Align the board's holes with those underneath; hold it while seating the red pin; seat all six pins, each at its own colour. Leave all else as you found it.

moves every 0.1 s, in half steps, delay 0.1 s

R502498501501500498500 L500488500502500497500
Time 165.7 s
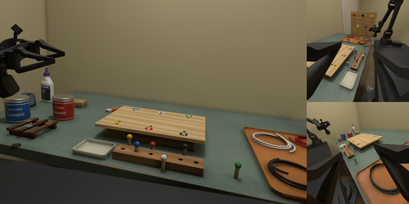C514 R587528350422508562562498578066 L445510376600509502499525403066

R496500509504496493500 L506490509508504498500
R493506522508488484496 L515492520520510499495
R482516541514474468500 L527504539537520503500
R472524563521462454497 L539518557552530508497
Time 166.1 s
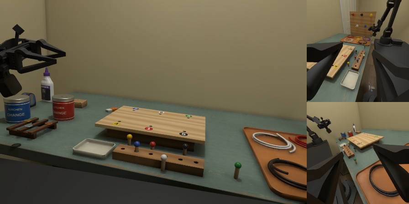C514 R586529352419511558558492581062 L447511378599510498495533406061

R461530580526452443500 L545534573563538513500
R452532590530446438497 L546548586568544517496
R449532598531444436500 L542556596572546519500
R445532603535444437500 L536562601574546523500
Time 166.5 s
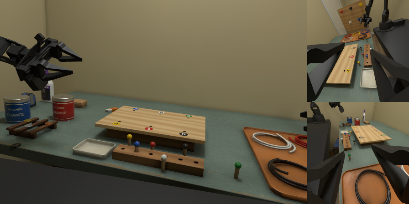C514 R579535364413532538527466590056 L454518389596523482471561426054

R444528609540442437500 L530566607575544524500
R443526611545442441496 L525568613574544526495
R437522612549440444500 L521570620575544528500
R428520611552440448500 L519568626573544532500
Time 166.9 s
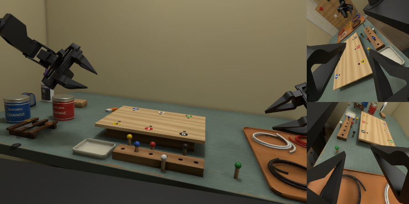C514 R571540380418553520485445582052 L458530406584546473447577465049

R419518610554440452500 L517568629573544535500
R414516611556440456497 L516568631572544536500
R410516613559440458500 L513572617565540532500
R410516616560440461500 L510578596554532527500
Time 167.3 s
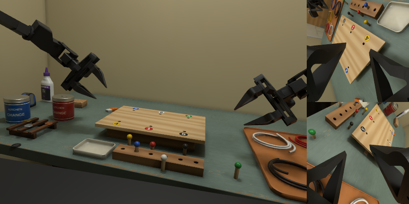C514 R558544396428568512446434553049 L460543425567571477428569508049

R417528606555446465500 L509576562537522517500
R431546589546454471500 L507568533521512509500
R449558562533468479500 L504548515
R468560534 L504528508
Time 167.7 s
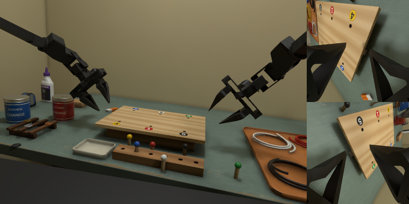C514 R547551409437577512425436519049 L460556432558579482424561524049

R482548517509492494500 L504512505504502498500
R491530511 L503506502
R494516508
R497506508
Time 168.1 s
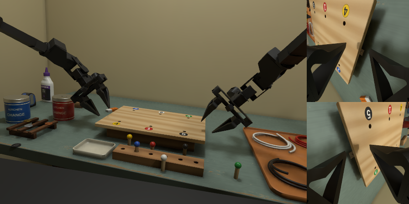C514 R545558411439578512423438514049 L460559432558580482424560525049

R497500508503500502500
hold
hold
hold
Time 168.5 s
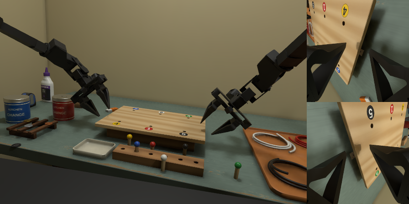C514 R545559411438578512423437514049 L460559432558580482424560525049

R493500507502502501494 L513498499502500497495
R486506510503502502488 L522506496503500495489
R478512512 L532510495504500493500
R474514514504500501496 L537510496504500493495
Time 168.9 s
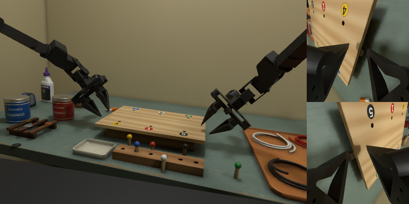C514 R544560411438578512424437514037 L461561432558579482425561526038

R474512514504500501500 L533512498
R478508514 L530512498
R478502514 L528506495502502497500
R479498510503498502500 L527498489
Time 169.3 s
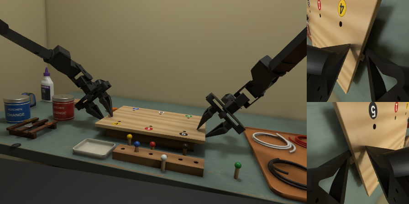C514 R541564411438578512424437514033 L465565431559579482425561526033

R478494507 L526494486502504497500
R477494506503496502493 L528494483502504497493
hold
hold
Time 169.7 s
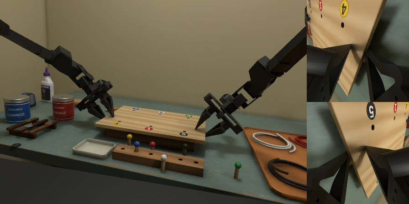C514 R540564412438577512424437514032 L466564430559578482426562526029

L522496486502504497494
hold
R483494503503498502490
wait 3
R483494503
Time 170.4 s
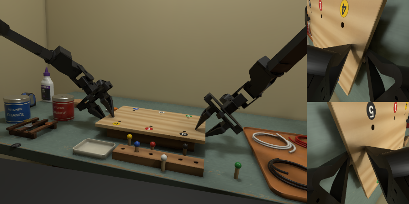C514 R540564412438577512424436514031 L466565430560578482426562526029

hold
hold
R484474502506498502500 L527482485503504495500
R487456501509498504500 L533468483504504493500
R488452499 L534466482
R487452498
R487452501511498502500
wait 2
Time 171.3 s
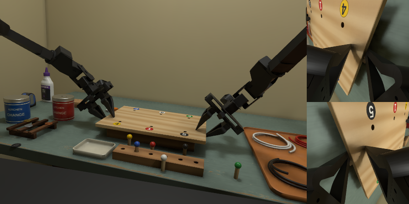C514 R540564411438577512424436515031 L466564430560578482426562526029

R484452506
L528466487
R486452510 L519472493503502495500
R488452514511500502500 L507478500503500495500
R494454516 L506480502
R499456516511502502511
R500456514 L506480502504500498500
R504454512
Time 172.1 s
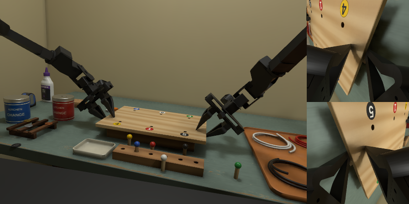C514 R540563411438577512424436515042 L466564430560578482426563526029

R511442509
R518426505509498501500
R512404501516488498500
R498390499523476494495
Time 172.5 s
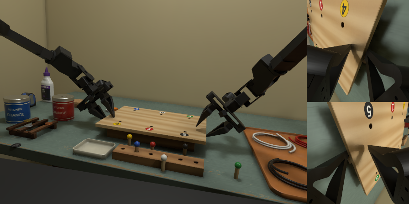C514 R542560411437577512424436514042 L466564430560578482426563526029

R474398495536456490500
R452418489545440487492
R436440481549430485500
R428450478549426485500
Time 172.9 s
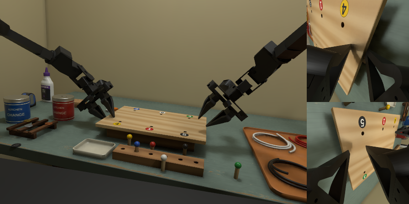C514 R539552408440579508420441488034 L466564430560578482426563526029

R426454477549424485500
R425454479549424485497
R427454480551424486500
R430452479551424486500
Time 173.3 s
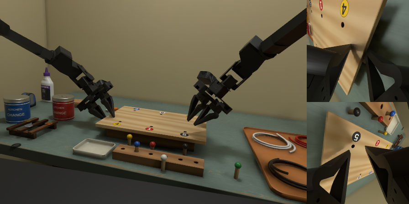C514 R528552403445584501430455445031 L466564430560578482426563526029

R431454480549424487500
R430454482551424488500
R430454482550424490500
R430456479548424489500
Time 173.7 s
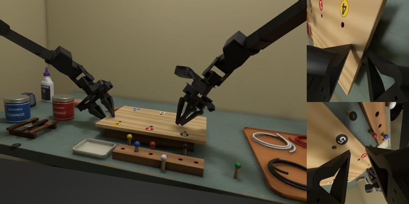C514 R519552397453588497458475413031 L466564430560578482426563526029

R435470475544426488500
R438490473538430490500
R449508475530444491500
R461522479521460494500
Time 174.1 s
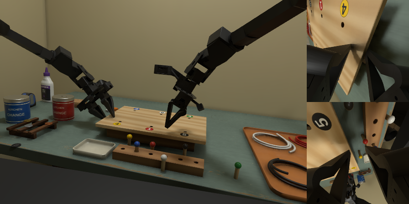C514 R510553392461592497496495400031 L466564430560578482426562526029

R472528484
R481526489
R488518492
R492510497502498501500
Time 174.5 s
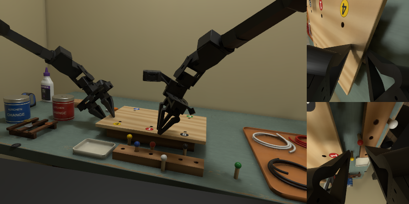C514 R506557389463593498508501400031 L466564430560578482426562526029

R494504498
hold
hold
hold
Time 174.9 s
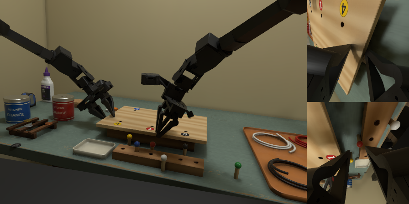C514 R505558389463593498509501400031 L467564429560578482427563526023

hold
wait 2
R496480507505500503500 L506472506503500495500
L506472506503500495503
hold
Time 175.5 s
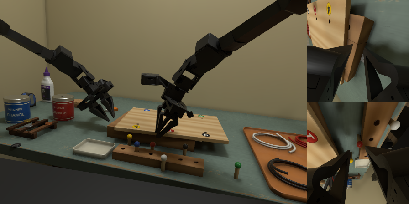C514 R505558389463593498509501400031 L467564429560578482426562527025

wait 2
R496446509507502504500 L508432510507500493500
R500418514508508506500 L511394512512498493500
R524406528507528507500 L519364515519494501497
R550408543507550507500 L529348517529488510500
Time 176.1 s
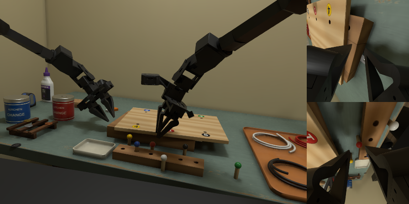C514 R506556389464593497507500400031 L467562429559579482425561525026

R576428556506568506500 L542392516541480525500
R589448557501578506500 L549448516549474535500
R595460559501582506500 L554480520557472533500
R595464559503584507497 L552488520558474525500
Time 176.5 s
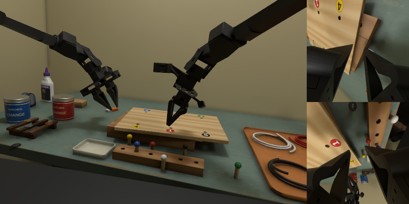C514 R517550396465593508471498404031 L471554431544590502413543524023

R595464556502584508500 L541502518546482514497
R595464556503584509500 L529510514533490505497
R596464555505582511500 L519508511519496501500
R599464554507582512500 L510506507
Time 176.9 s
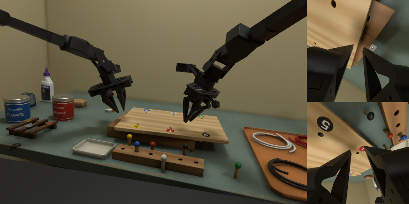C514 R531550404470593520431493428028 L476556434534590527407529522020

R600460552507582514500 L503504502
R603458552507582514500 L502500501
R602460549508582517500
R600468545508580517500
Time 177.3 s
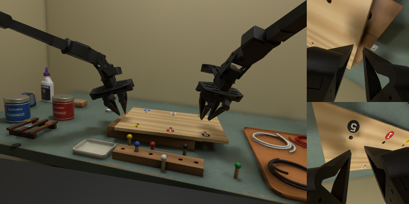C514 R547550412477592531407488466028 L476558434533590529407528522020

R590494538506574513500
R578520531502562511500
R553534521503542507500
R530544508
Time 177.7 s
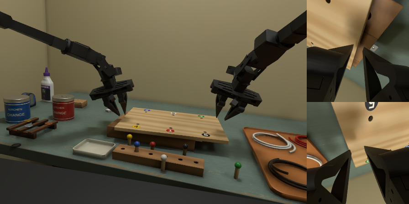C514 R560551417484590540402480505028 L476558434533590529407528522020

R512536503
R503524502502502501500
R501514503
hold
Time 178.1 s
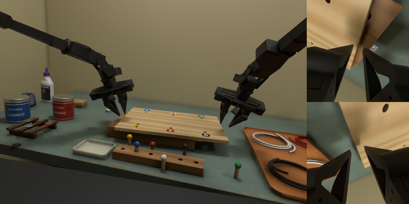C514 R562557418486590540403480511028 L476558434533590529407528522020

hold
hold
hold
R496506507502500504500 L511490505503500495500
R491512513503498507500 L518492509504498493500
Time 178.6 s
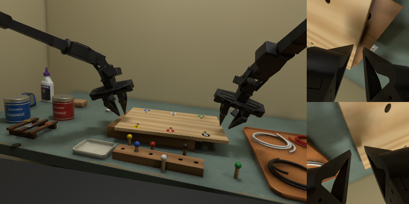C514 R562557418485590541403479511028 L476558434533590529407528522020

R483514518503498507500 L523498508
R479510520 L527498506503500495500
R477498520505500503500 L529492500
R472494517505498503500 L531484494503504495500
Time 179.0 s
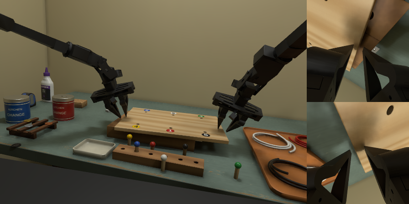C514 R561561418483590540403477510028 L478561435534589529406528521020

R471492512 L528482490
R472490510505496503500 L527478489502504494500
R468488508 L517456497506504492500
R460486509505498503497 L509434504507504490500
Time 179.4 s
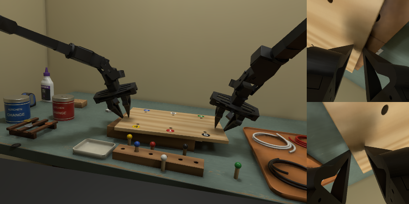C514 R559561420482590540403476510029 L480561434534589529407528523021

R451486508505500503500 L503430509508504488500
R442486507504502505500 L497430515509504489503
R435488504 L492430516508506491500
R433488503504502505500 L488432514508508491500
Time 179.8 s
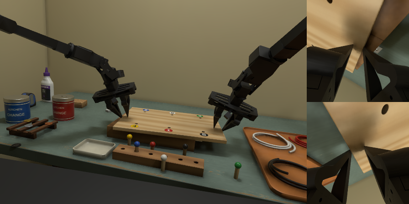C514 R556561420483590541404476512027 L478561436534589529407527525025

R430488501504502505500 L484432513508508491500
R426488499504502505500 L482434512508508491500
R424488495501500506500 L482436512508506491500
R425488493501500506497 L484438509508506491500
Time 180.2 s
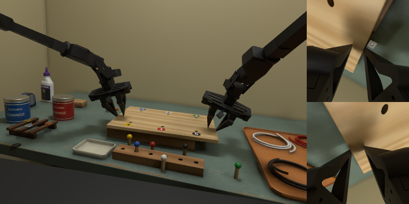C514 R551561419483590541405475516027 L473560438534590529408526529024

R429488491501500506500 L486438507509506489500
R432486490501500506500 L489438505509506489500
R438486492 L495438504
R441486494 L501440503507504490500
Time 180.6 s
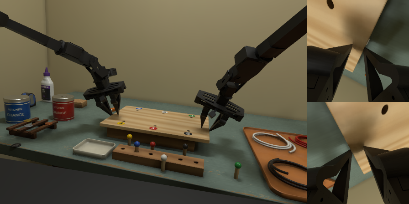C514 R546561418484590541405474519026 L468560439534590529409525532024

hold
hold
hold
hold
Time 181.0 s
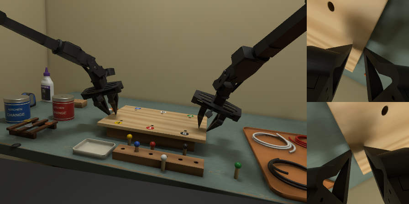C514 R545560417484590540405474519026 L467560439534590528409525533025

R467486502502496504500 L513438502
R476486503503496502500 L512436503509502489500
R485486504503498502500 L506430506
R492484504502498504503 L497428508505502489509
R499462502501496513500 L489436502486506481500
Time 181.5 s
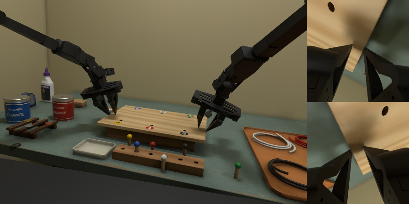C514 R544560417484590540405474519028 L467560439535589528409525534033

R504446498496492524512 L480450494466514472509
R512456489485488543500 L480470487450518464500
R508468484476484561506 L484480487445518460504
R504474486475484565500 L492486487452514463500
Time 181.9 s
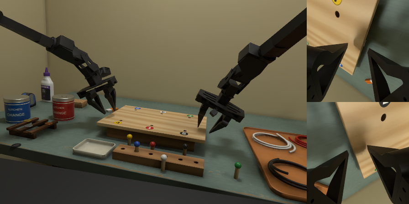C514 R545560414466590529409461514046 L463558436549587503417545534046

R500480493477488559500 L497492493461510472500
R498488499483492544500 L501488498476506479500
R501488503490496529500 L503484502484504484500
R501488506497498519500
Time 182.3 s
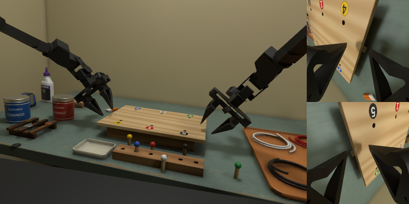C514 R546559411442580515421440515046 L462559435558580485425560528046

R500488507499498512503 L504482505496502492500
hold
hold
hold
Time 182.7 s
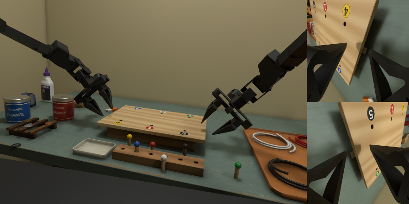C514 R546559411439578513424437516049 L462559434559579482426562527046

hold
hold
R487498513503500502491 L517494504502500497493
R474510517503502502484 L526506501502500497486
R469520518 L533516498
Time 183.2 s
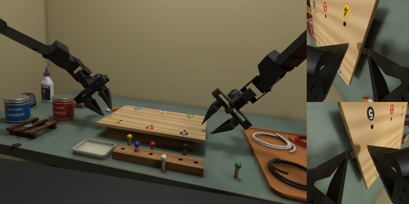C514 R545560411439578513424437516033 L463561434559579482426562527032

R469522518 L534518492502502497500
R474514514503498502500 L532510488
R474502509 L529500486502504497500
R478496507 L528490487
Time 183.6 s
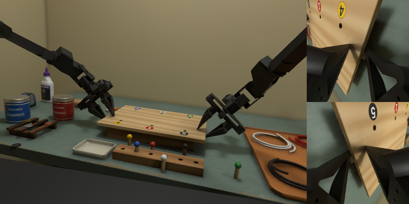C514 R541564412438577513424437516033 L466565433559579481426562527032

R478494504503498502493 L526488486502504497493
hold
hold
hold
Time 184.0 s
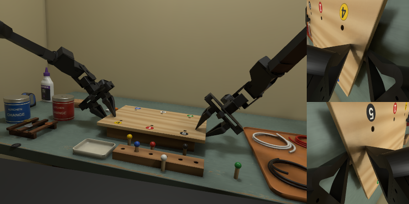C514 R540564412438577513425436516032 L467565432559579481426562528030

hold
R485494504502498501490 L518490491502502497492
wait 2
R481474504506498502500 L522458488506504492500
R477458502509498504500 L524432485509504489500
R477454499 L523426480
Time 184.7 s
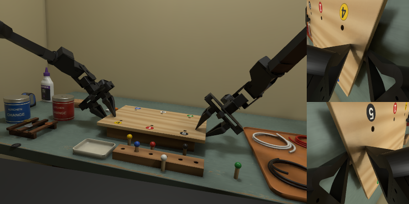C514 R540564412438577513425436516032 L467565432559578481427562527030

R476454496 L523426477
R476454496511498502500 L523426477
R479454498 L524426478511506488500
R481454499 L525428481
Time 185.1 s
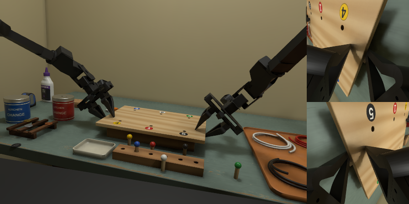C514 R539563411438577513425436516032 L466564430559579481426562527030

hold
R483454503 L529430486
hold
hold
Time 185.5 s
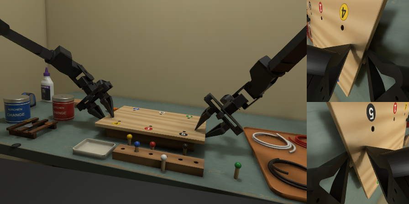C514 R539563410438577513425436516032 L466564429559578481426562527030

hold
R491460511509498504500 L532428488
R496466514508498503500 L536428486511504488500
R496470514
R496472514
L532428488
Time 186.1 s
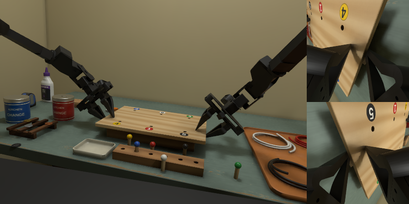C514 R540563410438577513425436515032 L466564429559578481426562527030

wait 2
R485478512505500503500 L524430492
R481482511 L521430494
R479484510 L518430495512504489500
R478484512 L518430495512504489504
R481484511503500502500
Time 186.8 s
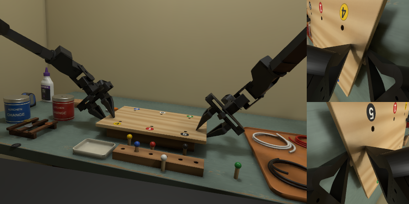C514 R540563410437577513425436515032 L466564428559578481426562526030

hold
hold
L522430496
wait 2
R482484509 L516452498507504493500
R483486508503498502500 L507470500505500496500
R487488508 L506474502
R494488508503500502510 L507474500503500495500
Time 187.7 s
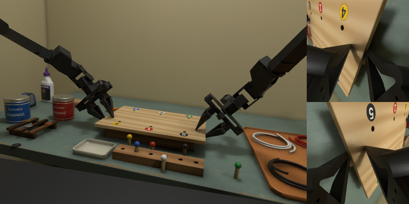C514 R540564410437577513425436515032 L466565428559579482426562526030

R497488508503500502505
R503484509
R512468508506500502505
R518446505509500501505
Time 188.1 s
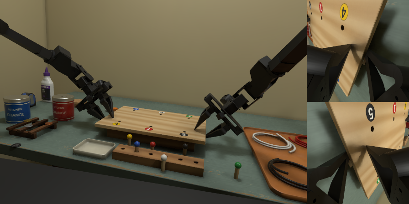C514 R540563410437577513425436515037 L466564428559578482426562526030

R517414507513496499500
R510386507518488498497
R486390500529468493500
R458408494541446489496
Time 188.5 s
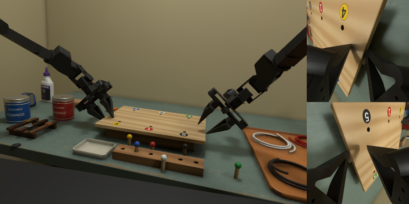C514 R542556409438577512423437509039 L466564428560578482426562526030

R438432485551430486500
R430444479552424484500
R429450477552424484500
R427450475551424486496
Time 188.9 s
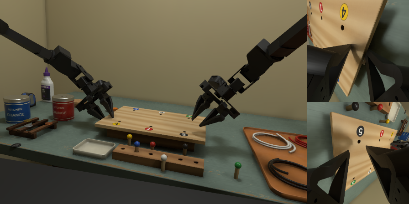C514 R534553405441580506422445471035 L466564428560578482426562526030

R426450474552422487500
R426452474552422487500
R427452475553422490500
R431452478553422490500
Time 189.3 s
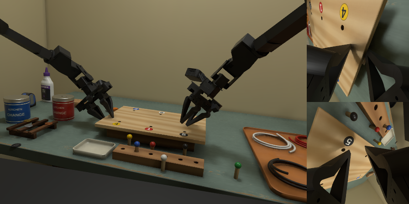C514 R522552399448585499444464426031 L466564428560578482426562526030

R431452480553424490500
R432456479553424490500
R433472477549424492500
R435490475543426490500
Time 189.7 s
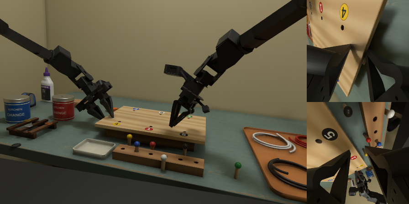C514 R513553393455589497480487403031 L466564428560578482426562526030

R445504478534440492500
R455520477523456494500
R470526484514474497500
R479524491
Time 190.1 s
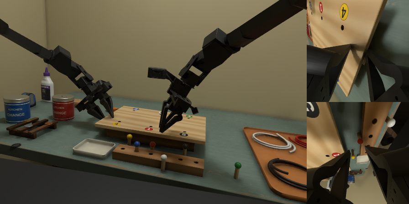C514 R506555389459591498508501400031 L466564428560578482426562526030

R487518494
hold
R494504498
hold
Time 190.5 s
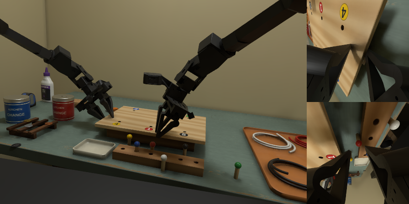C514 R505558389459591498510502400031 L466564428560578482426562526030

hold
R496498499
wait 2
R488508499501500498500
R481518499501502498500
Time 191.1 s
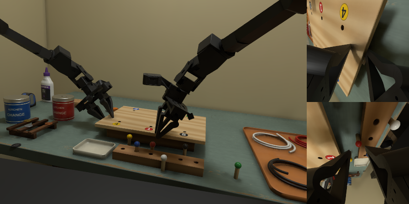C514 R505558388460591498510502400031 L466564428560578482426562526030

R478526500502502497500
R479524503
R482516505504500501500
R486508507
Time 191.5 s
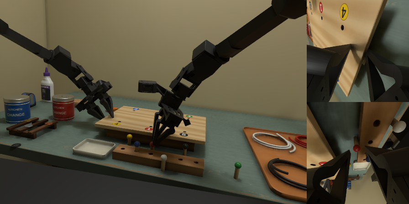C514 R503564387462592498509501400031 L466564428560578482426562526030

R487502508
R488496507502500504469
R490492508
hold
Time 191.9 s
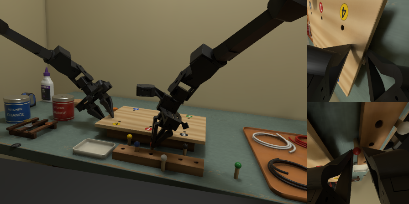C514 R502565387462592498509501400014 L466564428560578482426562526030

R492490509
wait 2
R491460511507500504500
R488430511509500508500
R487400508
R486374510
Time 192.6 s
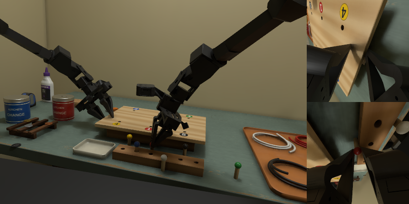C514 R502563387462592497509500400014 L466564428560578482426562526030

R488362514512502511500
R494368520512502508500
R495394543508508506500
R495422572505518503500
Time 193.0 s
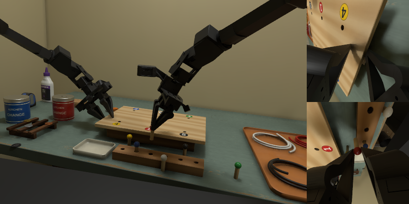C514 R501550388461592498508501400014 L466564428560578482426562526029

R488444608505532503500
R481472629503542502500
R481494625504542501500
R486504606506534502500
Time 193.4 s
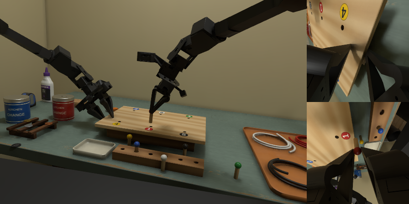C514 R499545405461592507488502401014 L466564428560578482426562526029

R495510572504522501500 L507474500
R504512541502510501500
R504508522
R501500513
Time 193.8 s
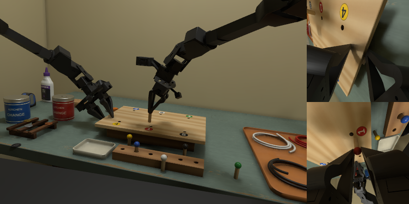C514 R500549412463592510480502402014 L466564428560578482426562526029

R498492511
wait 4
R501490510
R504494512
R504498512
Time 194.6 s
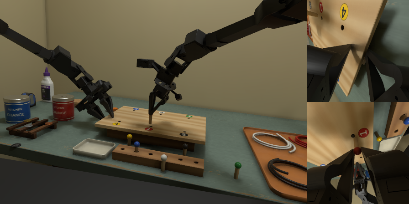C514 R500550413462592510480502402014 L466564428560578482426562526029

R504500512
R502502508
R501504506
R502510501
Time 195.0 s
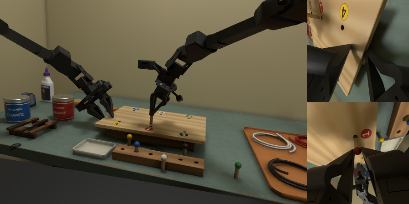C514 R501551414462592510480503402014 L466564428560578482426562526029

R501514498499500502500
R501510498
hold
hold
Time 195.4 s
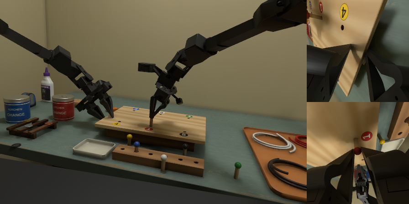C514 R501553413462592510480502402014 L466564428560578482426562526029

hold
R499504502 L507482500503502499500
R496512499503500499500 L507490500
R491516496502498501500 L511490505501504498500
R487518491500496500500 L514488507
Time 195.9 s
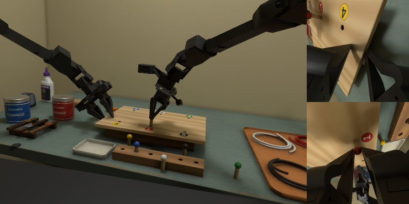C514 R501554413462592510479502402014 L466564429559578482426562526029

R489518483496496499500 L514486507
R497522476492496497500 L514488504
R514520490495500497500 L510490492502498497500
R527516506498504496500 L508494481502494497500
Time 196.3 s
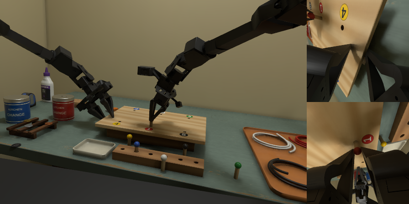C514 R501555414462592510480502402014 L466565429559578480426562527029

R519510508501504498500 L506496477
R503508502503502499500 L506496480
R494512487498498499500 L510492492502504501500
R491516474495494497500 L514490504501510503500
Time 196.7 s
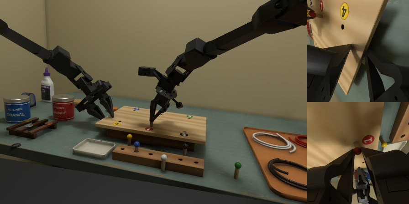C514 R501556414462592511479503402014 L466564429561577483427563525029

R506516484493498496500 L514488507
R522516500494502494500 L516490506
R522508510498504496500 L511492495504500498500
R516502516501504498500 L507496483502496497500
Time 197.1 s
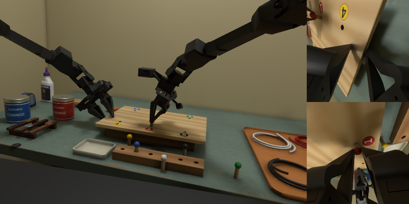C514 R501556414462592510480503402014 L466564429559579480426562526029

R499504502498500499500 L506496480
R486508486496496499500
R494512487495496497500 L509492489500502500500
R508516491493498496500 L511490498502506501500
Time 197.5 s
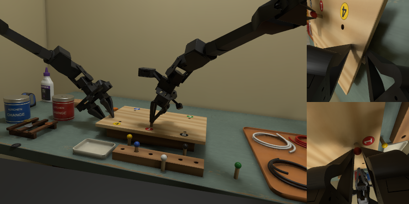C514 R501556414462592510479502402014 L466564429561577483427563525029

R517512507498502496500 L512490501
R521508519502504497500 L510490499
R506506506501502498500 L508494496503504499500
R490508493500498500500 L504500493503502499500
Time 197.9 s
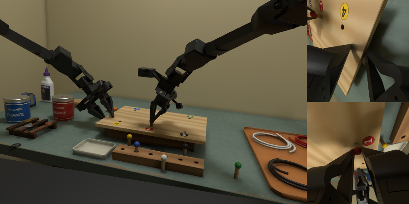C514 R501556414462592510479502402014 L466564429560578481426562525029

R497512493498498499500 L504500491
R508514496497500498500
R507514497
R504512498498500499500
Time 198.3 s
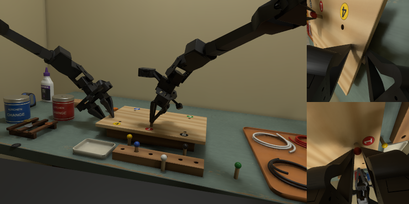C514 R501556414462592510479502402014 L466564429560578482427563526029

R500512500500500500500
R497512501
R497512501502498501500
hold
hold
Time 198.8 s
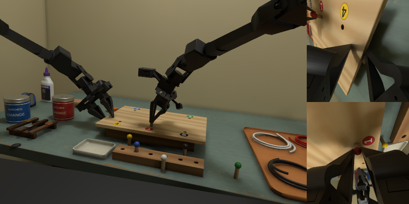C514 R501557414461592511479503402014 L466564429560578482427563526029

R499514494498500499500
R498514492497500498500
R507510493496500495500
R511512495
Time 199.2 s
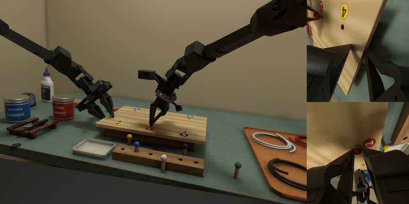C514 R501558414462592510480502402014 L466564429560578482427563526029

R503510492
R492508490498498499500
R493506493
R496504495500498500500
R498502499500500500500
R500502500502500501500
hold
R502500501
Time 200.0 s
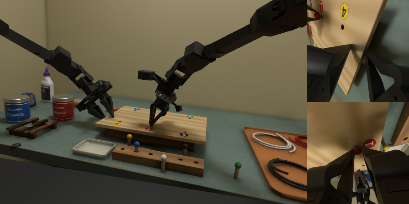C514 R501559414462592510480503402014 L466564429560578482427563526029

hold
R502498501
hold
R502504501
R500508500
R500510500
R502502501500500500513
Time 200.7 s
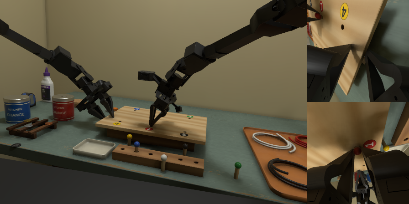C514 R501559414462592511480503402014 L466564429560578482427563526029

R497470508505500503500
R496440514510500507500
R493432514
R491428513
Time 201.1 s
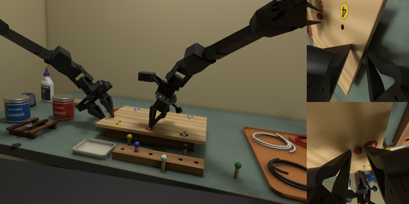C514 R501560414462592511479503402027 L466564429560578482427563526029

R495414511511504505500
R499404504509510504487
R508406488504528498500
R516418472497546493487
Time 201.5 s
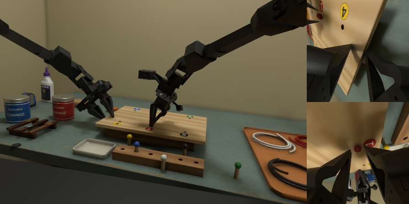C514 R502556414463592511476502403015 L466564429560578482427563526029

R525436456493564488500
R529446450493572486505
R532450449497576486500
R533450450503578488507
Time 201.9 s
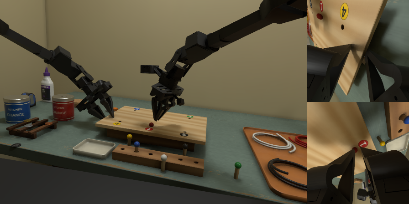C514 R506553407476596515443499418017 L466564429560578482427563526029

R536452450508578491500
R538454451513580492506
R537456452518578495500
R536458454523578498503
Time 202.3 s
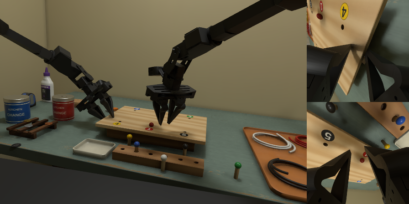C514 R513552399493597522412505452029 L466564429560578482427563526029

R536458454527578503500
R534458456532576507500
R532462459534570511500
R531472465533562512500
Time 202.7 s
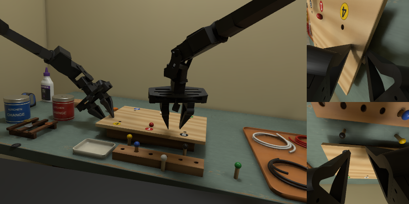C514 R519551391508594532400509497032 L466564429560578482427563526029

R530498477525546509500
R528522490517530504500
R521526502
R510520507
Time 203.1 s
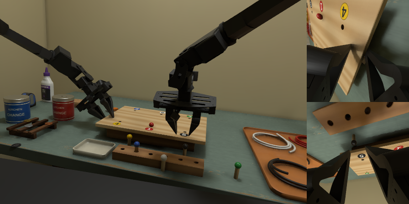C514 R524554387515591539403505524032 L466564429560578482427563526029

R506516506
R504510505
R502506504
R499504504
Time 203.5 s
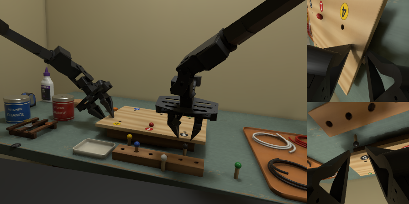C514 R525556388515590540403505525032 L466564429560578482427563526029

hold
hold
hold
hold
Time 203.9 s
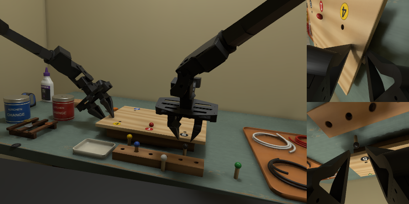C514 R525557388515590540403505525032 L466564429560578482427563526029

R503512509
R507526514
R509534516500500500500
R508532513
R505524511
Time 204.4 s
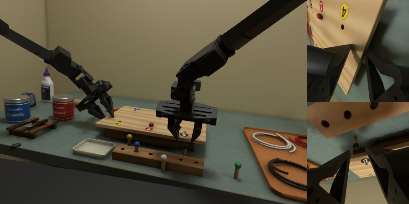C514 R526560389515590540403505525032 L466564429560578482427563526029

R503516509
R503510507
hold
hold
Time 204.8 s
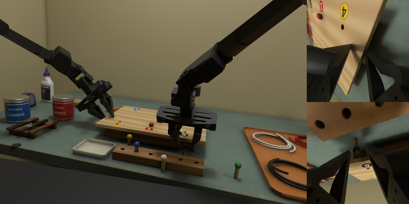C514 R526563390515590540403505525032 L466564429560578482427563526029

R501500503
R501500503502500501468
hold
hold
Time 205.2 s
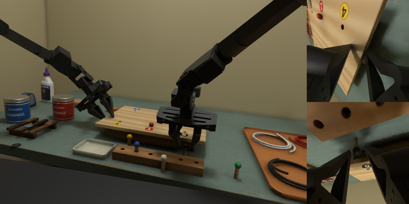C514 R526564391515590540403505525014 L466564429560578482427563526029

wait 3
R497466508505500503500
R495436511507500507500
R495408511
R492386512509502508500
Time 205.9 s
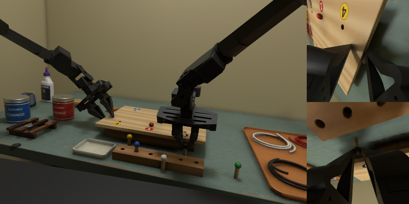C514 R527563390516591540403506525014 L466564429560578482427563526029

R491376513
R491380513
R494398527507500504500
R497418544503498502500
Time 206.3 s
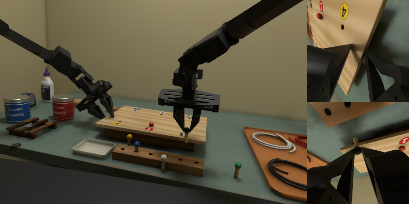C514 R526549391516590540403506525014 L466564429560578482427563526029

R495440576503492502500
R492458598505488503500
R495488593503490502500
R500504575503492502500
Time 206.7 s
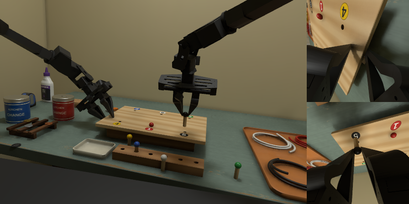C514 R526543403514590541402506519014 L466564429560578482427563526029

R505512547502496501500
R508514524
R507508512
R504502508
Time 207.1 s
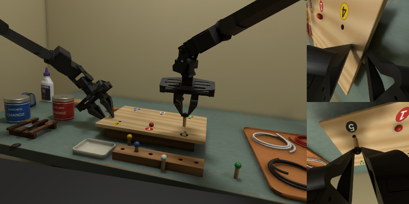C514 R527546408513590541402506518014 L466564429560578482427563526029

R505502503502500501500
hold
R501498503
hold
hold
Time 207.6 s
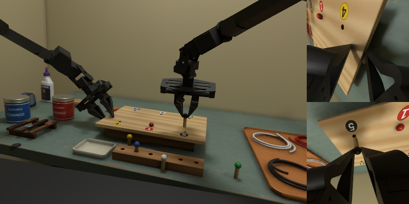C514 R527547408513590541402506518014 L466564429560578482427563526029

hold
R501500506
R503506507
R504512508
R506514506
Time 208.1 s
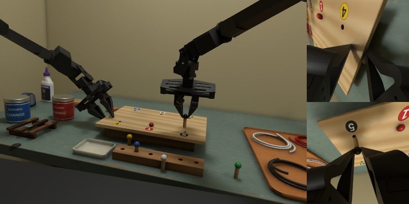C514 R527547408513590541402506518014 L466564429560578482427563526029

R505514503
R503514502
R503516499500500500500
R503520499498500499500
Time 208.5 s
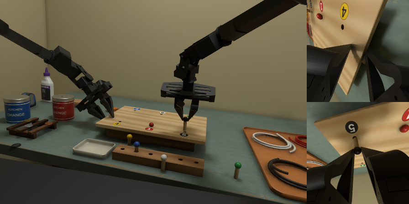C514 R528550408513590541402506518014 L466564429560578482427563526029

hold
R503512499
hold
hold
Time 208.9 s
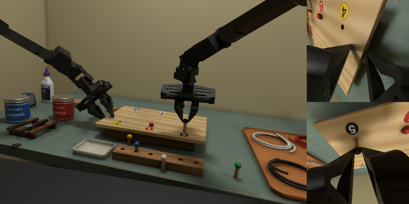C514 R528551408513590541402506518014 L466564429560578482427563526029

R499514494
R496516492
R493512496497498501500
R492508502499498502500
R497506505499500502500
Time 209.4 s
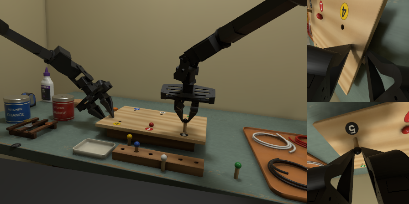C514 R528551408513590541402506517014 L466564429560578482427563526029

R503508507
R508512503497502501500
R508514498
R501510498
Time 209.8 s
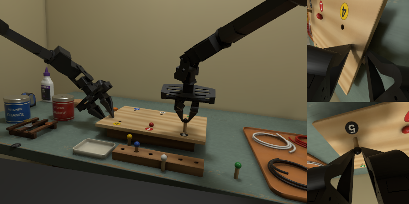C514 R528551409512590541402505517014 L466564429560578482427563526029

R496506499500500500500
R494506498
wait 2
R493496503
R494486506503500502500
R491474506505500503500
R490460508508500506500
R489450509
R487440508510500507500
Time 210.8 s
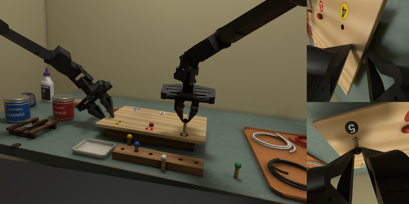C514 R528551409513590541402506517014 L466564429560578482427563526029

R489436509
hold
R496462509507498504500
R502488508503498502500
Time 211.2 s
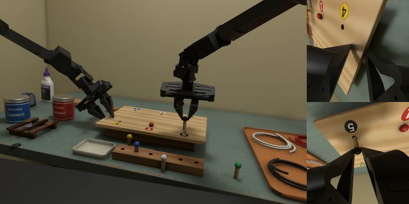C514 R528549409513590542402506517014 L466564429560578482427563526029

R506498509502500501500
R506504509
R506508506
R502512504
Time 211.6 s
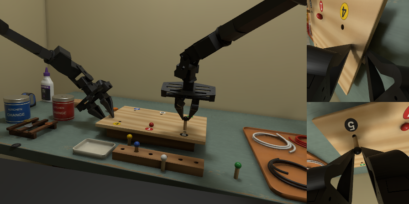C514 R528550409513590542402506517014 L466564429560578482427563526029

R500512500500500500500
R499514494
R497512491498500499500
R498512489
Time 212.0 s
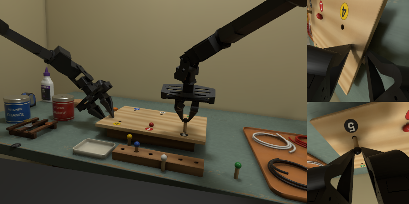C514 R528551410513590542402506517014 L466564429560578482427563526029

R497510493499500502500
R496504502
R495502504501500503500
hold
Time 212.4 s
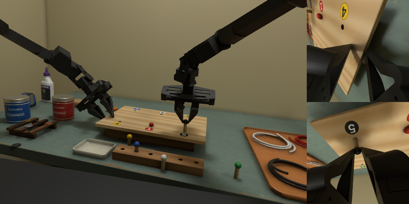C514 R528552409513590541402506517014 L466564429560578482427563526029

hold
R497502501501500503500
R501508496501500506500 L502500489499500502500
R500512493500500507500
R503516492500500507500
R508518496498502506500 L503496495502502501500
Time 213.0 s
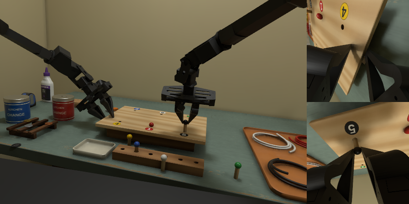C514 R528552409511590542402504517014 L466564429560578482427563526029

R511522498498504503500 L504492501
R498522492498502503500 L505492503
R487524487496500502500 L504492501
R498528484493502500500 L504496491502500501500
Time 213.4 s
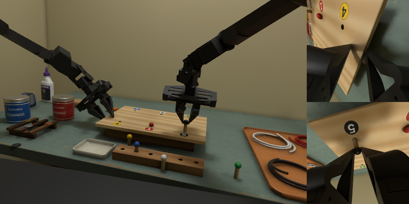C514 R528552409509590543401502517014 L466564429560578482426563525029

R514534486491504496500 L502500479502496501500
R523532491492506494500 L501500477
R527528499493506496500 L503500478
R517530492492504497500 L503496488499504502500
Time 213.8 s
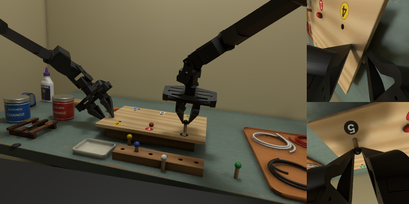C514 R528552409509590543401501517014 L466564429561578484426563524029

R506534484492502497500 L503494495499508502500
R506532487 L503496492
R510528492494502498500 L503500488
R507530493 L502500487
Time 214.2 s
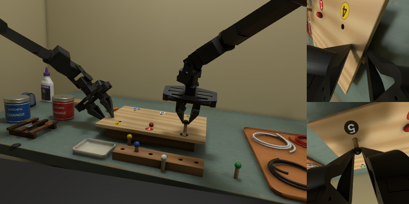C514 R529552409509590543402501517014 L466564429561578483426563524029

R506532492496500499500 L502500487502504501500
R503534492
R501536491
hold
R502536489
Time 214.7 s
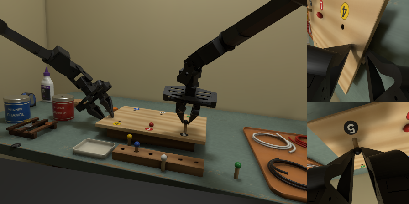C514 R528553410508589544401501517014 L466564429561578484426563524029

hold
hold
R503512495498500499500
R502488501502500501500
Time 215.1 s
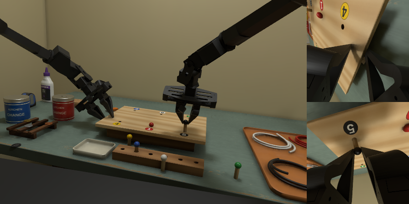C514 R528553410508589544401501517014 L466564429561578484426563524029

R500466507505500503500
R497448512508500506500
R496440514
R493436514
R491432513
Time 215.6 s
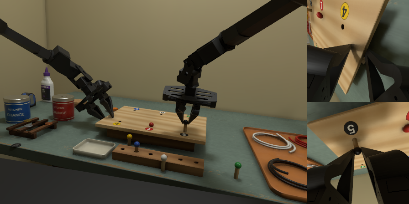C514 R528552409509590543401501517014 L466564429561578483426563524028

R489430512
R488432511
hold
R494468508507500504500
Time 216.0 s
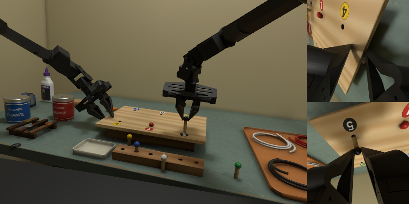C514 R528550410509589544402501517014 L466564429561578484426563524028

R503494507503500502500
R504504508
R506510506502500501500
R506516502
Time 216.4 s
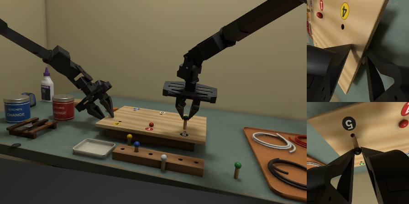C514 R528550410508589544402500517014 L466564429561578484426563524028

R506516499498500499500
R502514497
R498512492
R497514486
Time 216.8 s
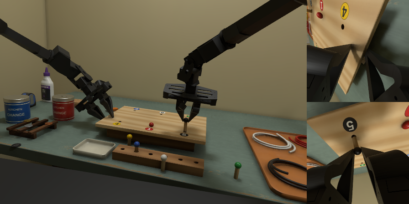C514 R529551410508589544401501517014 L466564429561578484426563524028

R497514483
R496510488
R496508495497500501500
R495508497
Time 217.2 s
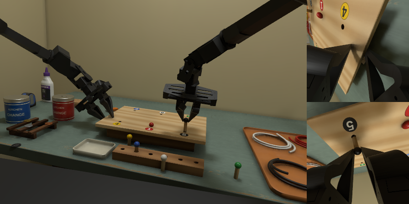C514 R528551410508589545401501517014 L466564429561578484426563524028

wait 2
R497498505501500503500
R495488511503500502500
R496470514507500504500
R494454516508500506500
R496446514
R495442511
R495444504
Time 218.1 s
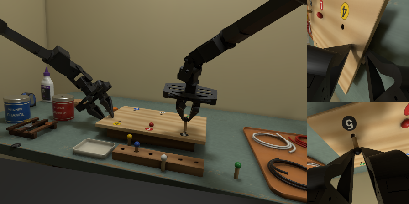C514 R528550411508589545401501517014 L466564429561578484426563524028

R493448496
R491448492508500506500
R491454489
R496468492
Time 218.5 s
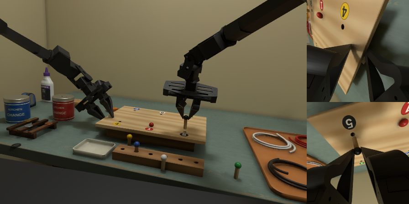C514 R528549410508589545401500517014 L466564429561578484426563524028

R501482496505500503500
R503496499503500502500
R503504502502500501500
R503508502
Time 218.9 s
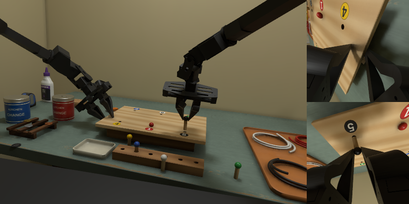C514 R528550408508589545401500517014 L466564429561578484426563524028

R503510502
R501514498500500500500
R499514494
R498512492
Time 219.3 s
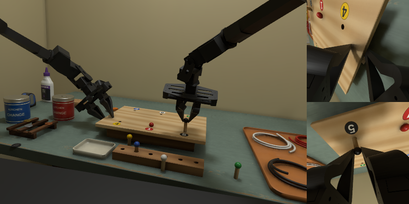C514 R528551408508589545402500517014 L466564429561578484426563524028

R496512488498500499500
R496508492498500499500
R495506497
R496504499499500502500
hold
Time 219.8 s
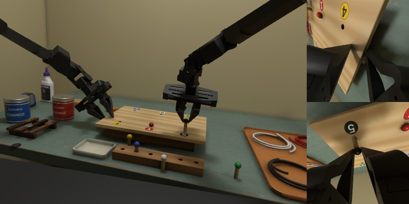C514 R528551409508588546401500517014 L466564429561578484426563524028

hold
R494494506502500501500
R495484511503500502500
R494466513507500504500
R494450513508500506500
R492444512
R492440509510500507500
R491442506513500506500
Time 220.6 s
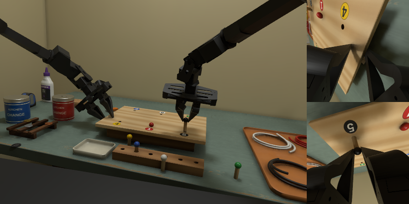C514 R528550409509589546401501517014 L466564429561578484426563524028

R492444502517498504500
R490444501521498502500
R489448498523498501500
R488448497523498501500
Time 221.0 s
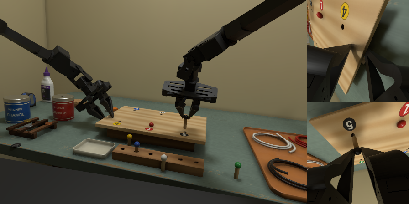C514 R528548409510586551402501517014 L466564429561578484426563524028

R488448497525498502500
R489448498523498501500
R491454499523498501500
R497476501516498498500
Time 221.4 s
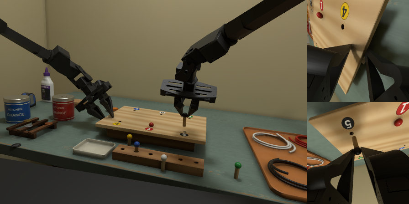C514 R527546408511581558402501518014 L466564429561578484426563524028

R502498504508498498500
R504502505
R504504505
R505504503500500500500
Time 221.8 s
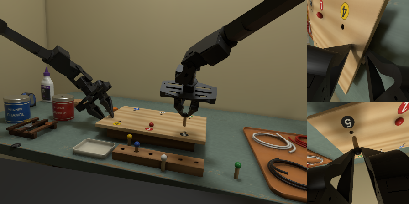C514 R527546408512579560401501517014 L466564429561578484426563524028

L503500488
R502502501
R500500500
hold
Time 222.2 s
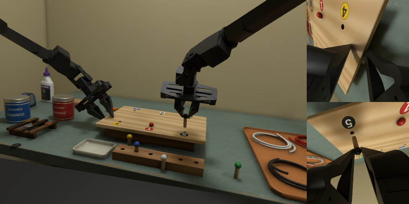C514 R527547408512579560402502517014 L466564429561578484426563524028

hold
R500504500
R502508501
R502514501
R501514503
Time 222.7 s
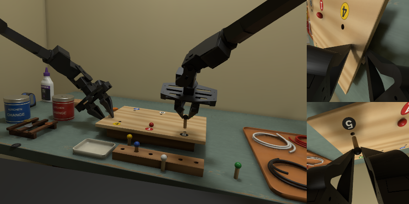C514 R527548408512579560402502517014 L466564429561578484426563524028

R502514504
R503512502
R504514501
R504516498500500500500
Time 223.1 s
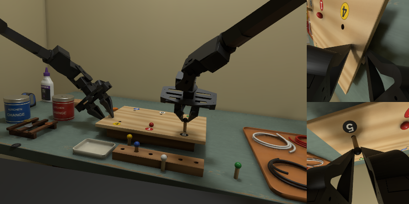C514 R527551408512579560402502517014 L466564429561578484426563524028

R504514498
R504512498498500499500
hold
hold
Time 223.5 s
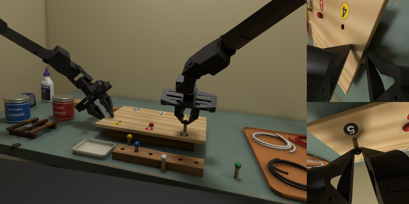C514 R528552408512579560402502517014 L466564429561578484426563524028

R503506499499500502500 L502500487
R503508499
R504510498501500503500 L503500485
R504510498499500504500
R504512498499500504500 L502500482
R503512495498500506500
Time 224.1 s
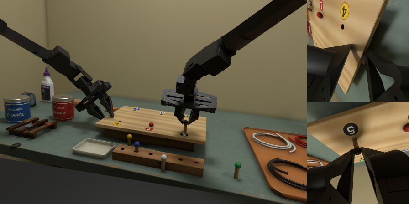C514 R528552409511579561401500517014 L466564429561578484426563524028

R503512495
R503512495499500504500 L501500484
R508512498 L503496492501506503500
R510516499499502502500 L506492499502508501500
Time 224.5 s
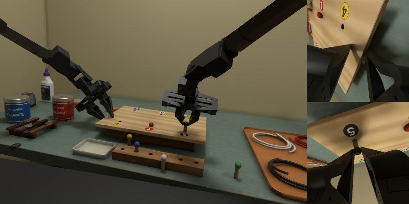C514 R528553409509579561401498517014 L466564429561577484426563524028

R497514493499498502500 L504492501
R486514488496496502500
R497518486494498498500 L503496488503502499500
R513524487493504496500 L501500477503498499500
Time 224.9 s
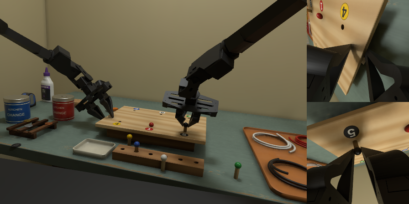C514 R528554409508579561401497516014 L466564429560578482426563524029

R521522494493508496500 L501500474
R523518498495508497500 L501500477
R513520492495504497500 L504496486501506503500
R502522487494502498500 L504492493501510503500
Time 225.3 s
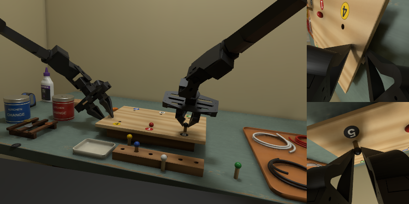C514 R528554409508579561402497517014 L466564428562577485426564522028

R502520489 L504496493
R507518497497502498500 L503500488501508503500
R506520499
R504522498498500499500
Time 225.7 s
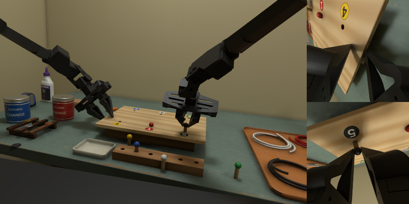C514 R528554409508579561402497517014 L466564428561578484426563523028

R501522498
R499518497
hold
hold
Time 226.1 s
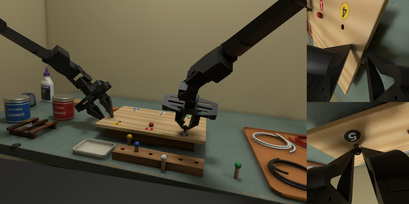C514 R528557409508579561402497517014 L466564428561578484426563523028

hold
hold
R501512496 L504502491500502500500
R499520494 L503502495500500500500
R499522494
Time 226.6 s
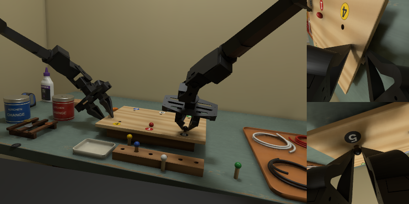C514 R528557409508579561402497517014 L466564428561578484426563523028

R498514496500498500513
R494488501502498504500
R497466508506502506500 L503502495500500500500
R499460509506502506500
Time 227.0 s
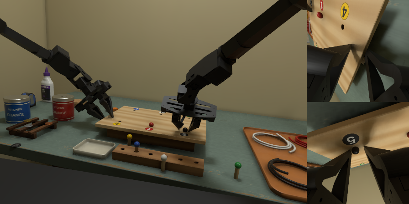C514 R527558409507578562401497516027 L466564428561577484426563523028

R497456508
R498446499505502503500
R504434483505502503500
R517430453501506503500 L503498495
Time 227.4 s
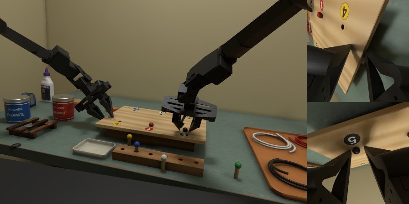C514 R528557408508579560402497517027 L466564429561577484426563523028

R535438420497512505503 L502494497501500498511
R554452387491518503500 L503486499
R567464367488522504500 L502472504503498495500
R577474357486524503500 L496446509506498494500
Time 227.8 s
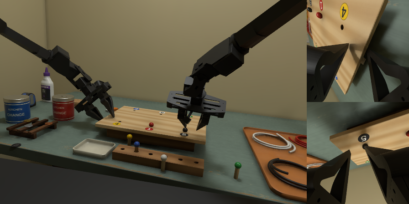C514 R532552398511581557402498522030 L466565428561577484426563523039

R581480354486524503500 L490416515507498493500
R577484364486522503500 L486376522512500493500
R567490381489520502500 L482344524519502493500
R555508419490514501500 L468334519529508503500
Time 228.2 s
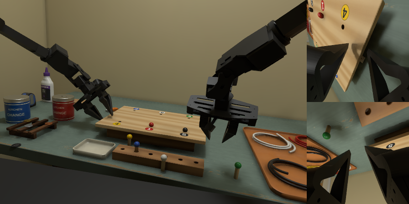C514 R546552374519587545407502536030 L463560429561578484425563522039

R542526456493508500500 L456336516541514511503
R527528482 L439348519556520521500
R514520497 L428364524567526526500
R508514503 L425382522572528529500
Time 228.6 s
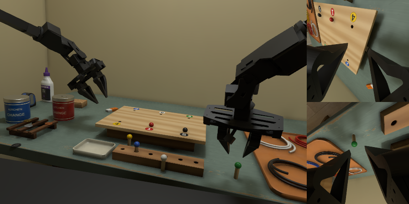C514 R553555366522589540409504540030 L456543431552585495422549539042

R505510503 L426396518573530532500
L431404516571530531500
R503506502 L436410513568528528503
R502504501 L446420509556522521500
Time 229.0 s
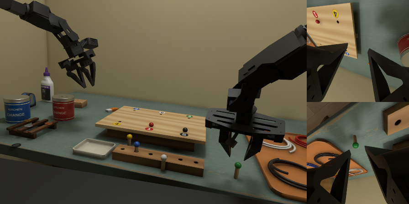C514 R553557366521589541409504540030 L444533434535592519424516563043

L459430507543518515500
L474442502530512506500
hold
hold
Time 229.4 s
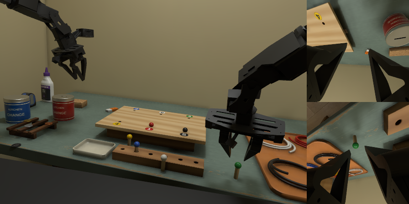C514 R553557366521589541409503540030 L437529435527590533430495571045

hold
R507516504
R513530509
R514538512498500499500
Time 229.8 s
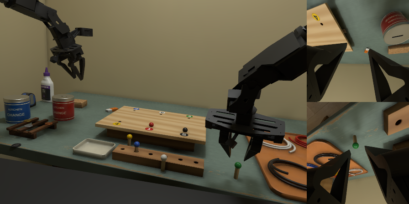C514 R553558367521589541409503540030 L437529435527590534430494571045

R514536512
R511528509
R507520507
R504514505
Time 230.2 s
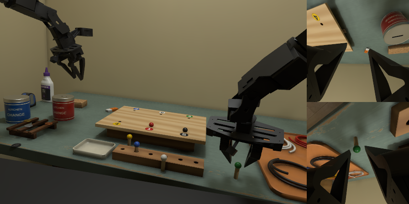C514 R555563368522589540409504540030 L437529435527590534430494571045

hold
R503506502
hold
hold
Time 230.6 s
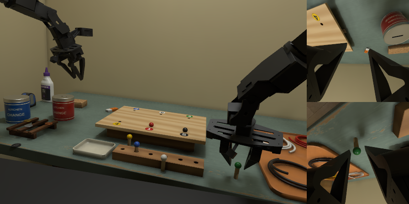C514 R555564369522589540409504540030 L437529435527590534430494571045

R503502499500498500470
hold
hold
hold
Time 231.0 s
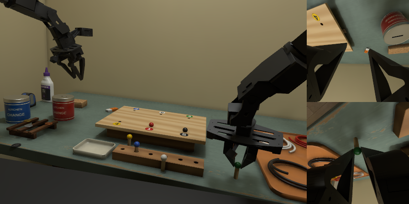C514 R555564369522589540408504540014 L437529435527590534430494571045

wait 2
R499478504503500502500
R496454509505500503500
R493428510
R491404513
R491392513
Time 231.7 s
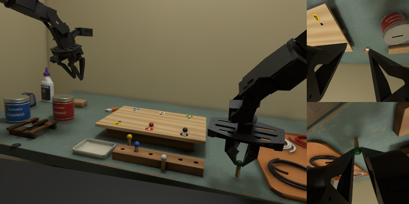C514 R556560369522589540408505539014 L437529435527590534430494571045

R492392516507504504500
R490408537505502503500
R485430565503500502500
R474452600503494502500
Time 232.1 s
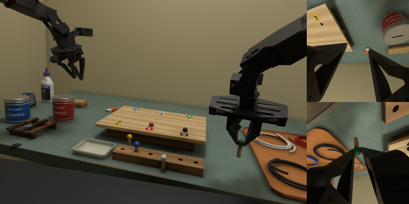C514 R555547371523589540408506539014 L437529435527590534430494572045

R465472631502490501500
R461484655502488501500
R459488672503486502500
R460488682503486502500
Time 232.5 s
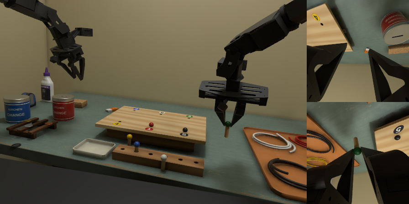C514 R550543390520589541406506534014 L437529435527590534430494572045

R457490686502488501500
R456490685502488501500
R455490679502488501500
R455490667503488502500
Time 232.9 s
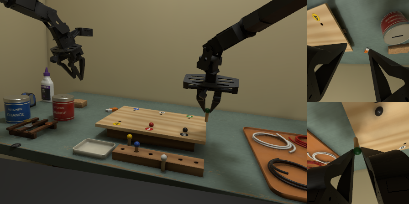C514 R543542418517589542404506526014 L437529435527590534430494572045

R459490651503488502500
R471496623503490502500
R482504591
R494512556502498501500
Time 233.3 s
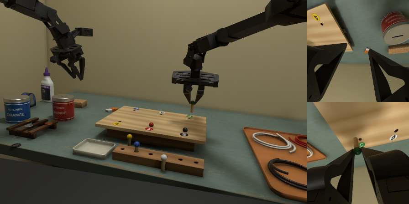C514 R537543440514589543402506519014 L437529435527590534430494572045

R503514528
R506508513
R505498511
R503494509
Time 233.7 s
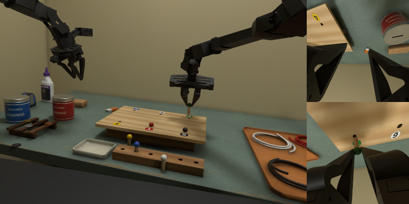C514 R537547444514589543402507519014 L437529435527590534430494572045

hold
hold
R501492506
hold
hold
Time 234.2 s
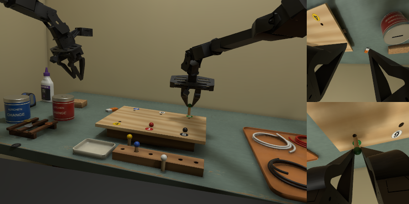C514 R537548445514589543402506519014 L437529435527590534430494572045

R503496507
R503502507
R504506508
R506508509
R506508509
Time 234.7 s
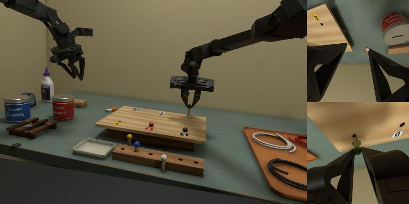C514 R537549445514589543402506518014 L437529435527590534430494572045

R506510506
R505514503500500500500
R504516501
R506514499498500499500
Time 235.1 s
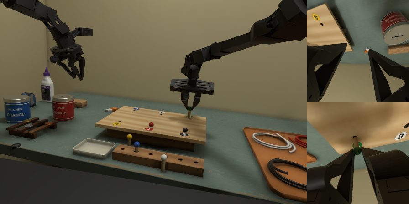C514 R538551446514589543402506518014 L437529435527590534430494572045

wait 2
R499516494
R493516493497498501500
R489512495
R486506500499498502500
R492504504499500502500
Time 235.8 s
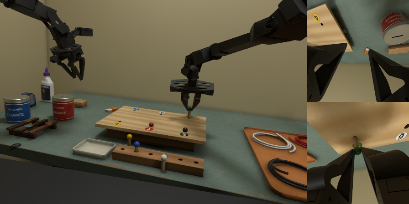C514 R538551446514589544402506518014 L437528435527590534430494572045

R503502507
R508508503499502502500
R509512497497502501500
R504508498
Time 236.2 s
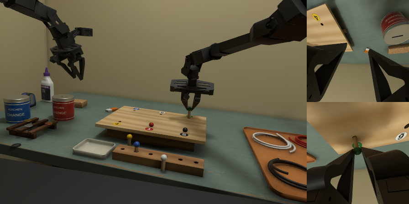C514 R538551446513589543402506518014 L437528435527590534430494572045

R496504499500502500500
R493502500
hold
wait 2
R494486506503498502500
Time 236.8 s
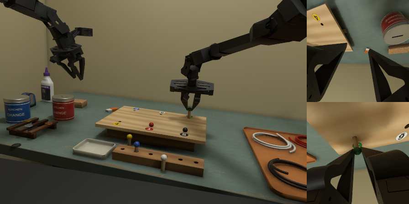C514 R538553446514589542402507518014 L437528435527590534430494572045

R492468509505498503500
R492456512508498503500
R491444513509498504500
R490428515513498506500
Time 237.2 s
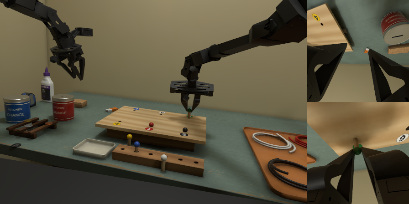C514 R538552446514590542402507518014 L437528435527590534430494572045

R490414515514500507500
R489410512
R488410511
R489422505
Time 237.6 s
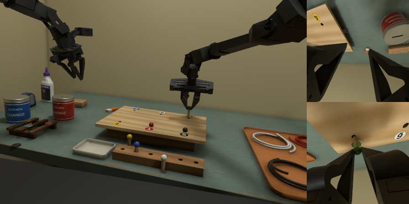C514 R537551446514589543402507518014 L437528435527590534430494572045

R491440503511500505500
R498468503508500503500
R503494502504500501500
R505502503
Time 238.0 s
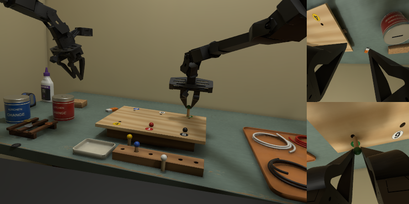C514 R537550446514589543402506518014 L437528435527590534430494572045

R507504504
R507508504502500501500
R506514502500500500500
hold
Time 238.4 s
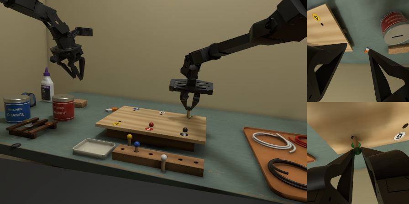C514 R537551446513589544402506518014 L437528435527590534430494572045

R506516499
hold
R507516497496502499500
hold
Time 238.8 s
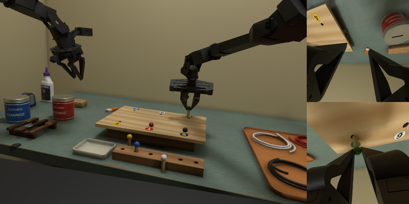C514 R537551447513589545402506517014 L437528435527590534430494572045

hold
R502502501500500500500
R500486507502500501500
R498466511506500502500
R496446514509500504500
R496430517511500505500 L502462501
R497422512513500506500
R497428505511500505500
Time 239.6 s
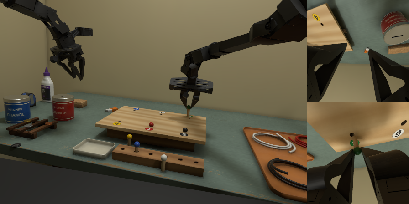C514 R537550447513588545402505517014 L437528435527590534430494572045

R498434499
R503436499
R506446499509500504500
R509472501506500502500
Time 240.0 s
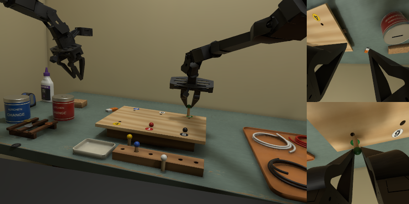C514 R537549446513589545402505517014 L437528435527590534430494572045

R511498502504500501500
R509502504503500499500
R507502504
R503504499502500501500
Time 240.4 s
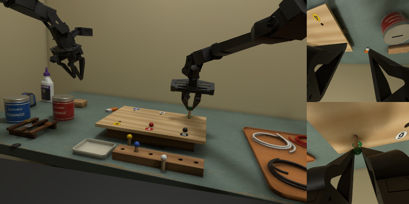C514 R538551446513589544402506517014 L437528435527590534430494572045

R499510494500500500500
R498512489
R499510483497500501500
R501506488
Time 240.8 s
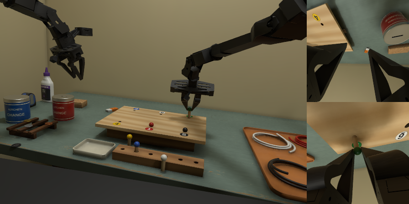C514 R538552446513588546402505517014 L437528435527590534430494572045

R501502496497500501500
R501502498
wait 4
R501492503502500501500
R499478509504500501500
R499458512508498503500
R497438515511498505500
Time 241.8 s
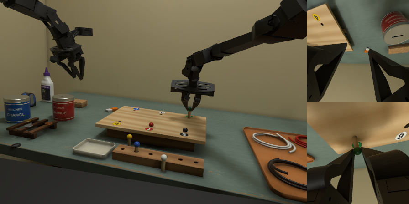C514 R538552446512588546401505516014 L437528435527590534430494572045

R497426515
R497416515514500504500
R494416508
R492420504
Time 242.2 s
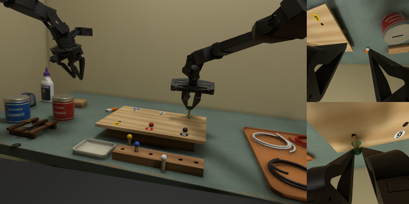C514 R538550447512588546401505516014 L437528435527590534430494572045

R493430503511502505500
R499448502
R503476502506500502500
R504498501503500499500
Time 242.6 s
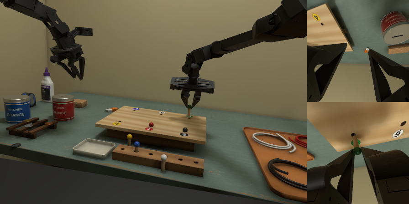C514 R537550446512588546401505516014 L437528435527590534430494572045

R503504502
R502508504502500501500
R500512500500500500500
R497512493
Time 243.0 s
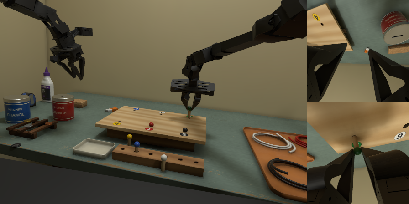C514 R538552446512588546401505516014 L437528435527590534430494572045

R497510486
R495510482
R498498492
R502486501
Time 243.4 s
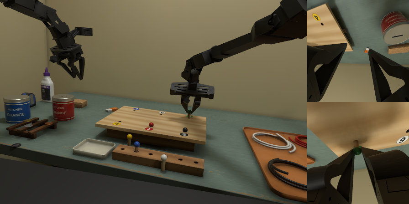C514 R538554445513588546402506516014 L437528435527590534430494572045

hold
R502486501501500503500
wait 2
R503500499
R504512498501500503500
R504520498
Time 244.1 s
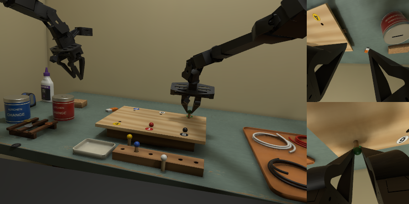C514 R538554445512588546401505516014 L437528435527590534430494572045

R504520498501500503500
R502520497501500503500
R502518497
hold
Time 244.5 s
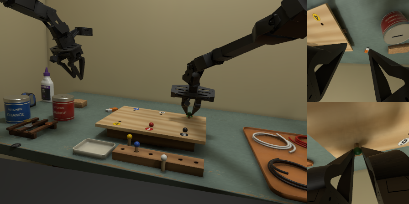C514 R538557445510588547401503516014 L437528435527590534430494572045

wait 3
R504512498
R504516498
R504522498
R504526498
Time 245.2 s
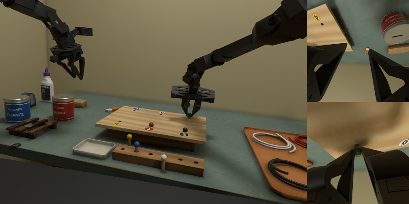C514 R538558445510588547401503515014 L437528435527590534430494572045

hold
R504510498499502502513
R503480507503502502500
R503450514508502503500
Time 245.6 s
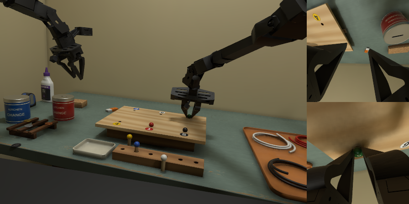C514 R537558445509588547401502515027 L437528435527590534430494572045

R506440516509502504500
R504434515
R497424505509498504500
R489412488509496504500
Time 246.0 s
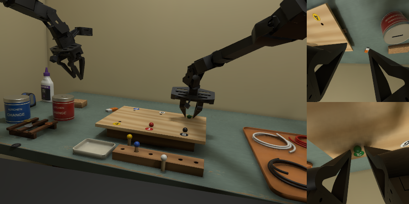C514 R538558445510588547401503516027 L437528435527590534430494572045

R474406456511488505500
R459414417514480504500
R447430385516470506500
R442442365518464505503
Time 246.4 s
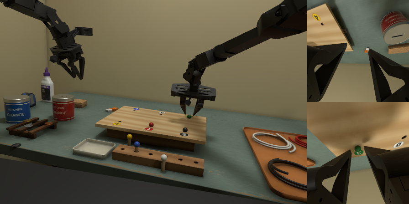C514 R535554437507588547401503510027 L437528435527590534430494572045

R440450352518462505500
R442454343516462506500
R442454338516460506500
R442454336516460506500
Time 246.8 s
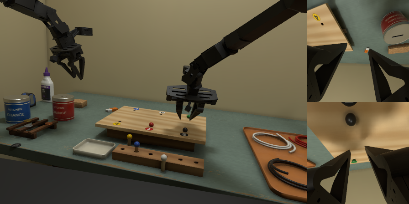C514 R527552413497586551400502491030 L437528435527590534431494572045

R442458336516460506500
R442464336516460506500
R441470347513462506500
R444480364511464505500
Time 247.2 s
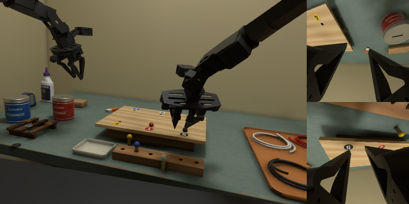C514 R519551387486583554404503471030 L437528435527590534431494572045

R454504397508472503500
R463528429504480501500
R473532461
R483530482
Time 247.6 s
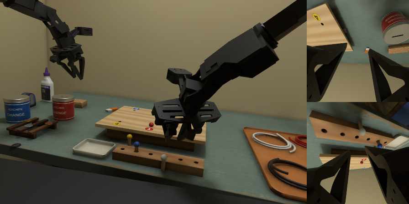C514 R512553372478582554409503459030 L437528435527590534431494572045

R488524492
R493514496
R495508497
R495504497
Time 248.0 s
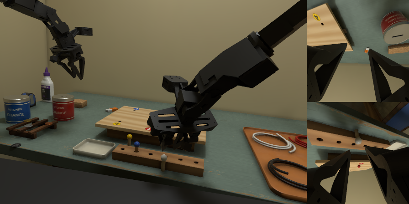C514 R511557370478582553410503457030 L437528435527590534431494572045

hold
hold
hold
R486510503
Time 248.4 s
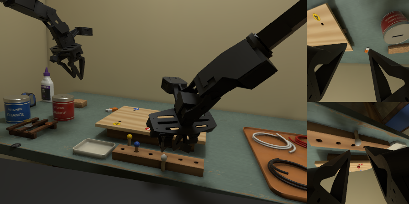C514 R511557370478582553410504457030 L437528435527590534431494572045

R478520507501498503500
R475526512502500504500
R477520516
R483514515
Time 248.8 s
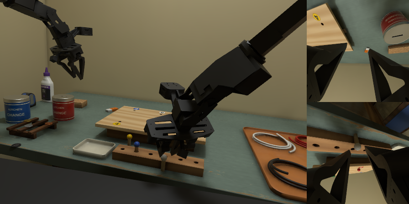C514 R509562371478582553409503458030 L437528435527590535431494572045

R487508513
R488502511
R488498511502498504470
hold
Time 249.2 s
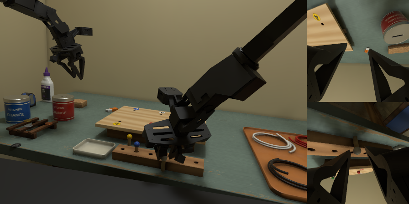C514 R509564372478582553410504457021 L437528435527590535431494572045

R490492508
hold
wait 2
R490466508504500505500
R487438508506500506500
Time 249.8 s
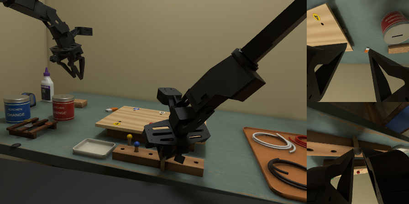C514 R508564372477581553410503457014 L437528435527590535431494572045

R487410508
R486384510508502510500
R489376509
R494380513505504511500
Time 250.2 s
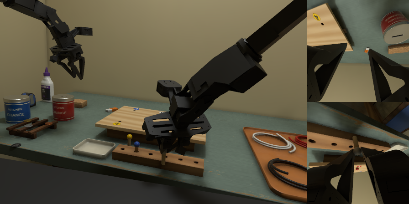C514 R509556372478582554410505456014 L437528435527590535431494572045

R497402537503504507500
R499428567502504504500
R494450606502502504500
R490464638
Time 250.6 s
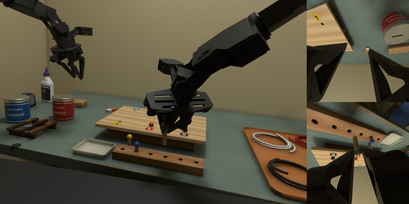C514 R509545377478581554410505456014 L437528435527590535431494572045

R491484660499500504500
R494490671499500504500
R500492680
R503490685502500504500
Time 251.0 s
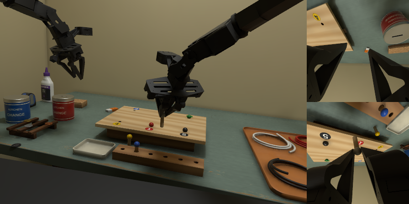C514 R507543400478582553411505455014 L437528435527590535431494572045

R503488685
R500486683
R498486675
R499486663502500504500
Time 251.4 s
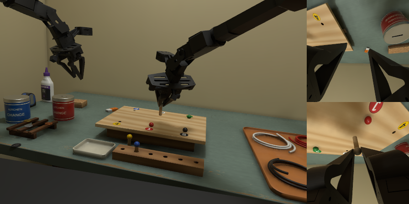C514 R507543428477582553411505454014 L437528435527590535431494572045

R504492635
R508498604
R509506566
R508510539501500503500
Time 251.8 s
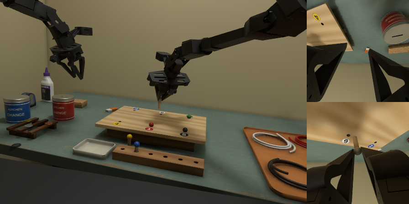C514 R508545448477582552411505454014 L437528435527590535431494572045

R504506519
R502496511
R502488508
hold
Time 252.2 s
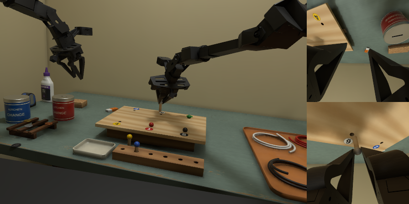C514 R509549450477583551412504454014 L437528435527590535431494572045

hold
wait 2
R498480513506500502500
R499480519508500503500
R501482520
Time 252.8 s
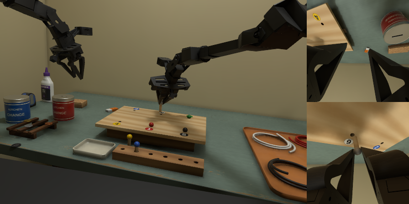C514 R509549451477583551411504454014 L437528435528590535431494572045

R504484519
R504492512505500503500
R503500507503500502500
R503510502500500500500
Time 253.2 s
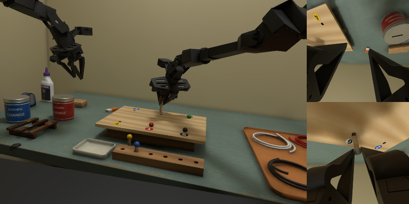C514 R510550452476582552411504454014 L437528435528590535431494572045

R505518496498500499500
R504514498498500499500
R504510498
hold
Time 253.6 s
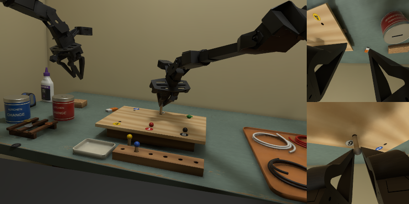C514 R510552452477582552411504454014 L437528435528590535431494572045

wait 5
R504512493497500498500
hold
R494508494
R486502496498498499500
R492500502
R498500506500500500500
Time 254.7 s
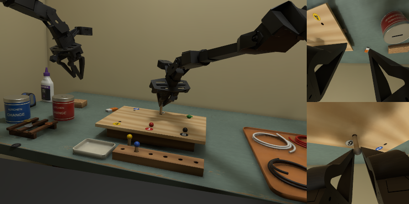C514 R510552452477583552412504454014 L437528435528590535431494572045

R506506506500500500500
R511512502498502499500
R506514499
R498514496498500499500
R496514495
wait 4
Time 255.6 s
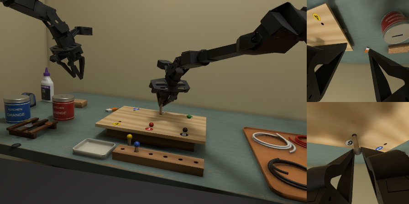C514 R510552452477582552411504454014 L437528435528590535431494572045

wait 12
R496498499500500500500
R493484503502500501500
R492466504505500503500
R490448508508500503500
R488424511511500505500
R488406514514500507500
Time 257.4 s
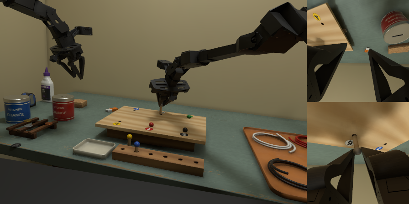C514 R509551452477583552411505454014 L437528435528590535431494572045

R492412509513500506500
R493420503511500505500
R493424500
R494430501
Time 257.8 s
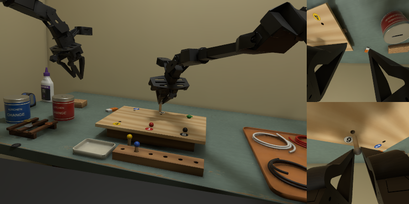C514 R509550452477582552411505454014 L437528435528590535431494572045

R502458501508500506500
R508488503503500502500
R509494504
R508494506
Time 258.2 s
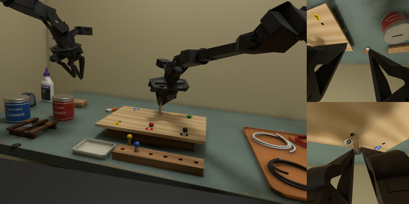C514 R509551452477583551412505454014 L437528435528590535431494572045

R506502502502500501500
R504508498500500500500
R505510496
hold
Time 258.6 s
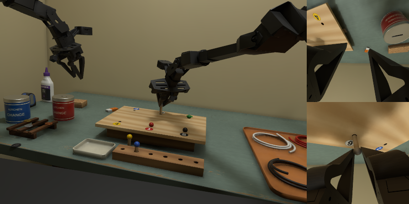C514 R510552452477582552412505454014 L437528435528590535431494572045

hold
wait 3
R507512493
R506512492
R498504492
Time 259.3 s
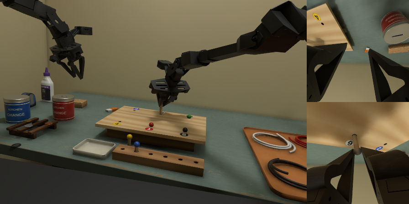C514 R510553452477582552412505454014 L437528435528590535431494572045

R489488498502500501500
R492482504
R499480509
R509484508502500501500
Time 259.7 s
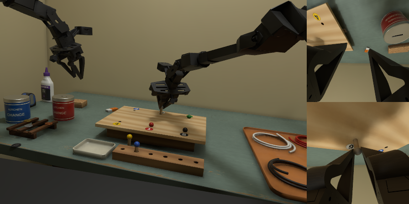C514 R510554451478583551411505454014 L437528435528590535431494572045

R513490506502502501500
R508490503502502501500
R502492501
R500490500502500501500
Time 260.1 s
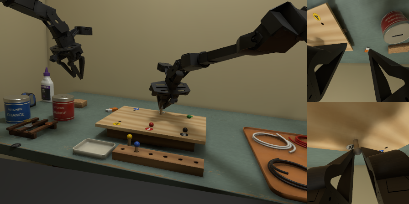C514 R510554451477583551411504454014 L437528435528590535431494572045

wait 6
R501496503
R504504505
R504510505502500504500
R504514505
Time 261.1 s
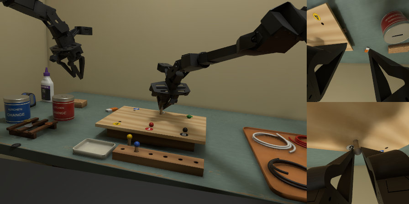C514 R510555451477583551412504454014 L437528435528590535431494572045

R502510504502500504500
R502508504501500503500
hold
R502498504
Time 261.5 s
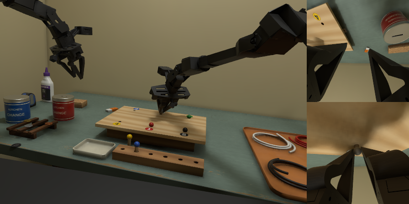C514 R510558451476583550412503453014 L437528435528590535431494572045

hold
hold
hold
hold
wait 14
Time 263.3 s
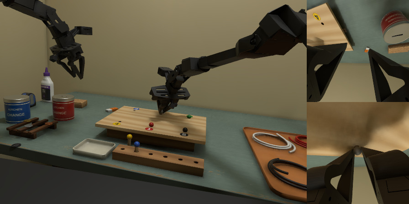C514 R510558451476583550412502453014 L437528435528590535431494572045

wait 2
R503504502 L519472486506508492500
R504512501 L540480469506518487496
L571510437506534484500
R504502501502500501513 L595540412502544482494
R502470504505500503500 L612550390501552481500
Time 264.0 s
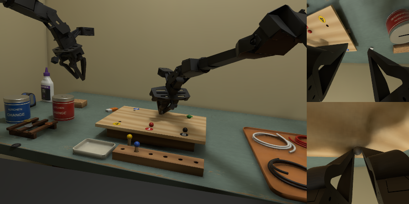C514 R510559451475582551412502453014 L443530430535588532439496579038

R503438507509500504500 L620552378502554479500
R506428509 L623554373504554479500
R506424509 L627552371506552477496
R506408506511502505500 L625550372507550478500
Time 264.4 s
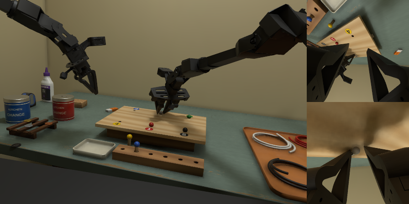C514 R510559451475583551412502453027 L461539412551584520465499594034

R509390501511502505500 L620548371509546479500
R527368492511504505500 L612544375511542481500
R550354483508506503503 L604540384512536479500
R579350476506512502500 L585538410508526484500
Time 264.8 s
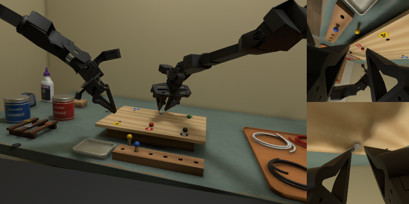C514 R512553449476583551411502454027 L480547393563577509490496599034

R601354471504516501505 L566532438506516487497
R620368465503520499500 L545524465501506491497
R633382459501522498505 L533512483
R642396458499524497500 L523500494502500494500
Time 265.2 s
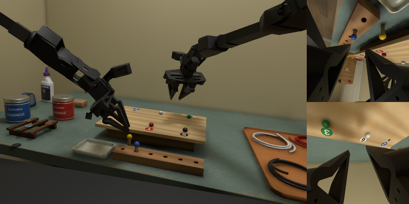C514 R527540445482585550408503461039 L488555382567574505500494600031

R644404457499526497504 L520492499
R639414458499524497500 L516488501
R627420462499522497500
R603426468501518498500 L512486501
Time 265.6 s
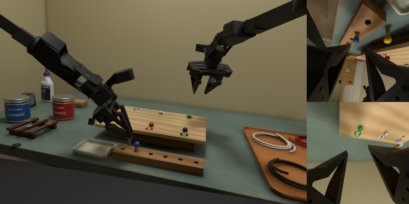C514 R548533438490588547404504473044 L489557381567574505500494600031

R580430474504512498500
R550438483506508499500
L511484502
R512452493
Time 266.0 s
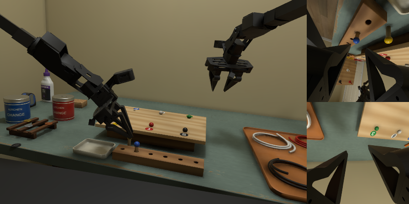C514 R560530435495589545402505479044 L490557381568574505500494600031

hold
L511486502
L517498499
L526508498501500496500
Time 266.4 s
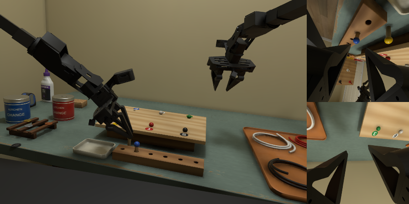C514 R561530435495589545402505480044 L490557381567574505500494600031

L531514497
L531512497
L527504499
L523496501
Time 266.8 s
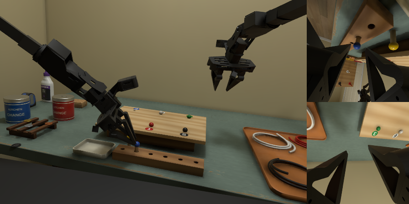C514 R561530435495589545402505480044 L493562381567574504500494600031

L519492501
L516488501502500494469
hold
hold
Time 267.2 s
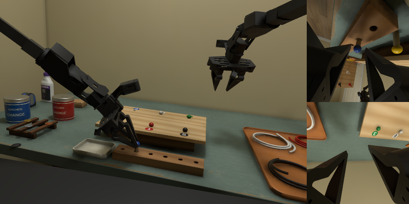C514 R561530435495589545402505480044 L494563380568574504500494600014

hold
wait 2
L512448503503500492500
L512416503502500489500
L511396505503500488500
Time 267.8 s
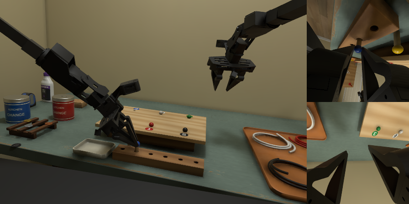C514 R561530435495589545402505480044 L494563380567574504500495600014

L513376506
L514366512
L512364515506498487500
L508368534506494487500
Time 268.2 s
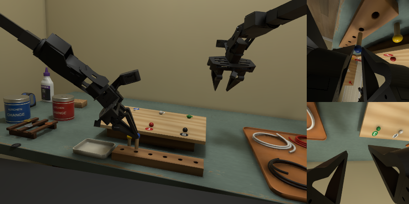C514 R561530435495589545402505480044 L494554380568573504500495600014

L502378559507490490500
L497414594504482493500
L496452625504474498500
L494468653505464496500
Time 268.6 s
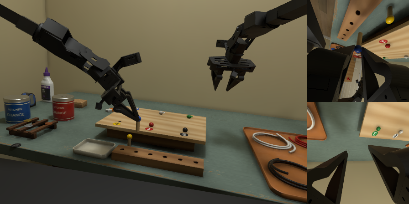C514 R561530435495589545402505480044 L493546386567574507495495600014

L494484671504458498500
L492486680504454498500
L492482685505454496500
L490480691505452496500
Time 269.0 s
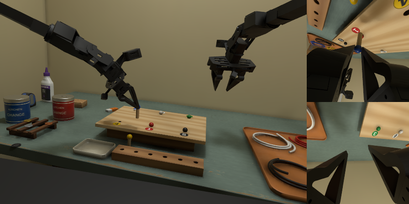C514 R561530435495589545402505480044 L491544413564574524471494596014

L489480692505454496500
L487482684505454496500
L486484669507458497500
L489490632507468497500
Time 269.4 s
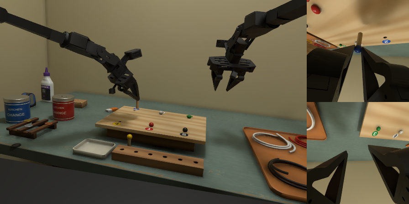C514 R561530435495589545402505480044 L490544442556573539448494585014

L488496593506478499500
L492500555
L493502529
L497498515502498497500
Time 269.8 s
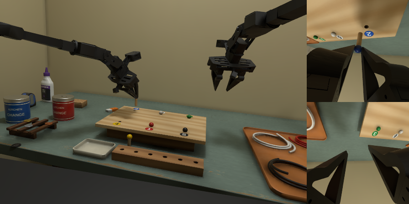C514 R561530435496589545402505480044 L487547456550573547438492578014

L499492509
L501490506
hold
hold
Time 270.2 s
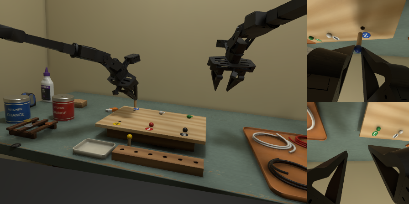C514 R561530435496589545402505480044 L487548456550573547438493578014

L502486501
hold
hold
hold
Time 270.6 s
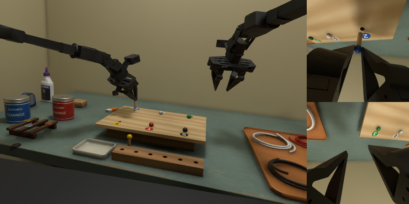C514 R561530435496589545402505480044 L487549456550573547438493578014

hold
L501486506
L498490506
L498496506
L498500506501500498500
L499500504
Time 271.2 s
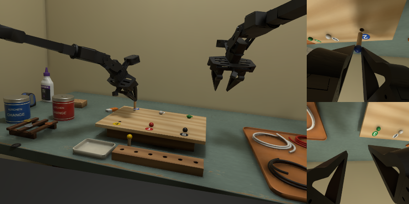C514 R561529435496589545402505480044 L487550457550573547438493578014

L499502504
L497506501500500500500
L496514499
L496512499499500502500
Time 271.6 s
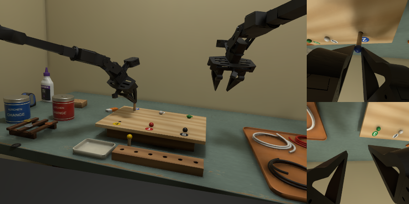C514 R561529435496589545402505480044 L486552457550573547438493578014

hold
hold
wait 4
L501502498502500501500
L502502497503500502500
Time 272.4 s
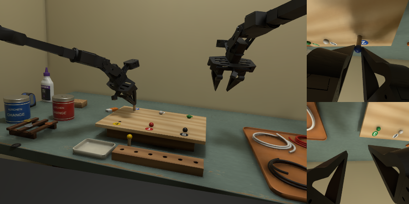C514 R561529434496589545402505480044 L486553456549574546438492578014

L503504495505500503500
L503506495
L503510495505502503500
L503512495
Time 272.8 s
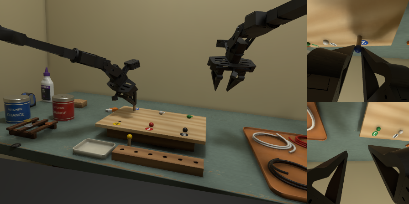C514 R561529434496589545402505480044 L486554456548573548438490578014

L503518495
L501522496502500501500
L501522496
L501524496
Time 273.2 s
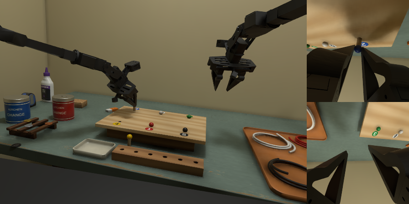C514 R561529434496589545402505480044 L487555456548572549438488578014

hold
hold
hold
hold
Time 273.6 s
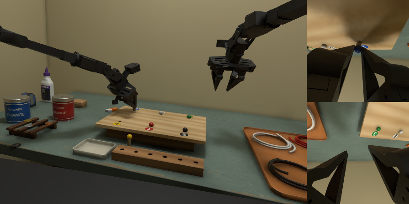C514 R561529434496589545402505480044 L487557456548572550438488578014

L496522492497500505500
L491532489493500507500
L489540488492500509500
L488544485
L492540487493500507500
L495534489494500506500
L498528492497500505500
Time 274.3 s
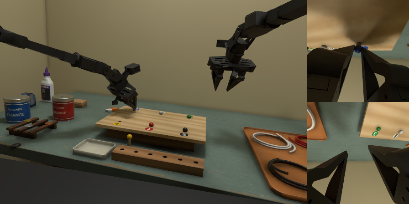C514 R561529434496589545402505480044 L487557456548572549438488578014

L500522493498500503500
L502516494
L502510497499500502500
L502506497
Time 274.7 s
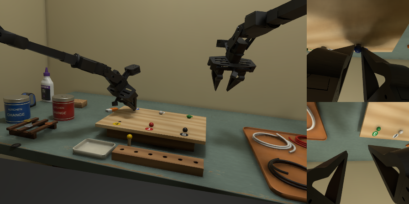C514 R561529434496589545402505480044 L487558456548573549438488578014

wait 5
L502508497
L502512497
L502514497
L502506497498502499513
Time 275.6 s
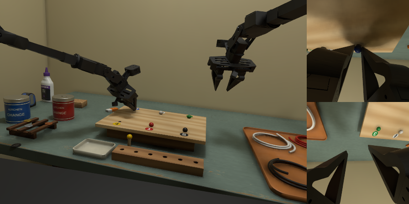C514 R561529434496589545402505480044 L487559456548573549438488578014

L508462503503502495500
L512422508507502490500
L514412507509502489500
L513408506
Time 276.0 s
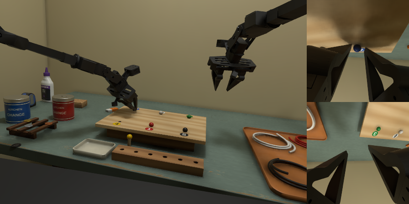C514 R561529434496589545402505480044 L486559457548573549438488578027

L508398498509500489500
L501388484507498490500
L496384442502494494500
L493392399498488496500
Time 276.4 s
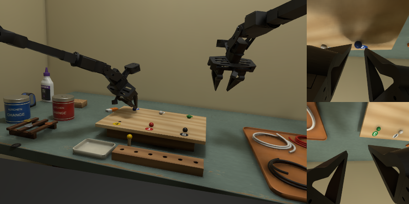C514 R561529434496589545402505480044 L486555455548573549438488578027

L497406361490482501500
L501420337486476503503
L502428325483472508500
L502434321482472509504
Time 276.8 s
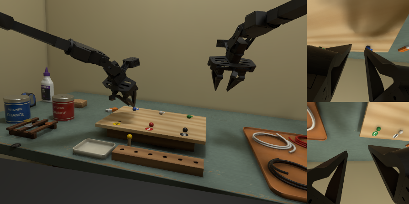C514 R561529434496589545402505480044 L484551435539579547429493570027

L499440326480472508500
L496454341481474507505
L496490377486478507500
L500524413490486508500
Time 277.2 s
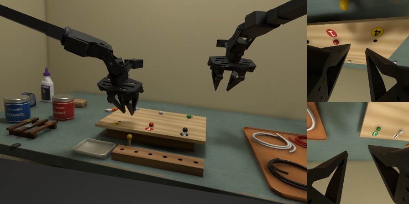C514 R561529434496589545402505480044 L484550408524588541419495558032

L506528451
L508528477
L507520490
L508508496
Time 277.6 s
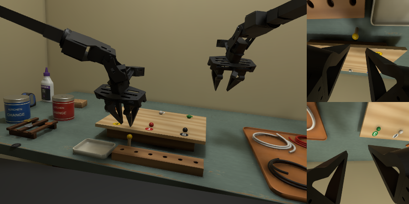C514 R561529434496589545402505480044 L484556400519590539417494555032

hold
L508494498
hold
hold
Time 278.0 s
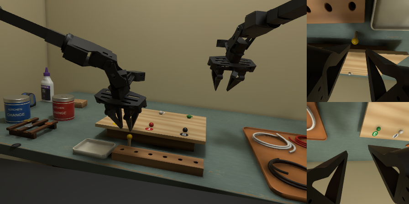C514 R561529434496589545402505480044 L484557399518590539417493555032

hold
L518498502
L527508503
L529512507
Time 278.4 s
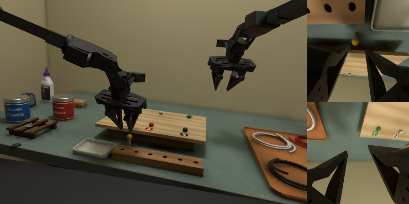C514 R561529434496589545402505480044 L485559399518590539417493555032

L525510509502500494500
L521504509
L516498508
L513492509
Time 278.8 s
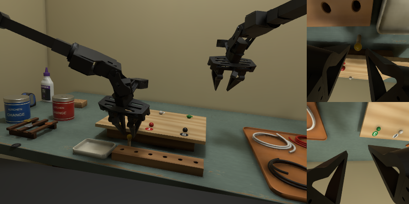C514 R561529434496589545402505480044 L487563400518590539417493555032

L513488509502500494468
hold
L512484508
hold
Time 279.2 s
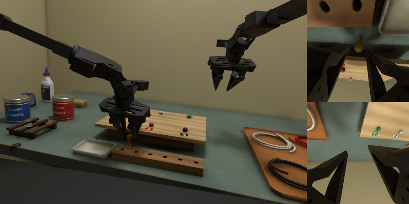C514 R561529434496589545402505480044 L487564400518590539417493555032

hold
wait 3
L513444506503500492500
L516406506503500488500
L514380507
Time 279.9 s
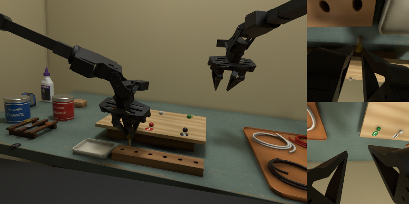C514 R561529434496589545402505480044 L487564400518590539417493555014

L513358506
L512344511
L506348516504496486500
L494360534504492486500
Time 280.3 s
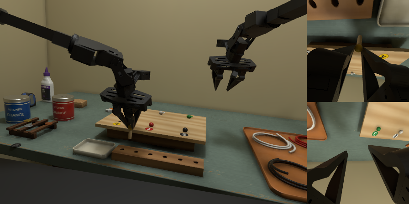C514 R561529434496589545402505480044 L488553400518590538417493555014

L479380556504486486500
L463420588504474491500
L453458610503464495500
L455478607503464495500
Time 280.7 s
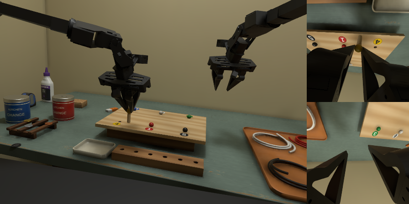C514 R561529434496589545402505480044 L484544408516590540413494548014

L463498588503470495500
L475512555502482497500
L486512529501492498500
L494508513
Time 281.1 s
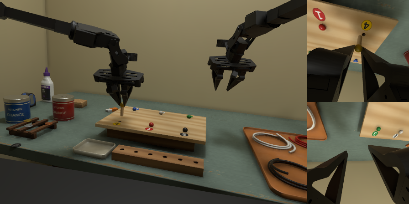C514 R561529434496589545402505480044 L478545421510590543406494534014

L496506507
hold
hold
hold
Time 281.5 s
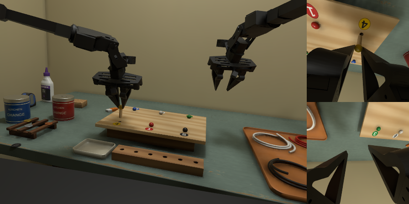C514 R561529434496589545402505480044 L477547421510590542406494534014

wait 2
L498496506
L500502507
L499506509
L499510509
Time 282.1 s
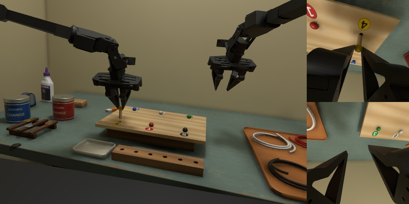C514 R561529434496589545402505480044 L477548422510590542406494534014

L499508509
L499508509
L498512506500500500500
L495516504
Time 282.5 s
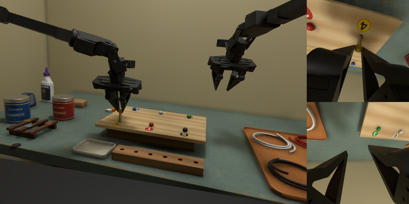C514 R561529434496589545402505480044 L477551422510590542406494534014

L496512502499500502500
hold
hold
hold
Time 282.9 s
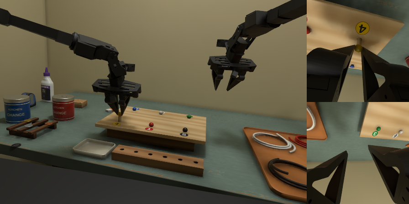C514 R561529434496589545402505480044 L476553422509591541406493534014

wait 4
L498504503501500498500
L498514503
L499522502
L501522503
L501516503
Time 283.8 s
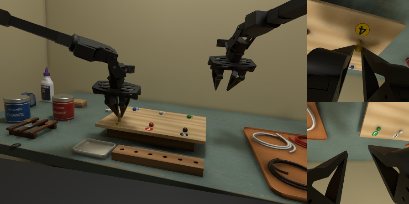C514 R561529434496589545402505480044 L476556422509590542406494534014

L501508503501500498500
hold
hold
hold
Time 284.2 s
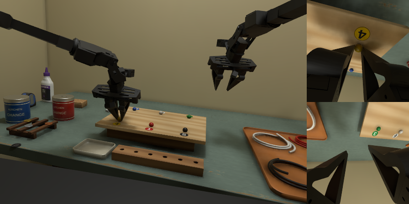C514 R561529434496589545402505480044 L476558422509590542406494534014

L499502502
L499508502
L499508502
L500500500501500498513
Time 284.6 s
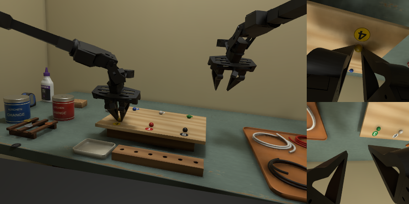C514 R561529434496589545402505480044 L476559422510590542406494534014

L505470503502500494500
L511438505505500489500
L514430504
L514426504
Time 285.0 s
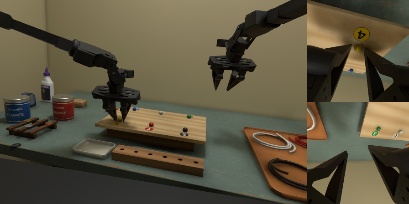C514 R561529434496589545402505480044 L476559422510590542406494534027

L515410503
L512392496506504487500
L503370478506512487500
L493356457505526489505
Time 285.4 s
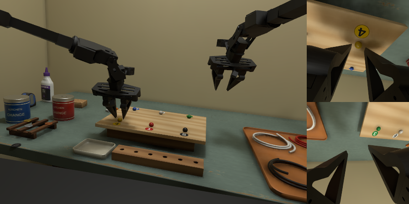C514 R561529434496589545402505480044 L476553422510590542407494536027

L480356433506546492500
L474366417506564492511
L474380410507574490500
L475392408507578490505
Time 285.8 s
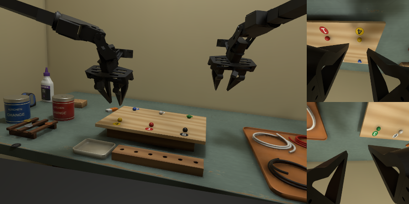C514 R561529434496589545402505480044 L472539410522590537422493562038

L475404411507576490500
L476414417506572492500
L480424433504558491500
L486434449504544491500
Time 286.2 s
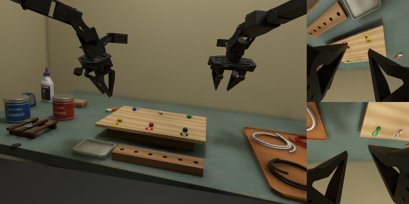C514 R561529434496589545402505480044 L469532399533590527450492586043

L491444470
hold
L498458492
hold
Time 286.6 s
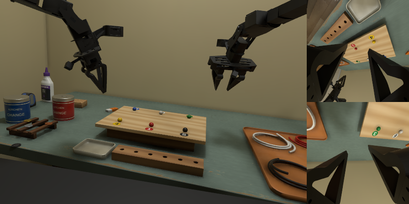C514 R561529434496589545402505480044 L467529394537590522463493592043

hold
hold
L501460496504502491500
hold
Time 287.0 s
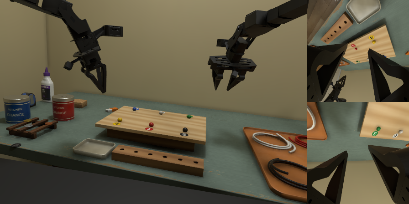C514 R561529434496589545402505480044 L467529394537590522463493593043

hold
L502462497
hold
hold
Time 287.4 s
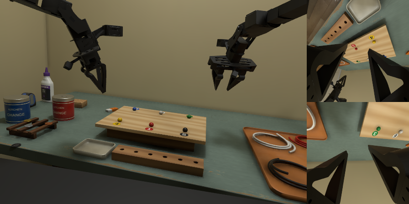C514 R561529434496589545402505480044 L467529394538590522463493593043

done
